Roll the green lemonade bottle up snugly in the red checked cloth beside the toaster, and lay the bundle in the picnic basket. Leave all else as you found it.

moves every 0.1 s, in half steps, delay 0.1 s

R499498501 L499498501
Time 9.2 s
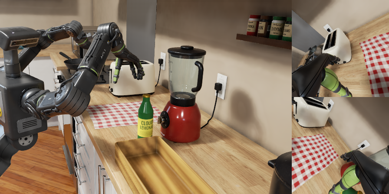C518 R481574533500600499570500572096t515488623i521606624m504606625r487607622l472604602e443574463 L434581617500600500430500429096t515512623i521394624m504394625r487393622l472396602e357551645

B499500495
B495501483
B490502467
B486504452
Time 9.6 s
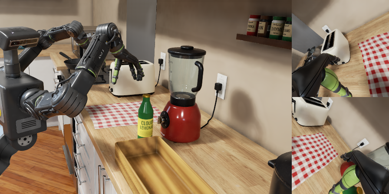C518 R479575526500600499573501568096t515488623i521606624m504606625r487607622l472604602e437574457 L436582612499600500426499432096t515512623i521394624m504394625r487393622l472396602e360551643

B483505441
B481505434
B480505432
B481505434
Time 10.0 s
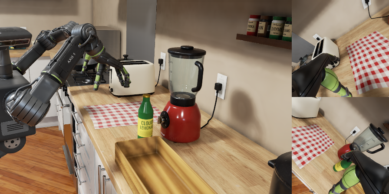C518 R464574498500600499585500553096t515488623i521606624m504606625r487607622l472604602e410574438 L438581590500600500415500448096t515512623i521394624m504394625r487393622l472396602e370551636

B483505440
B486504449
B489503463
B494501480
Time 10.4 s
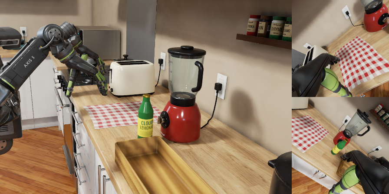C518 R448574477500600500592500539096t515488623i521606624m504606625r487607622l472604602e386575427 L437581573500600501408500462096t515512623i521394624m504394625r487393622l472396602e377551629

hold
hold
hold
hold
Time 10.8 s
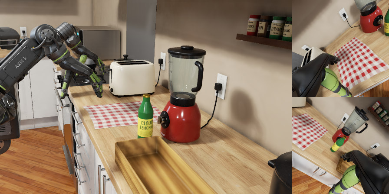C518 R448574476500600499593500538096t515488623i521606624m504606625r487607622l472604602e384575427 L437581572499600500407500463096t515512623i521394624m504394625r487393622l472396602e378551628

hold
R500500503503504497500 L491500508t500496501i500504501m500505500r500505500l500503502
R506504506507508496500 L488504520500502500500t500489501i500512501m500512500r500512500l500509505
R513512507513516496500 L481506535500504500500t500489501i500514501m500512500r500512500
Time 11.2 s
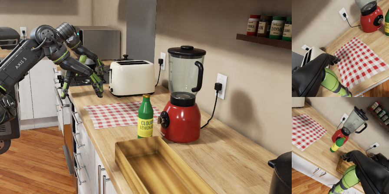C518 R448575476502600502594498535096t515488623i521606624m504606625r487607622l472604602e385576426 L436582573500600501407500463092t515507624i521401626m504400625r488399622l472400604e377552630

R518516510517522495500 L474508548500504500500t500488500i500511500m500512500r500512500l501509504
R521518513520524492500 L470512555500504500500t500488500i500511500m500512500r500512500l501510503
R521518513521526490500 L467512558500504500500t500488500i500511500m500512500r500512500l500511502
R520520512523528492500 L467512558500506500500t500488500i500511500m500512500r500512500l500513501
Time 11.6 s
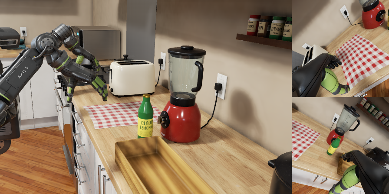C518 R453579479509598516598489517096t515488623i521606624m504606625r487607622l472604602e388586425 L430584584500600500406500466060t515491624i521417626m504416625r488416622l473414609e371555642

R520522512523528492500 L467512555500506500500t500496500i500501500m500501500r500506500l500506500
R521520513521526490500 L468512556499506501500t501483498i500508499m500504499r500505500l500504500e460516550
R522520514521526490500 L468512556t500497500i500504500m500504500
R520520514521526490500 L467510558500504500500t500498500i500503500m500502500
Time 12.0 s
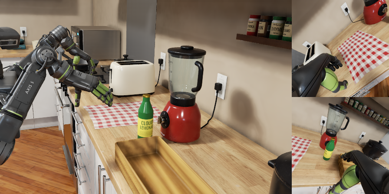C518 R458584482520593530598481494096t515488623i521606624m504606625r487607622l472604602e400603428 L423587596500600500405500470039t516478624i521425625m504423625r488424622l472421609e363559654

R520522512523526492500 L467510558500506500500t499504500m500502500
R520522512521528493500e520550517 L467512558501506501500t500502500m500501500
R520522512520528492500e504536510 L465512556501506501500t500501500
R518520510521526490500e498534507 L465512556500506500500
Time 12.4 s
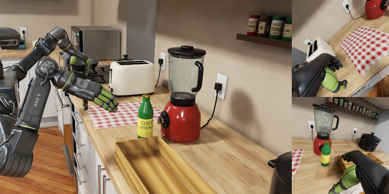C518 R463588485533586539593477471096t515488623i521606624m504606625r487607622l472604602e406615432 L416590608500600500403500474042t515481624i521425626m504424625r488424622l472422609e353566664

R518520513521526490500e497532506 L465512556
R520522514521528490500e497526506 L467512555500504500500
R520522514521528490500 L468510556500506500500
R520522514523526492500 L467512558500506500500
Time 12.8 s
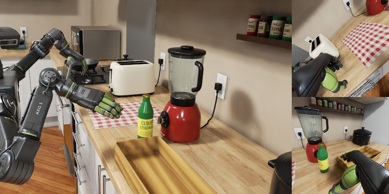C518 R468593488548576545583478449096t515488623i521606624m504606625r487607622l472604602e405622434 L409593620500600500403500478042t515481624i521425626m504424625r488424622l472422609e341573672

R521520513521526493500 L467512558500506500500
R520522514520526492500 L467512558
R521522516521528490500 L467512558500504500500
R521522516521528490500 L467512555500506500500
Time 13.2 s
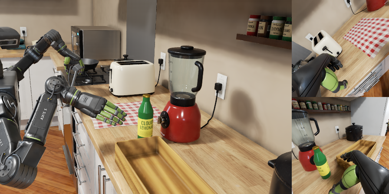C518 R474598491561564546570483430096t515488623i521606624m504606625r487607622l472604602e407626436 L401596633500600500402500481042t515481624i521425626m504424625r488424622l472422609e328581677

R520522514521526490500 L468512556500506500500
R520522514523526492500 L468512556500506500500
R521522516523526492500 L468512556500504500500
R521522516520526492500 L468512553500504500500
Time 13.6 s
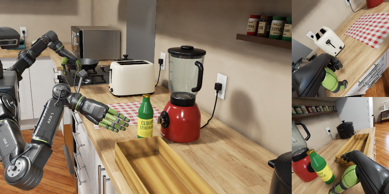C518 R479602494574552542553492416096t515488623i521606624m504606625r487607622l472604602e411630441 L394599645500600500401500485042t515481624i521425626m504424625r488424622l472422609e316589678

R520520514520524492500 L471510551500504500500
R514514512516518493500 L478508538500504500500
R507510507509512497500 L486504522
R504504501504506499500 L494500508
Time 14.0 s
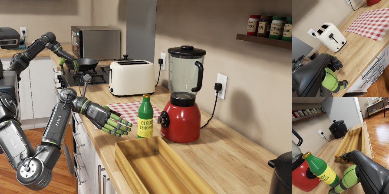C518 R482605496582544536541500409096t515488623i521606624m504606625r487607622l472604602e415635448 L389601653500600500401500488042t515481624i521425626m504424625r488424622l472422609e307593678

hold
hold
hold
R515504507t500505501i500495501m500495500r500495500l500497502
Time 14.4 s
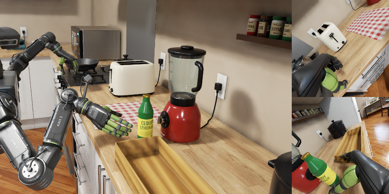C518 R482606496583543536540500408096t515488623i521606624m504606625r487607622l472604602e415635448 L389601653500600500401500488042t515481624i521425626m504424625r488424622l472422609e307593678

R532508516
R551514526t500505501i500493501m500495500r500495500l500497502
R562516532t500506500i500495500m500495500r500495500l500496502e525506534
R565514532t500506500i500495500m500495500r500495500
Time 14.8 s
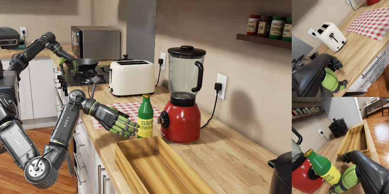C518 R493609501582544536540500408088t515495624i521597626m504600625r488600622l472600605e419637454 L389601653500600500401500488042t515481624i521425626m504424625r488424622l472422609e307593678

R560510528t500505500i500496500m500495500r500495500l500497501
R546508522t500505500i500495500m500495500r500495500
R532504516t500506500i500496500m500495500r500495500
R515500507t500505500i500496500m500495500r500495500l501490503 L497498500
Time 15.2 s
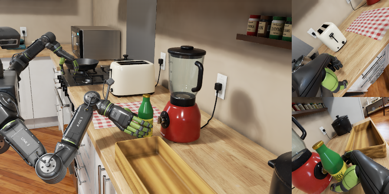C518 R504611506583544536540500408075t515502624i521591625m504593625r488593622l472597606e424638461 L390601653500600500401500488042t515481624i521425626m504424625r488424622l472422609e307593678

Rt500505500i500496500m500495500r500495500l501485503
R499498499t500505500i500496500m500495500r500495500
Rt500505500i500496500m500495500r500495500l500492501
Rt500505500i500495500m500495500r500495500l500493500
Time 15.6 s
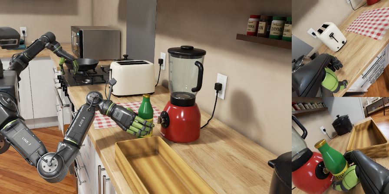C518 R504611506583543536540500408063t515508624i521586625m504587625r488587622l473582609e424638462 L389601653500600500401500488042t515481624i521425626m504424625r488424622l472422609e307593678

Rt500504500i500495500m500495500r500501500l500494500
Rt500504500i500495500m499500500r500502500l500495500
Rt500504500i500495500m500502500r500502500l500500501
Rt500499500i500499500m500502500l500501500
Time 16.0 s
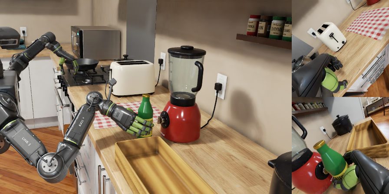C518 R504611506583543536540500408056t515512624i521581626m504586625r488588622l472577610e424638462 L389601653500600500401500488042t515481624i521425626m504424625r488424622l472422609e307593678

Rt501515498i500493499m500495499r500498500l500503500
Rt502531494i500484498m500489499r500496500l500502500
Rt503542487i499478496m500487498r500494500
Ri499477496r500494500l500498500
Rt503541486i499475494m501485497l500498500
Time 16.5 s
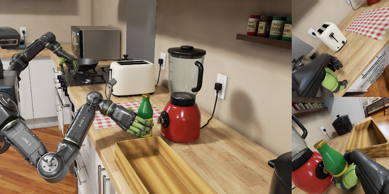C518 R504611506583543536540500408050t516516624i521580625m504583625r487585622l472579609e424638462 L389601654500600500401500488042t515481624i521425626m504424625r488424622l472422609e307593678

Rr500494499
Rl500498500
hold
R499496496
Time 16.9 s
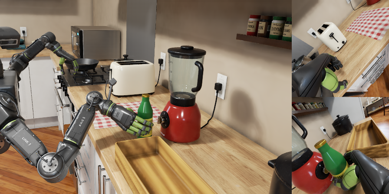C518 R504611506583544536540500408050t516516624i521579625m504582625r487584621l472577609e424638462 L389601654500600500401500488042t515481624i521425626m504424625r488424622l472422609e307593678

hold
hold
hold
R490488498497498500500
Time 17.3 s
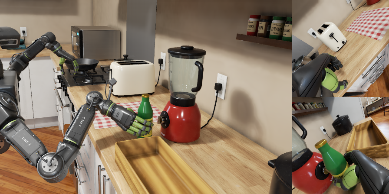C518 R504611506583544536540500408050t516516624i521579625m504582625r487583621l472577609e424638462 L389601653500600500401500488042t515481624i521425626m504424625r488424622l472422609e307593678

R482474501493494501500
R466452505490490504500
R453440512484488507500t502540486i500478495r501494500l501498500e520460497
R449446530477484508500
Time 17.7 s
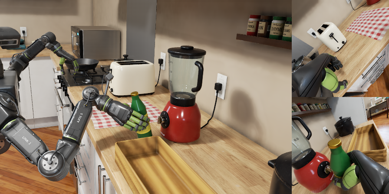C518 R498603507579549537546495411048t515517624i521578625m504583625r487583621l472576609e426633461 L390601653500600500401500488042t515481624i521425626m504424625r488424622l472422609e307593678

R451462550473480510500
R457478564473478512500
R461488569473478512500
R462490570473478510500e528450523
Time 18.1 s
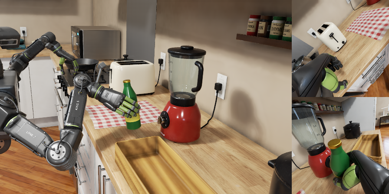C518 R488599520568563537559482422048t515517624i521577625m504583625r487583622l473575609e433627468 L390601653500600500401500488042t515481624i521425626m504424625r488424622l472422609e307593678

R462490570473478510500e524408496
R461490566474480511500e520388492
R461490566474480511500e515390504 Le500500500
R462492567474480511500e514402523 Le500500500
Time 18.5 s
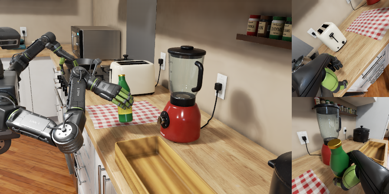C518 R480599535558575532572472436048t515517624i521577625m504583625r487583622l473575609e437606469 L389601653500600500401500488042t515481624i521425626m504424625r488424622l472422609e307594678

R462490570472478511500e512412538
R461490569472478511500e511426548
R461490569473480512500e509436552
R459492570473478512500e503434558
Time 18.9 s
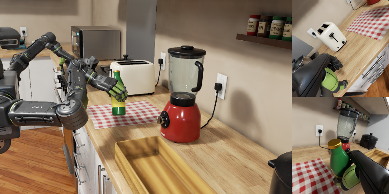C518 R472599550546586523583468455048t515517624i522577625m504583625r487583622l473575609e440589479 L390601654500600500401500488042t515481624i521425626m504424625r488424622l472422609e307594678

R459492570473478510500e496430559
R461490569473480510500e492432561
R461492569473480512500e486432563
R459494570473478512500e479432565
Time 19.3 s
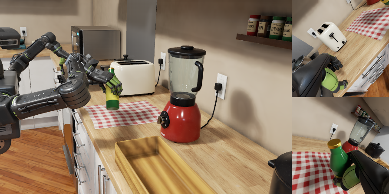C518 R463599565535593511591468475048t516517624i522577625m504583625r487583622l473575609e438575493 L389601654500600500401500488042t515481624i521425626m504424625r488424622l472422609e307594678

R461494569473478510500e474436568
R461494569473480510500e468438570
R461494569473480512500e462442573
R460494567473480512500e459452573
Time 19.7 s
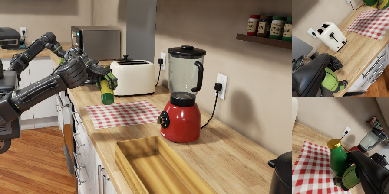C518 R455599581527596496596473496048t516517624i522577625m504583625r487583622l473575609e431561508 L389601654500600500401500488042t515481624i521425626m504424625r488424622l472422609e307594678

R460494567474478511500e465472576
R461494569473478510500e469490580
R461496569473480510500e468498582
R461498569473480512500e465504584
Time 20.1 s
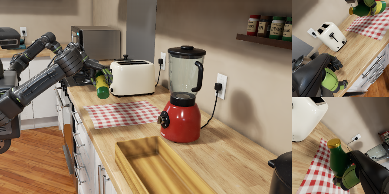C518 R446599596521596479597483516048t516517624i522577625m504583625r487583622l473575609e424558526 L389601654500600500401500488042t515481624i521425626m504424625r488424622l472422609e308594678

R460496567473480512500e459508584
R461496566474480511500e454512581
R462496562477480508500e449514577
R473496546482486507500t501540486i498479496m500485497r502494499l500501500e457514559
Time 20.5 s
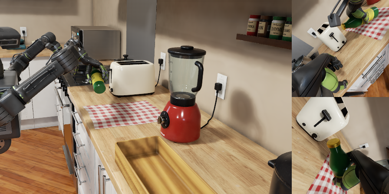C518 R438599610517592464594496533048t516517624i522577625m504583625r487583622l473575609e414560543 L389601654500600500401500488042t515481624i521425626m504424625r488424622l472422609e308594678

R483496528489492506500e468510539
R491496511496496501500
hold
hold
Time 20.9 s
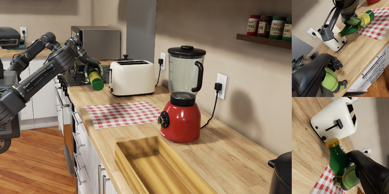C518 R436599614516590459593500537048t517517624i521578625m503583625r488583621l473575609e410562549 L389601654500600500401500488042t515481624i521425626m504424625r488424622l472422609e308593678

hold
hold
B502494500
Rt499540486i499478495l500499500 B505481500
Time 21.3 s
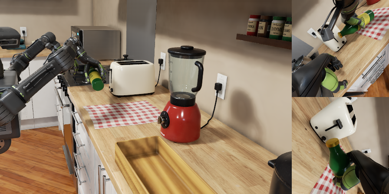C518 R436599614517590459593499537048t517517624i521578625m503583625r488583621l473576609e411561548 L390601654500600499401500488042t515481624i521425626m504424625r488424622l472422609e308593677

B508467500
B510456499
B512447499
B513442499
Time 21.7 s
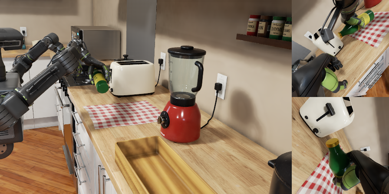C518 R448599598516590459593500537048t516517624i521578625m503583625r488583621l473575609e422561532 L401601637500600500401500488042t515481624i521425626m504424625r488424622l472422609e320593662

B514441499
B513445499
B512452499
B509461499
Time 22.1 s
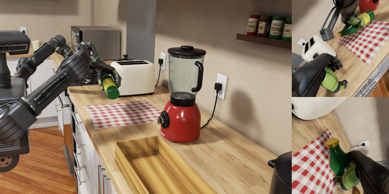C518 R462599577516590459593500536048t516517624i521578625m503583625r488583621l473575609e436562512 L416601617500600500401500488042t515481624i521425626m504424625r488424622l472422609e333594642

B506473500
B503487500
hold
hold
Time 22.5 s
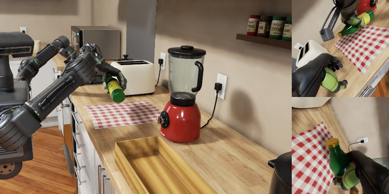C518 R466599571516590459593500536048t516517624i521578625m503583625r488583621l473575609e440561506 L420601610500600500401500488042t515481624i521425626m504424625r488424622l472422609e338594635

hold
hold
hold
hold
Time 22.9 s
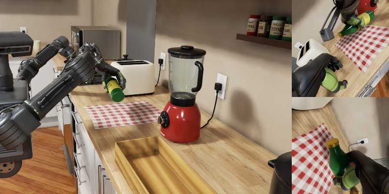C518 R466599572516590459593500536048t516517624i521578625m503583625r488583621l473575609e440561506 L420601611500600500401500489042t515481624i521425626m504424625r488424622l472422609e338593636

hold
hold
hold
R508512500499500499500
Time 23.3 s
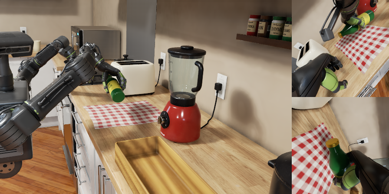C518 R466599572516590459593500536048t516517624i521578625m503583625r488583621l473575609e440561506 L420601611500600500401500488042t515481624i521425626m504424625r488424622l472422609e338593636

R521530505
R532550510496500499500t498540486m502485496r501494500l500501500
R538562513493500498500e511556526
R528568512e515562521
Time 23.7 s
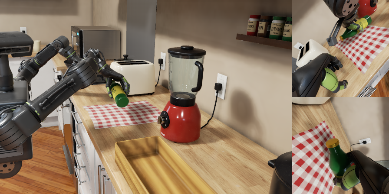C518 R473610574517588456593500536048t515517624i521578625m504583625r488584621l473576609e442570510 L420601611500600500401500488042t515481624i521425626m504424625r488424622l472422609e338593636

R517564506497500497500r501494500l500499500e515556513
R506548500
R500530497
R499512496
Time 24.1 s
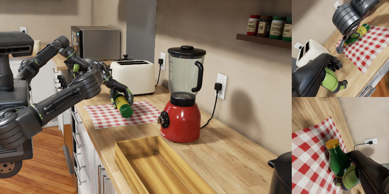C518 R475622575518587455593500536048t514517624i521578625m505583625r488584622l473576609e446578511 L420601611500600500401500488042t515481624i521425626m504424625r488424622l472422609e338593636

hold
Rt501540486
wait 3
R497494497
R497492497
hold
hold
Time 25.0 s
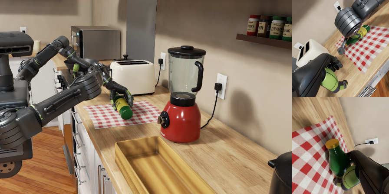C518 R475623575518587455593500537048t514517624i521578625m505583625r488584622l473575609e446578511 L420601611500600500401500488042t515481624i521425626m504424625r488424622l472422609e338593636

hold
R499498496t502540486m500484496r500494500
R497502497
R497504497
R499506499
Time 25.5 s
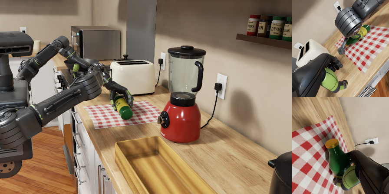C518 R475623575518587455593500537048t515517624i521578625m504583625r488584622l473575609e446579511 L420601611500600500401500488042t515481624i521425626m504424625r488424622l472422609e338593636

R500506497
R499508499
R497508497e504518501
R497508497e507524499
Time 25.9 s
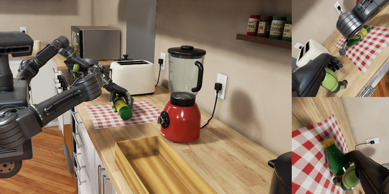C518 R475626575518587454593500536048t516517624i521578625m503582625r488584622l473576609e447581511 L420601611500600500401500488042t515481624i521425626m504424625r488424622l472422609e338593636

R500508497e504516499
R500508497
R499510496
R500496497
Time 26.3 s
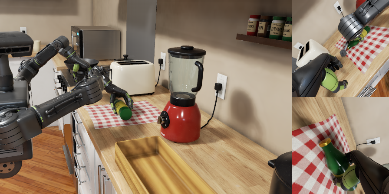C518 R475627575519587454593499536047t515517624i520577625m504582624r488583622l472577609e447583511 L419601611500600500401500488042t515481624i521425626m504424625r488424622l472422609e338593636

R500494497
Rm501486497l502497500
hold
hold
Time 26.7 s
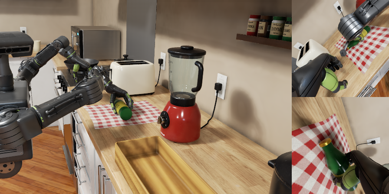C518 R475627575518587454593500537047t515517624i520577625m505581625r488583622l472577609e447583511 L420601611500600500401500489042t515481624i521425626m504424625r488424622l472422609e338593636

hold
R499498496t500523495i500488498m500492499r500497500l501498500
Rt500502500i500499500m500499500r500499500l500499500
R497498497501500501500t500498500i500502500m500502500r500502500l500502500
Rt500497500i500504500m500504500r500504500l500505500
R500496497t499489499i500509500m500509500r500510500l499511500
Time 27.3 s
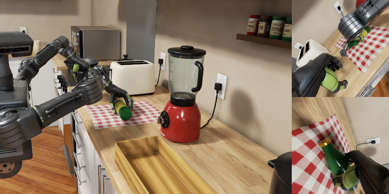C518 R475627575518587454593500537051t516515624i520579625m505583625r488584622l472578609e448583511 L420601611500600500401500488042t515481624i521425626m504424625r488424622l472422609e338593636

R500492497t499482499i500515500m500514500r500513500l501513499
R500482497t499488500i500510500m500508500r500507500l502508499
R497470497t500496500i501504500m499501500r500500499l502503499
R497454497l500503499
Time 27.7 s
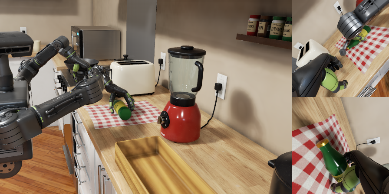C518 R475625575518587455593500537079t515499624i520593625m505595625r488596622l473592608e447582511 L420601611500600500401500488042t515481624i521425626m504424625r488424622l472422609e338593636

R499444496t500502500
R499450496
R499462499
R499478499
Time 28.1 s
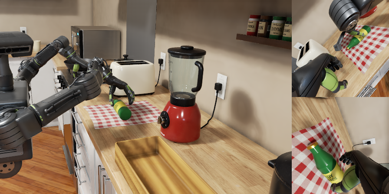C518 R475615575518587455593500537077t515501624i521592625m504593625r488593621l472594607e445577511 L420601611500600500401500488042t515481624i521425626m504424625r488424622l472422609e338593636

hold
hold
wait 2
R500500497
hold
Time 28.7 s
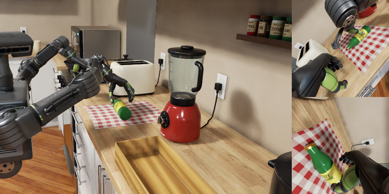C518 R475613575518587455593500537076t515501624i521592625m504593625r488593621l472595607e445577511 L420601611500600500401500488042t515481624i521425626m504424625r488424622l472422609e338593636

hold
hold
R490496484506496503500t500514500i500488500m500488500r500487500l500489502 L506504489
R481494469513492507500e539484451 L514514478
R472492449521488510500t500513500i500489500m500488500r500487500l500487501e552470424 L529528461
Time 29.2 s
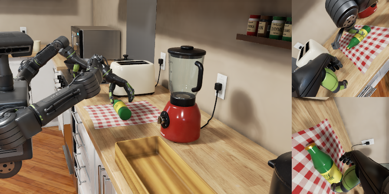C518 R474613573518589458592500539062t515509624i521585626m504586625r488586621l472587609e449575506 L421602610500600500401500488042t515481624i521425626m504424625r488424622l472422609e339593636

R464492437524486513500t500503500i500499500m500499500r500495500l500495500e551462406 L540538447
R460502433527486516500t501516498i500492499m500496499r500496500l500496500e547470399 L545544440
R458514434527486516500t500499500i500498500m500498500e547494402 L543548441
R461530437524486516500t501513498i500490499m500494499e544518413 L539550448
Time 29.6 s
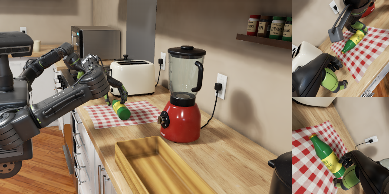C518 R466613561512597477588500548040t515523623i521577625m504579625r488577621l472579609e460570484 L429611599500600500401500489042t515481624i521425626m504424625r488424622l472422609e349592637

R467542443520486514500t502525492i499485497m500489498 L535550455501500501500
R472546449518488513500t502526493 L525550465
R472542454518490513500t499486503i500507502m500503502 L513546476
R475532463515492510500i501513503e523546449 L504534487
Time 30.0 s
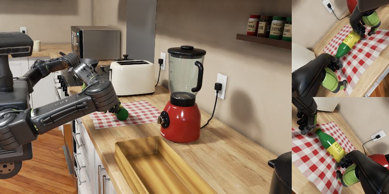C518 R458622550504600493583500556006t517544618i520562622m504569623r488576621l472578609e468577468 L436622591499600500401499489042t515481624i521425626m504424625r488424622l472422609e356593637

R482520473510494507500 L500518492
R490510484504496504500 L499508496
hold
R500498497500500500500
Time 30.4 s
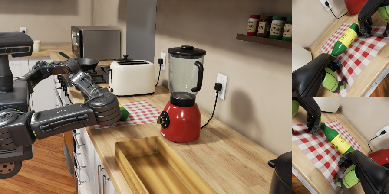C518 R455627545500600500580500560041t515519624i521575625m504575626r488576621l472578609e470582463 L436627589500600500401500489042t515481624i521425626m504424625r488424622l472422609e356594637

hold
hold
hold
L499496496
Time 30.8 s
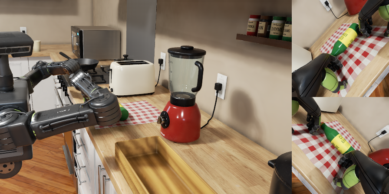C518 R455627546500600500580500560042t515519624i521575625m504575626r488576621l472578609e470582463 L436627589500600500401500489042t515481624i521425626m504424625r488424622l472422609e356594637

L500494494
hold
hold
L497498497
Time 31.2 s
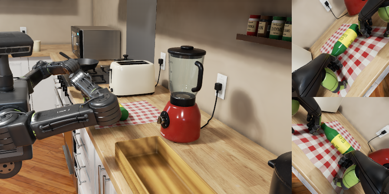C518 R455627545500600500580500560042t515519624i521575625m504575626r488576621l472578609e470582463 L436626589500600500401500489042t515481624i521425626m504424625r488424622l472422609e357594637

hold
R499502499 L500500497
R499508499 L504506499
R497510497 L504510499
R500510497 L501510499
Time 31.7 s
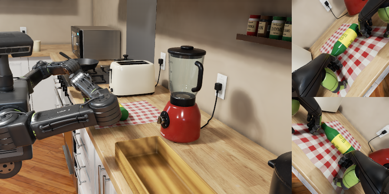C518 R455628546500600500580500560042t515519624i521575625m504575626r488576621l472578609e470583463 L437627589500600500401500489042t515481624i521425626m504424625r488424622l472422609e357595637

R500508497 L499508499
R499508496 L499506499
L499506499
L500506497
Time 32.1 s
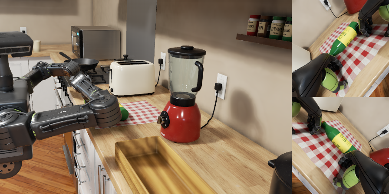C518 R455629546500600500580500560042t515519624i521575625m504575626r488576621l472578609e470584463 L437629589500600500401500489042t515481624i521425625m504424625r488424622l472422609e357595637

L500508497
Rt500499500
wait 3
Rt500504501i500495500m500495500r500496500l500496500 Lt500496500i500505500m500505500r500505500l500504500
R500506497t500504500 L499506499
Rt500504500i500495500m500494500r500496500l500496500 Li500505500m500505500r500505500l500504500
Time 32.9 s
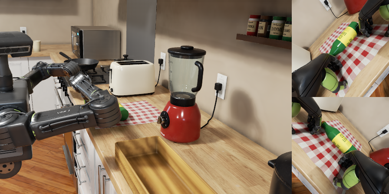C518 R455629546500600500580500560038t515520624i521573625m504573626r488574621l472576609e470584463 L437629589500600500401500489039t515481624i521427625m504427625r488427622l472424609e357595637

Rt500505500i500495500m500494500r499496500l500495500 Lt500496500i500505500m500505500r500505500l500504500
Ri500495500m500494500r499496500l500495500 L501506499i500505500m500505500r500505500l500504500
R501508499t500505500i500495500m500494500r500496500l500495500 Lt500496500i500506500m500505500r500505500l500505500
Rt500505500i500495500m500494500r500496500l500495500 Lt500496500i500506500m500505500r500505500l500505500
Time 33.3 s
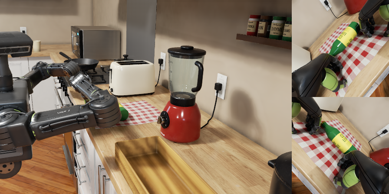C518 R455629545500600500580500560029t515522625i521566625m504566626r487569621l472570609e470584463 L437629589500600500401500489030t515477624i521431626m504433625r488433622l472429609e357595637

R501506499t500506500i500495500m500494500r500496500l500494500 Lt500496500i500507499m500505500r500505500l500505500
Rt501506500i500495500m500494500r500496500l501494500 L499508499t500496500i500507499m500505500r500505500l500506500
Rt501506500i500494500m500494500r500496500l501494500 Lt500496500i500507500m500505500r500505500l500506500
Rt501506500i500494500m500494500r500496500l500494500 Lt500495500m500505500r500505500l500506500
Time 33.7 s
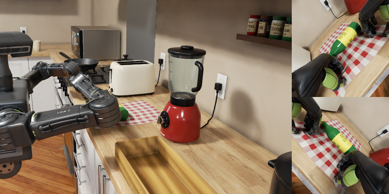C518 R455629546500600500580500560017t515527625i521560626m504559626r487564621l472563609e470584463 L437629589500600500401500489021t514474624i521437626m504440625r488440622l472436610e357595637

R501508499t500506500i500494500m500494500r500496500l500494500 Lt501495500m500505500r500505500l500506500
Rt500507499i500494499m500493499r500496500l500494500 Lt500495500i500501499m500505500r500505500l500506500
Rt500507499i500494499m500493499r500496500l500494500 L496506499t500495500m500505500r500506500l501506500
Ri500495499m500494499r500496500l500494500 Lt500495500m500505500r500506500l501506500
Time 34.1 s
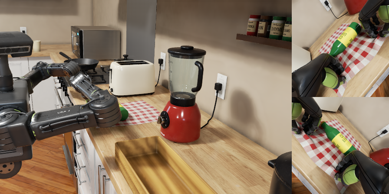C518 R455629546500600500580500560003t515533624i521552625m504551626r487559621l472555610e470584463 L437629589501600500401501489011t515468624i521439626m504446626r488446622l472444610e357595637

R500506497t500504500i500496499r500496500l500495500 L499506499t500495500m500505500r500506500l500506499
Rt500504500i500496499r500495500 Lt500495500m500505500
Rt500505500r500495500 L500508500t500495500m500504500l500502500
R500508497t502515495i499493498m501494498r500493500 Lt500495500m500500499
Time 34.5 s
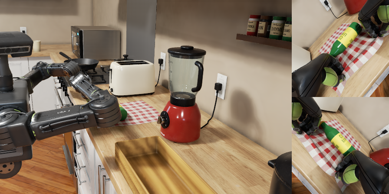C518 R455629546500600500580500560000t515536625i522550625m503548626r487553621l472549610e470584463 L437629589500600500401500489003t515463625i521439625m504451626r487453622l472451609e357595637

Rt504530486i497485493m502490495 L497508500t500496499m500501499r500498500
R500508497t506541476i496477488m502487492 Lt502483493i499508497m500506497r500499500l500499500
L500506500500498500500t504470485i499516494m501511495
Rt505540477i494479489 Lt505462477i499520491m502514493
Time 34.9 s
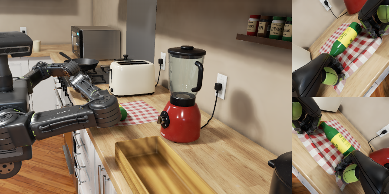C518 R455629546500600500580500560000t515539624i523548625m505548626r487547621l472549610e470584463 L437629589500600500401500489000t516457623i521443624m503450625r487452622l472450609e357595637

Lt504465479
L499506499
Ri496478488
hold
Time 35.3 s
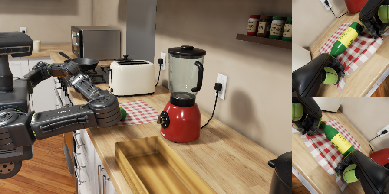C518 R455629546500600500580500560000t514540624i522549625m503548625r487547621l472549610e470584463 L437629589501600500401501488000t517455623i522442624m503454624r487452622l472450609e357595637

hold
R503496497 L501496499
R508484500m502487493 L508484500
R515464504 L517462503
R520448509 L524446505
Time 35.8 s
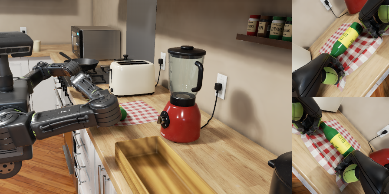C518 R456627546500600500580500560000t514540624i522549625m504548626r487547621l472549610e470582463 L438627590500600500401500488000t517455622i522441624m503455624r487452622l472450609e359594637

R524444510 L528444506
R530448510 L531448509
R534456512 L534454509
R537462512 L537460512
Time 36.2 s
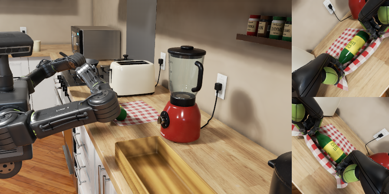C518 R462615549500600500580500560000t514541624i522549625m504548626r487547621l472549610e469578464 L445616592500600500401500488000t517455622i522441624m503455624r487452622l472450609e366590636

R539468515 L539466515
R542474515 L542472515
R546480516 L546480516e530486490
R548484518 L548484518
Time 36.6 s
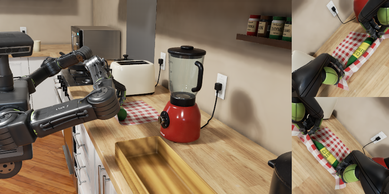C518 R472609553500600500580500560000t514541624i522549625m504548626r487547621l472549610e468577466 L454610596500600500401500488000t518455622i522441624m503455624r487452622l472450609e373587634

R549490516 L549488519
R551496518e497500514 L551494518
R552500519 L551498518
R551504518 L551504518
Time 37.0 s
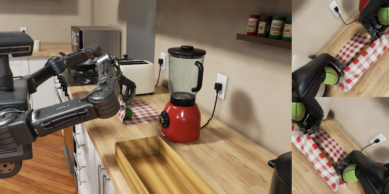C518 R483608558500600500580500560000t514541624i522549625m504548626r487547621l472549610e468578469 L466608600500600500401500488000t518455622i522441624m503455624r487452622l472450609e380587631

R549512516 L551510518
R546516516 L548516518
R541522513 L541520516
R534524512 L537524512
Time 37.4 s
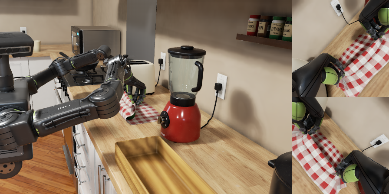C518 R494611562500600500580500560000t514541624i522549625m504548626r487547621l472549610e468581473 L477611605500600500401500488000t518455622i522441624m503455624r487452622l472450609e387588629

R527522510 L528522509e516504493
R521520507 L520520506
R513514502500500500500 L513512504
R506508500 L507508502
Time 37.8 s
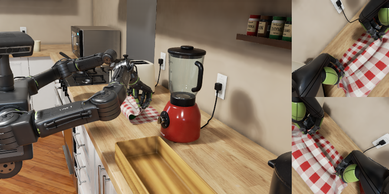C518 R500616564500600500580500560000t514541624i522549625m504548626r487547621l472549610e468584476 L483617607500600500401500488000t518455622i522441624m503455624r487452622l472450609e389589628

R503502500
L499498496
hold
hold
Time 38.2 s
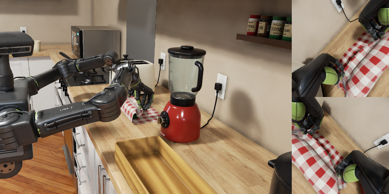C518 R501617565500600500580500560000t514541624i522549625m504548626r487547621l472549610e468584476 L483617607500600500401500488000t518455622i522441624m503455624r487452622l472450609e390590628

hold
hold
R500496497t506537479i496478489 L501496499i498519492r500499500
R500494497t505527486i497487493m501494495r500505501l499505500 L501494499t501478488i498513495m502503497r500495500l500496500
R501490499t502505497i499505500m500508499r499514501l499511500 L503490497t499500498i498502499m501490501r499489501l499490501
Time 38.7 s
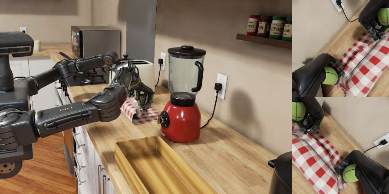C518 R501617565500600500580500560000t514541624i522549625m504548626r487547621l472549610e468584476 L484617607500600500401500488000t518454622i523441625m503455624r488452622l472450609e390590627

R504482499t500489501i498515501m500517500r500516500l500516500 L503482497t497516501i499494500m500482501r500481501l500484500
R500460497t499484502i496517501m500516500r501511499 L500458497500498497500t496521503i499494501m500485501r500487500
R493438490t500483502i498513499m500511500r501508500l500507500 L493440490502496493500t497518503i500493501m501486501r501493499l501492499
R481432466t500493500i499505499m500503500r500504500l501505500e496464479 L482452459503492489500t499507501i500497500m501494500
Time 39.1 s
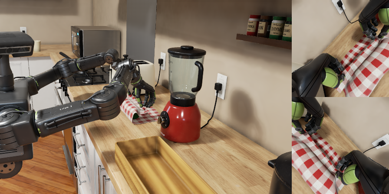C518 R501611565500600500580500560019t515530624i522564626m504565625r488563621l472565610e467581477 L484611607501600500401501487018t515470624i521435625m504438625r487434622l472434609e390587626

R473442440t500499500e502468448 L476478426503488483500t500501500m500497500l500498500
R466454422 L474500408503486483500l500499500
R464464415 L474514405503486483500
R463470413 L474520405503488483500
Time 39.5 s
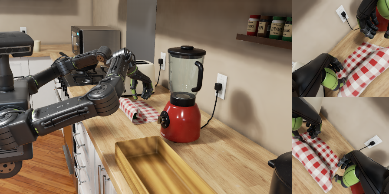C518 R495599552501600500580499560025t515527624i521567625m504567625r487567622l473569610e468575462 L480608592513599503403514479025t515473624i521433625m504433625r488433622l472431609e389586627

R462472415 L474522405502488484500e523494486
R462472415 L474520405502488484500
R462470415 L473520406503488483500
R464472423e487490435 L476518415502488484500
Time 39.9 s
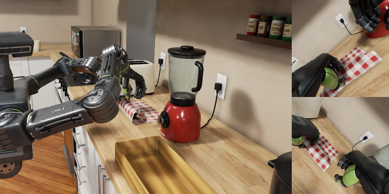C518 R487594533501600500580499560024t515527624i521567625m504566625r487567622l473569610e467574446 L475612572526596507408527471025t515473624i521433625m504433625r488433622l472431609e397585622

R470478437 L478516429502490487500
R482488462 L488508459500494492500
hold
hold
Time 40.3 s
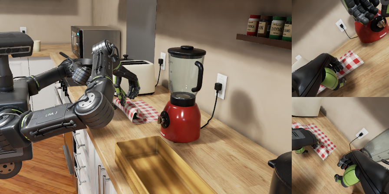C518 R482590522500600501580500560024t515527624i521567625m504566625r487567622l473569610e465573438 L472615559534594510413535465025t515473624i521433625m504433625r488433622l472431609e403584617

L497498503
hold
R497496500
L497498500
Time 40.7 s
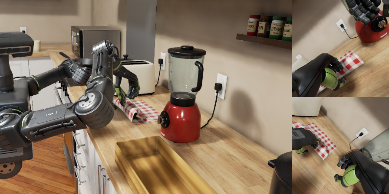C518 R482590522500600500580500560024t515527624i521567625m504566625r487567622l473569610e465573438 L472615560534594509413535465025t515473624i521433625m504433625r488433622l472431609e403584617

hold
hold
hold
L497498500t505498500i500496501m500499501
Lt528485497i501477501m500486504r499494501l500499500
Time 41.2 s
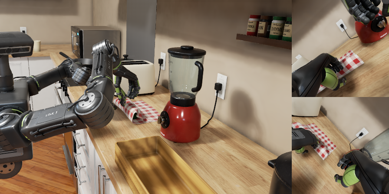C518 R482590522500600500580500560024t515527624i521567625m504566625r487567622l473569610e465573438 L471615560533594509413535465025t516473624i521432625m504433625r488433622l472431609e403584617

Lt546467485i503450492m500460504r498473502l497491500
Lt544450469i504440479m500433488r496445493l492474495
Lt518444458i504454476m500439479r496436478l490460486
Lt495455463i502478484r497457478l491460479
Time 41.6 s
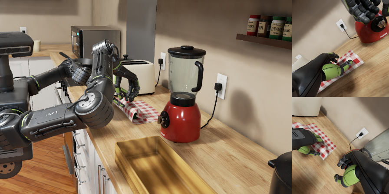C518 R482590522500600500580500560024t515527624i521567625m504566625r487567622l473569610e465573438 L471615560533594509413535465040t570422594i525368608m504366618r484377616l464404604e403584617

Lt491476480i501491492m501481485l496474482
Lt494491491i501494493m501490491r499492492
Lt494496499m500495494r500495495l500496496
Rt500499500i500502501 Lm500498497
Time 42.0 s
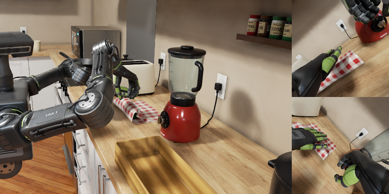C518 R482590522500600500580500560024t515527624i521567625m504566625r487567622l473569610e465573438 L471615560533594509413535465030t560397573i527358598m504347603r482356599l460378586e403584617

Rt500491502i500511503m500506502r500495498l500499499 Li500499499m500499499
Rt500477502i501523502m501519502r501482485l503487494
Rt500468499i502532498m502531501r503473464l506475480
Rt501471496m502531498r503481455l506474463
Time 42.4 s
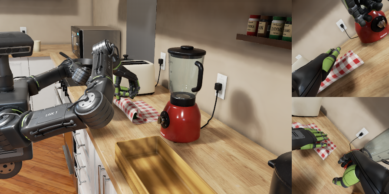C518 R482590522500600500580500560068t515505626i522591627m505586628r489546603l477553601e465573438 L471615560533594509413535465030t556396574i527357597m504346602r482355598l460377585e403584617

Ri501515497m502520498r501493467l501486463
Rt500492498m501509498r500502485l501497475
Rr500500495l500500488
Rr500501496l501500495
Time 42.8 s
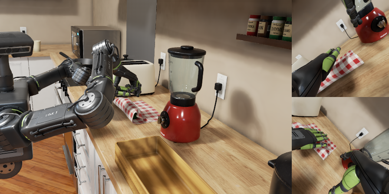C518 R482590522500600500580500560096t515488623i523606624m506606625r490540570l478539562e465573438 L471615560533594509413535465030t556396574i527357597m504346602r482355598l460377585e403584617

hold
Rr500500498
Rr500500499
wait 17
L497512500
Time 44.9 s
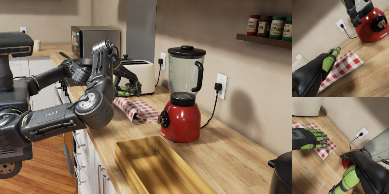C518 R482590522500600500580500560096t515487623i523606624m506606625r490540566l479539560e465573438 L471615560533594509413535465030t556396574i527357597m504346602r482355598l460377585e403584617

L497530500
L499548501
L499558501e504526501
L499552501
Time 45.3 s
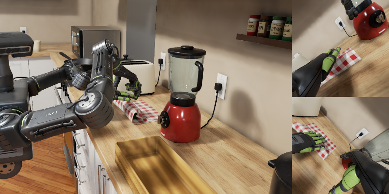C518 R482590522500600500580500560096t515487623i523606624m506606625r490540566l479539560e465573438 L471625560533594509413534465030t556396574i527357597m504346602r482355598l460377585e404589618

L499536499500500500500
L499518499
hold
hold
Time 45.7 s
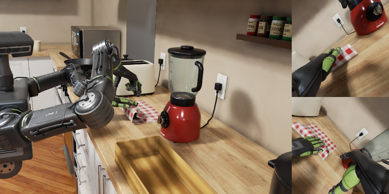C518 R482590522500600500580500560096t515487623i523606624m506606625r490540566l479539560e465573438 L471630560534594509413535465030t556396574i527356596m504346602r482354597l460377585e404592618

hold
Lr500501501
L497500500
L499500501i500501501
hold
Lr500502502
hold
L497500500
hold
Li500501502
hold
L497504500
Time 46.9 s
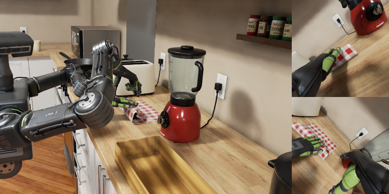C518 R482590522500600500580500560096t515487623i523606624m506606625r490540566l479539560e465573438 L471630560534594509413535465030t556396574i527356596m504346602r482355597l460377585e404592618

L497510500
L497510500
L499508501m500501500r500503503
L503508503m500502501r499504504
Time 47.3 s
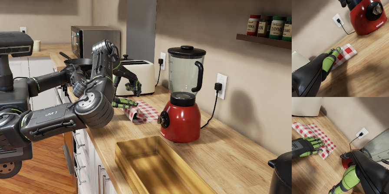C518 R482590522500600500580500560096t515487623i523606624m506606625r490540566l479539560e465573438 L471631560535593510413536466031t556396574i527355596m505345601r483354596l460377585e404593618

L510508504m500502501
L523512509i500502502m499502501r499503504
L537512515i500502502m499502500
L549514519496500504500m499505504l500501501
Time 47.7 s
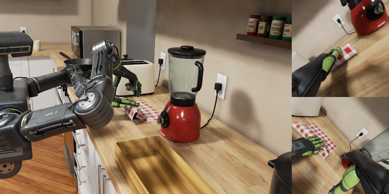C518 R482590522500600500580500560096t515487623i523606624m506606625r490540566l479539560e465573438 L475631561535593510413536466030t556396574i527357598m504346602r482356598l460375583e405594618

L561512522493500501500i500501501m500501499
L565510523490498501500i500501500m500498498l500503503
L566510522489498500500i500499499l500504504
L566512522489498497500m501500500r501499499
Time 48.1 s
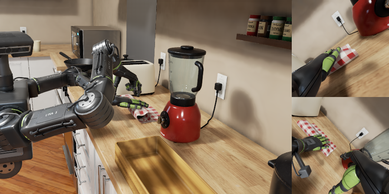C518 R482590522500600500580500560096t515487623i523606624m506606625r490540566l479539560e465573438 L489633566534594507413535464028t556396574i527358598m504347602r482357600l460375582e407597616

L566514522489498497500i500499499m501500500r501498498l499503502
L568514524489498497500l499503503
L568516524489498497500t498501502m500499500l499503504
L566518525490498498500l500503504
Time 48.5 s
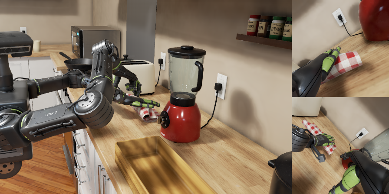C518 R482590522500600500580500560096t515487623i523606624m506606625r490540566l479539560e465573438 L504633570537593502415535461029t557396573i527357597m505347601r483355598l460378585e410600613

L565520526l500502502
L566522528497500500500t498500501l500499500
L568524526t499500501l500498499
L568524529t502501501l500498498
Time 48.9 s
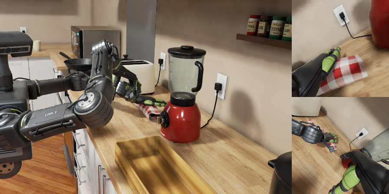C518 R482590522500600500580500560096t515487623i523606624m506606625r490540566l479539560e465573438 L518634575537593498415533460030t555396575i527357597m505346602r483355598l460379587e416602607

L568522529t502500500
L566522528500498497500t501500500
L563520528t498499500
L551518523t498499500
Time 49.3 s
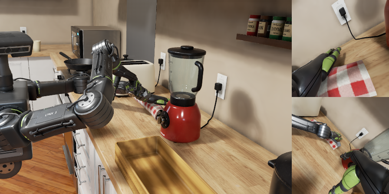C518 R482590522500600500580500560096t515487623i523606624m506606625r490540566l479539560e465573438 L533635580536593497414532459030t556397575i527357597m505346602r483355598l460377585e423602595

L534516517t499499500
L518512510
Lt501500499
hold
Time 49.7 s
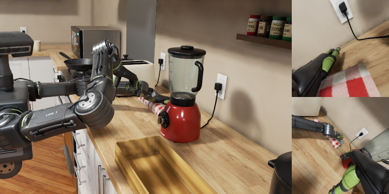C518 R482590522500600500580500560096t515487623i523606624m506606625r490540566l479539560e465573438 L539636583535594498414531460029t555396575i527357597m505346602r483355598l460377585e426602589

hold
hold
hold
hold
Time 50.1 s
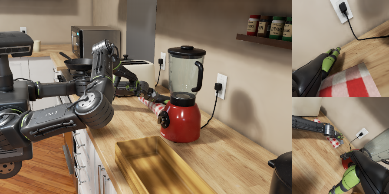C518 R482590522500600500580500560096t515487623i523606624m506606625r490540566l479539560e465573438 L539636583535594498414532460030t556396574i527357597m505346602r483355598l460377585e426602589

hold
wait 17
Rt500506502i500495501m500495500 L499494501
L496476501
Rt500505501m500499500 L486450503
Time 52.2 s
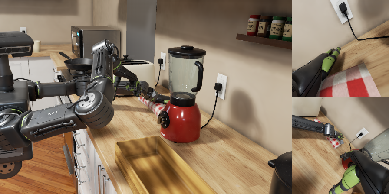C518 R482590522500600500580500560095t515492624i523601625m506602625r490540566l479539560e465573438 L539634583536593498414532459030t556396574i527357597m505346602r483355598l460377585e425602590

Rt500507502i500498501m500499501r500500499l500500499 L467432504500500497500
Rt500501500i500499500m500498500r500500499l500500499 L438436513501500499500
Rt500499500r500501500l501500500 L413452520503502503500e445476584
Rt500497499r500500501l500500501 L403462527e437478584
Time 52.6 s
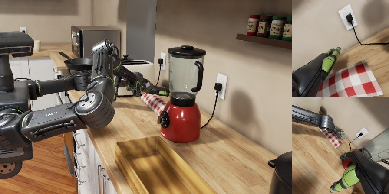C518 R482590522500600500580500560090t515495625i523600626m506600625r490540566l479539559e465573438 L527622585536593500415533460030t556396574i527357597m505346602r483355598l460377585e417596604

R500500503 L402466526503500506500
R506500511500502497500 L401466524503500506500
R514502526503504494500 L402462523503502506500
R528508548504506493500 L402466526503502506500
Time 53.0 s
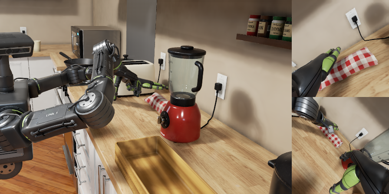C518 R484591525502600501581498559092t515493624i523600625m506600625r490540567l478539560e466573441 L506615591534594502414532461030t556396574i527357597m505346602r483355598l460377585e403593619

R540514570506508489500 L402466526503500506500e433480546
R548516581507510487500 L402464526503500506500e433480540
R550516583509512486500 L402464523503502506500e432484536
R550516583509512486500 L402464523503502506500e430488532
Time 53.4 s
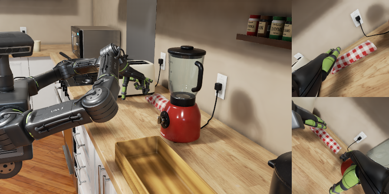C518 R494594542510599505585489552092t515493624i523600625m506600625r490540567l478539560e468574454 L485608597532595504413531462030t556396574i527357597m505346602r483355598l460377585e387590629

R550516586509510486500 L402462523504500507500e429486527
R551516584509510486500 L402464523e428488523
R550516583509512486500 L404464521503502506500
R551516584509512486500 L402462523503502506500
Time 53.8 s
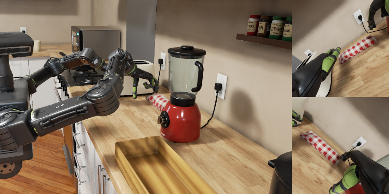C518 R506598561520598509587478544092t515493624i523600625m506600625r490540567l478539560e467576472 L463600602529596506412529463030t556396574i527357597m505346602r483355598l460377585e371588634

R550516583509510486500 L402462523503502506500
R546520581509510486500 L404462521503502506500
R536522580507510487500 L406464519503500506500
R516528574504506490500 L422470515503500506500
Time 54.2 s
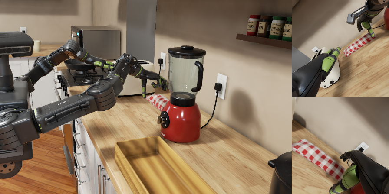C518 R516602579529595512588468536092t515493624i523600625m506600625r490540567l478539560e461580492 L443593607526596509411527464030t556396574i527357597m505346602r483355598l460377585e355588636

R498530561503504494500 L445478512
R491526542 L472486505
R491516525
R494506508 L500496494
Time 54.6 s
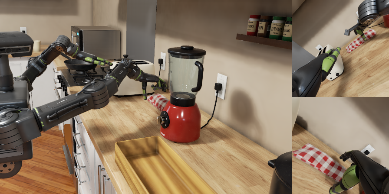C518 R516608590532594512587466535092t515493624i523600625m506600625r490540567l478539560e455584503 L435590610524597509410526464030t556396574i527357597m505346602r483355598l460377585e350589636

hold
R499498496
hold
hold
hold
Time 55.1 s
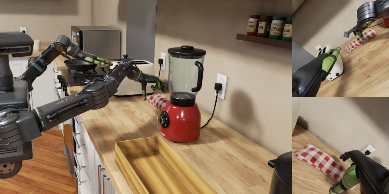C518 R516608590532594512587466535092t515493624i523600625m506600625r490540567l478539560e455584503 L435590609524597509410526464030t556396574i527357597m505346602r483355598l460377585e350589636

hold
L501496496
hold
hold
L497498497
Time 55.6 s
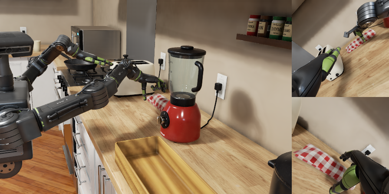C518 R516608590532594512587466535092t515493624i523600625m506600625r490540567l478539560e455584503 L435590609524597509410526464030t556396574i527357597m505346602r483355598l460377585e350588636

hold
R511502500503498500500t500505500i501494500m500495500
R534512506510494502500
R551526512514490503500t500505500i500495500m500495500
R556538515514490503500t500505500i500495500m500495500
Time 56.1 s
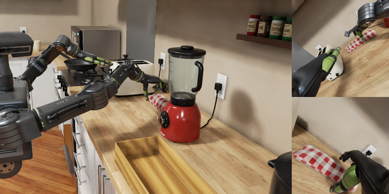C518 R521610592531594518587465536082t515498624i524594625m506596625r490540567l478539560e454588505 L435590609524597509410526464030t556396574i527357597m505346602r483355598l460377585e350589636

R542550512511492500500t500505500i500495500m500495500
R518556504t500505500i500495500m500495500
R504548499t500505500i500495500m500495500
R499536496t500505500i500495500m500495500
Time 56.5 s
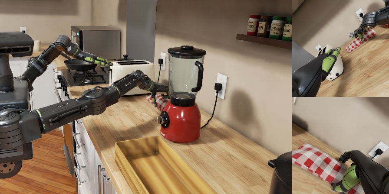C518 R528621595529592525585463538071t515504624i524589625m506590625r490540567l478539560e453595508 L435590609524597509410526464030t556396574i527357597m505346602r483355598l460377585e350589636

R496524496t500504500i500494500m500495500
R497522497t500504500m500495500r500500501
Rt500504500i500499500
Rt500504500m500495500
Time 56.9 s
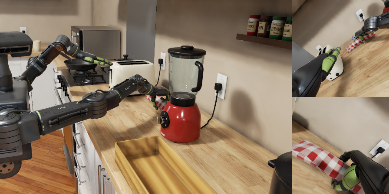C518 R528623594531592525584461538063t515509624i524588625m506587625r490541565l478539560e453596508 L435590609524597509410526464030t556396574i527357597m505346602r483355598l460377585e350589636

Rt500504500m500499500
Rt500504500
hold
Rt500504500m500499500
hold
Rm500499500
Rt500506500i499495501m500496500l500500499
Rt501523496i499487500m500488498r500500499l501500498
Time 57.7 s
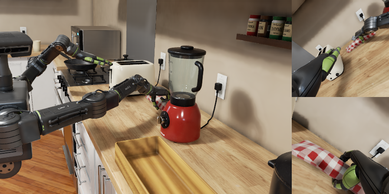C518 R528623594531592524584462538061t515512625i524588625m506588625r490541565l478539560e453596508 L435590609524597509410526464030t556396574i527357597m505346602r483355598l460377585e350589636

Rt503538489i498479498m499480496r500500497l501500497
Rt504543487i498476498m499478496r500500497
Rt504544486i499476497r500500497l501500497
Rt504545486i499475497m500478495r500501497
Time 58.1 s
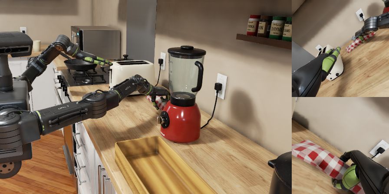C518 R528623594531592524584462538059t515512625i523587625m506586625r490542561l479539556e453596508 L435590609524597509410526464030t556396574i527357597m505346602r483355598l460377585e350589636

Rt504546485i499474497m500476495l500500498
Ri498473496r500501498l500500498
Rt504547484m499475495r500501498l500501498
Rr500500498l500501498
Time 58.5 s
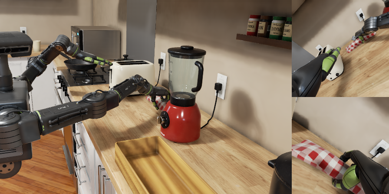C518 R528623594531592525584462538059t515512625i524587625m506585625r490544559l479539554e453596508 L435590609524597509410526464030t556396574i527357597m505346602r483355598l460377585e350589636

Rt504548484i498473496l500501498
hold
Ri498472496r500499498l500501499
hold
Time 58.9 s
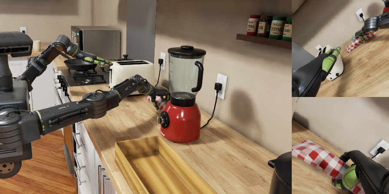C518 R528623595531592525584462538059t515512625i524587625m506585625r490544558l478541552e453596508 L435590609524597509410526464030t556396574i527357597m505346602r483355598l460377585e350589636

Rl500501499
hold
hold
hold
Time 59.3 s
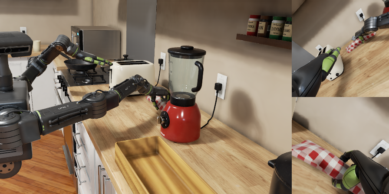C518 R528623595531592525584462538059t515512625i524586625m506585625r490544558l478541551e453596508 L435590609524597509410526464030t556396574i527357597m505346602r483355598l460377585e350589636

hold
hold
hold
hold
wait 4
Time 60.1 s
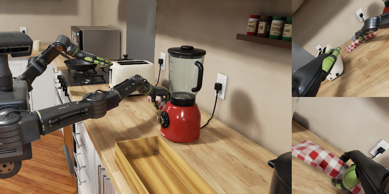C518 R528623595531592525584462538059t515512625i524587625m506585625r490544557l478541551e453596508 L435590609524597509410526464030t556396574i527357597m505346602r483355598l460377585e350589636

hold
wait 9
R501512496
R500502494
R499484493
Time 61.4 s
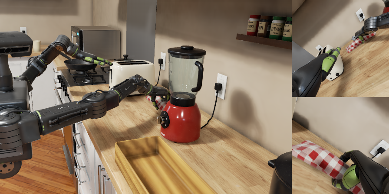C518 R528623595530592525584462538059t515512625i524586625m506585625r490544557l478541551e453596508 L435590609524597509410526464030t556396574i527357597m505346602r483355598l460377585e350589636

R494466491r500499498e502476493
R483450491m500475494e509468483
R473444487t506550483i498472495
R475454486
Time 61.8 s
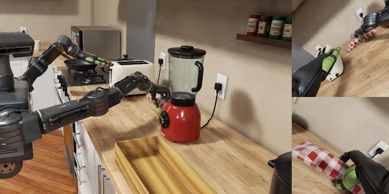C518 R526617594529593524585463537059t514511625i524585625m507584625r490543556l478541551e456590504 L436590609524597509410526464030t556396574i527357597m505346602r483355598l460377585e350589636

R483468488
hold
hold
Rm499475493
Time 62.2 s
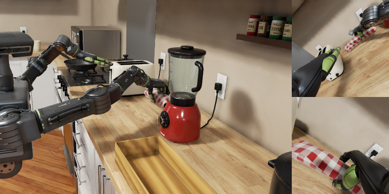C518 R523613592529592524585463537059t514511625i524585625m507584625r490543556l478541551e457589502 L435590609524597509410526464030t556396574i527357597m505346602r483355598l460377585e350589636

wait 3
R496492496
hold
hold
R499492496
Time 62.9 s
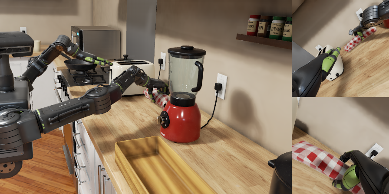C518 R523613592529593524585463537059t514511625i524585625m507584625r490543556l478541551e457589501 L435590609524597509410526464030t556396574i527357597m505346602r483355598l460377585e350589636

hold
hold
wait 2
R486490488
R473484478
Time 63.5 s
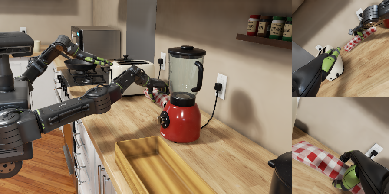C518 R523612592529593524585463537059t514511625i524585625m507584625r490543556l478541551e458588500 L435590609524597509410526464030t556396574i527357597m505346602r483355598l460377585e350589636

R455474463
R436466451501500501500e531472431
R423462441e526466430
R416462437e519468431
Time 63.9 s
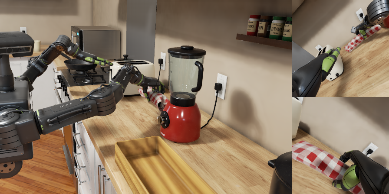C518 R512608584529593525585464537058t514511625i524585625m507584625r490543556l478541551e465583486 L435590609524597509410526464030t556396574i527357597m505346602r483355598l460377585e350588636

R413462437500500503500e512468438
R415460435
R419462431499500504500
R425464425
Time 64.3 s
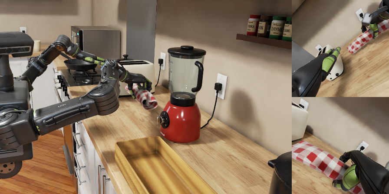C518 R494601571528593525586464537058t514511625i524585625m507584625r490543556l478541551e467577472 L435590609524597509410526464030t556396574i527357597m505346602r483355598l460377585e350589636

R435466416e501474438
R448468406e501480426
R466474396499500504500e500488414
R486480391e497498405
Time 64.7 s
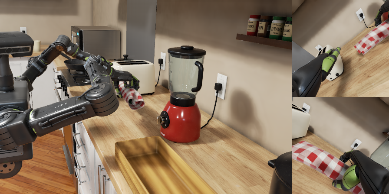C518 R481596552527593524586466537058t514511625i524585625m507584625r490543556l478541551e467573456 L435590609524597509410526464030t556396574i527357597m505346602r483355598l460377585e350589636

R504486390e493508401
R518490390e489518397
R528492391499500501500e482524395
R534496394497500503500e475528396
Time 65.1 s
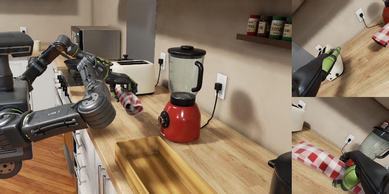C518 R483594529525594524587467537059t514511625i524585625m507584625r490543556l478541551e465577433 L435590609524597509410526464030t556396574i527357597m505346602r483355598l460377585e350589636

R535498396e467532401
R534496394e460534405
R534496394500500503500e455534410
R534496394e449534416
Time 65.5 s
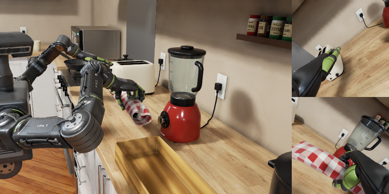C518 R490595506524594523587469538059t514511625i524585625m507584625r490543556l478541551e457585411 L435590609524597509410526464030t556396574i527357597m505346602r483355598l460377585e350589636

R534496394499502501500e447532426
R534496397e444530431
R534496397
R532496396499500501500
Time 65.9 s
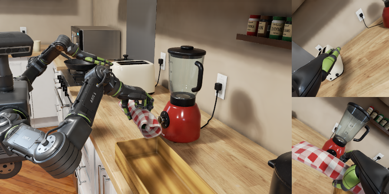C518 R498595483523595523588470537059t514511625i524585625m507584625r490543556l478541551e444592396 L435590609524597509410526464030t556396574i527357597m505346602r483355598l460377585e350589636

R532496396
R532496399
R532496399
R532496399499500501500
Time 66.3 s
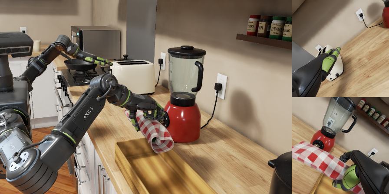C518 R506595461522595523588470538059t514511625i524585625m507584625r490543556l478541551e434596388 L435590609524597509410526464030t556396574i527357597m505346602r483355598l460377585e350589636

R532498399
R534496400500500503500
R531496406
R527496418
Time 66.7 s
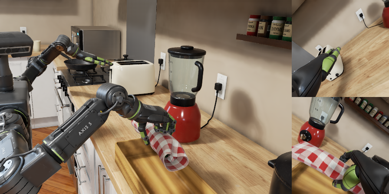C518 R514596438521595522588472538059t514511625i524585625m507584625r490543556l478541551e429598385 L435590609524597509410526464030t556396574i527357597m505346602r483355598l460377585e350589636

R518496441
R510494465
R503494486
hold
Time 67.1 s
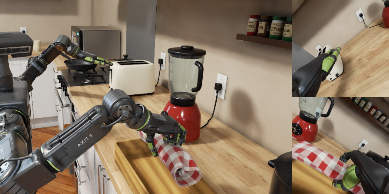C518 R518596426521595522588472538058t514511625i524585625m507584625r490543556l478541551e428598385 L435590609524597509410526464030t556396574i527357597m505346602r483355598l460377585e350589636

hold
hold
hold
hold
hold
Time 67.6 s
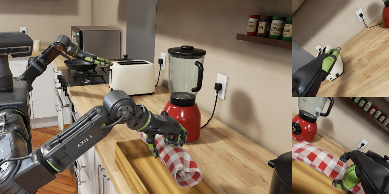C518 R518596426521595522588472538058t514511625i524585625m507584625r490543556l478541551e428598385 L435590609524597509410526464030t556396574i527357597m505346602r483355598l460377585e350589636

R497494506
R497494508
hold
R497492503
hold
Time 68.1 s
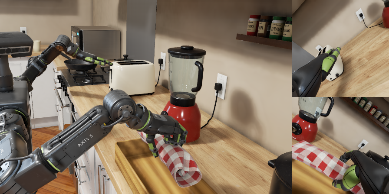C518 R517596427521595522588472538058t514511625i524585625m507584625r490543556l478541551e428598385 L435590609524597509410526464030t556396574i527357597m505346602r483355598l460377585e350589636

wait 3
R499504501
R499516501
R496530501
R496542501
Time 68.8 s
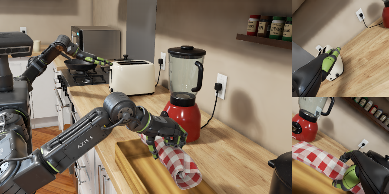C518 R518599427521595522588472538058t514511625i524585625m507584625r490543556l478541551e426599384 L435590609524597509410526464030t556396574i527357597m505346602r483355598l460377585e350589636

R497550500
R496550501501500499500
R497548503
R497546503500500497500
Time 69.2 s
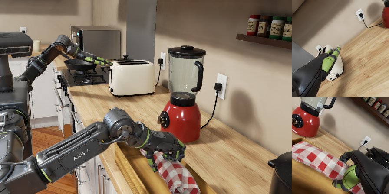C518 R517611427521595523588471537058t514511625i524584625m507584625r490543556l478541551e421600382 L435590609524597509410526464030t556396574i527357597m505346602r483355598l460377585e350589636

R499534501
R497520500e492506497
R497506500e499508499 Le497496500
R497498503
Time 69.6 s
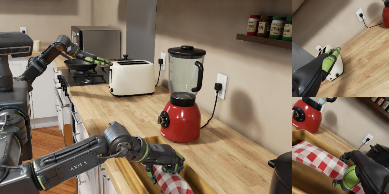C518 R517619427522595522588471537058t514511625i524584625m507584625r490543556l478541551e419602381 L435590609524597509410526464030t556396574i527357597m505346602r483355598l460377585e350589636

hold
hold
hold
hold
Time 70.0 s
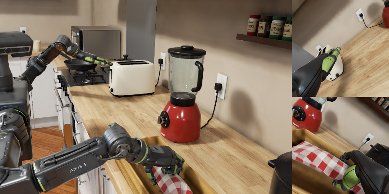C518 R517619427522595523588470537058t514511625i524584625m507584625r490543556l478541551e419602381 L435590609524597509410526464030t556396574i527357597m505346602r483355598l460377585e349588636

hold
R497494500
R499498501
R499504501
R497506503
R497506503
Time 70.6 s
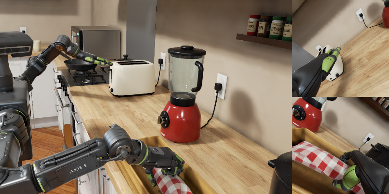C518 R517621427522595523588470537058t514511625i524584625m507584625r490543556l478541551e418602381 L435590609524597509410526464030t556396574i527357597m505346602r483355598l460377585e349588636

R499504501
R499504501
R497508500
R499494501
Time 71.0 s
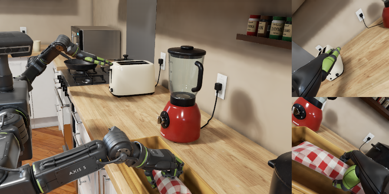C518 R517622427523595523588470537058t514511625i524584625m507584625r490543556l478541551e418602381 L435590609524597509410526464030t556396574i527357597m505346602r483355598l460377585e349588636

hold
hold
hold
hold
hold
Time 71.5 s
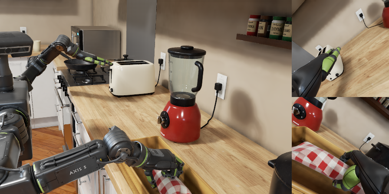C518 R517622427522595523588470537058t514511625i524584625m507584625r490543556l478541551e418602381 L435590609524597509410526464030t556396574i527357597m505346602r483355598l460377585e349588636

hold
R499500501t505549484i498474496m499476494
R499502501t503534494i499484499m499485497r500499502l500499501
Rt502505501i499502501m499502500r500498507l501498505
Rt501486500i500513500m499513500r500499506l501497506
R497502500t502483499i500515500m500515500r500499504l501499507
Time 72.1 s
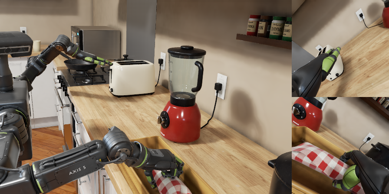C518 R517622427523595523588470537061t514511625i524587626m506587625r490541560l478540554e418602381 L435590609524597509410526464030t556396574i527357597m505346602r483355598l460377585e349588636

R497500500t501484498i500511499r500500503
R496496499t500494499i500502500m500503500r500500504
R493488498t500499500i500499500r500500505
R494472500t500501500r500499504
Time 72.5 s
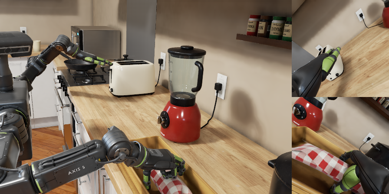C518 R516622427522595523588470537090t515494624i524599626m506599626r490541565l479539559e417602381 L435590609524597509410526464030t556396574i527357597m505346602r483355598l460377585e349588636

R497456500r500499501
R499434501r500499499
R497416500
R489410497r500500499
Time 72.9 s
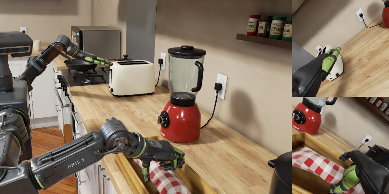C518 R516610426522595523588470537088t515495624i524598626m506599626r490540567l479539559e421601382 L435590609524597509410526464030t556396574i527357597m505346602r483355598l460377585e349588636

R480412494
R469416488
R459422484
R461440485
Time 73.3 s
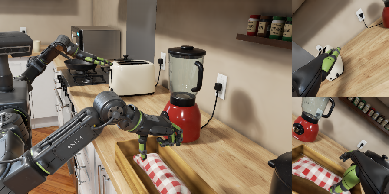C518 R511592424523595523588470537088t515495624i524598626m506599626r490540566l479539559e424599383 L435590609524597509410526464030t556396574i527357597m505346602r483355598l460377585e349588636

R470458490
R485478496
hold
hold
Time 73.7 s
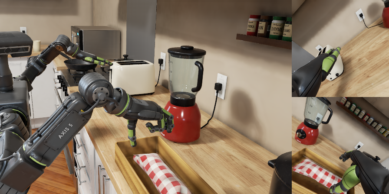C518 R505584422523595522588470537088t515495624i524598626m506599626r490540566l479539559e425598383 L435590609524597509410526464030t556396574i527357597m505346602r483355598l460377585e349588636

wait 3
R501500501
hold
R501498501
hold
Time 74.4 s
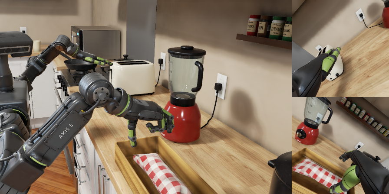C518 R506585422522595522588470538088t515495624i524598626m506599626r490540566l479539559e425598383 L435590609524597509410526464030t556396574i527357597m505346602r483355598l460377585e349588636

hold
hold
hold
hold
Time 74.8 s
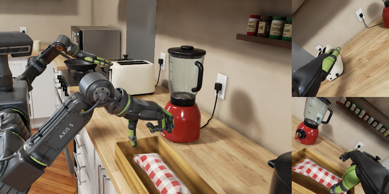C518 R506585422522595522588470538088t515495624i524598626m506599626r490540566l479539559e425598383 L435590609524597509410526464030t556396574i527357597m505346602r483355598l460377585e349588636

hold
hold
hold
hold
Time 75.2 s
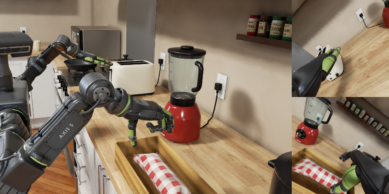C518 R506585422522595522588470538088t515495624i524598626m506599626r490540566l479539559e425598383 L435590609524597509410526464030t556396574i527357597m505346602r483355598l460377585e349588636

done
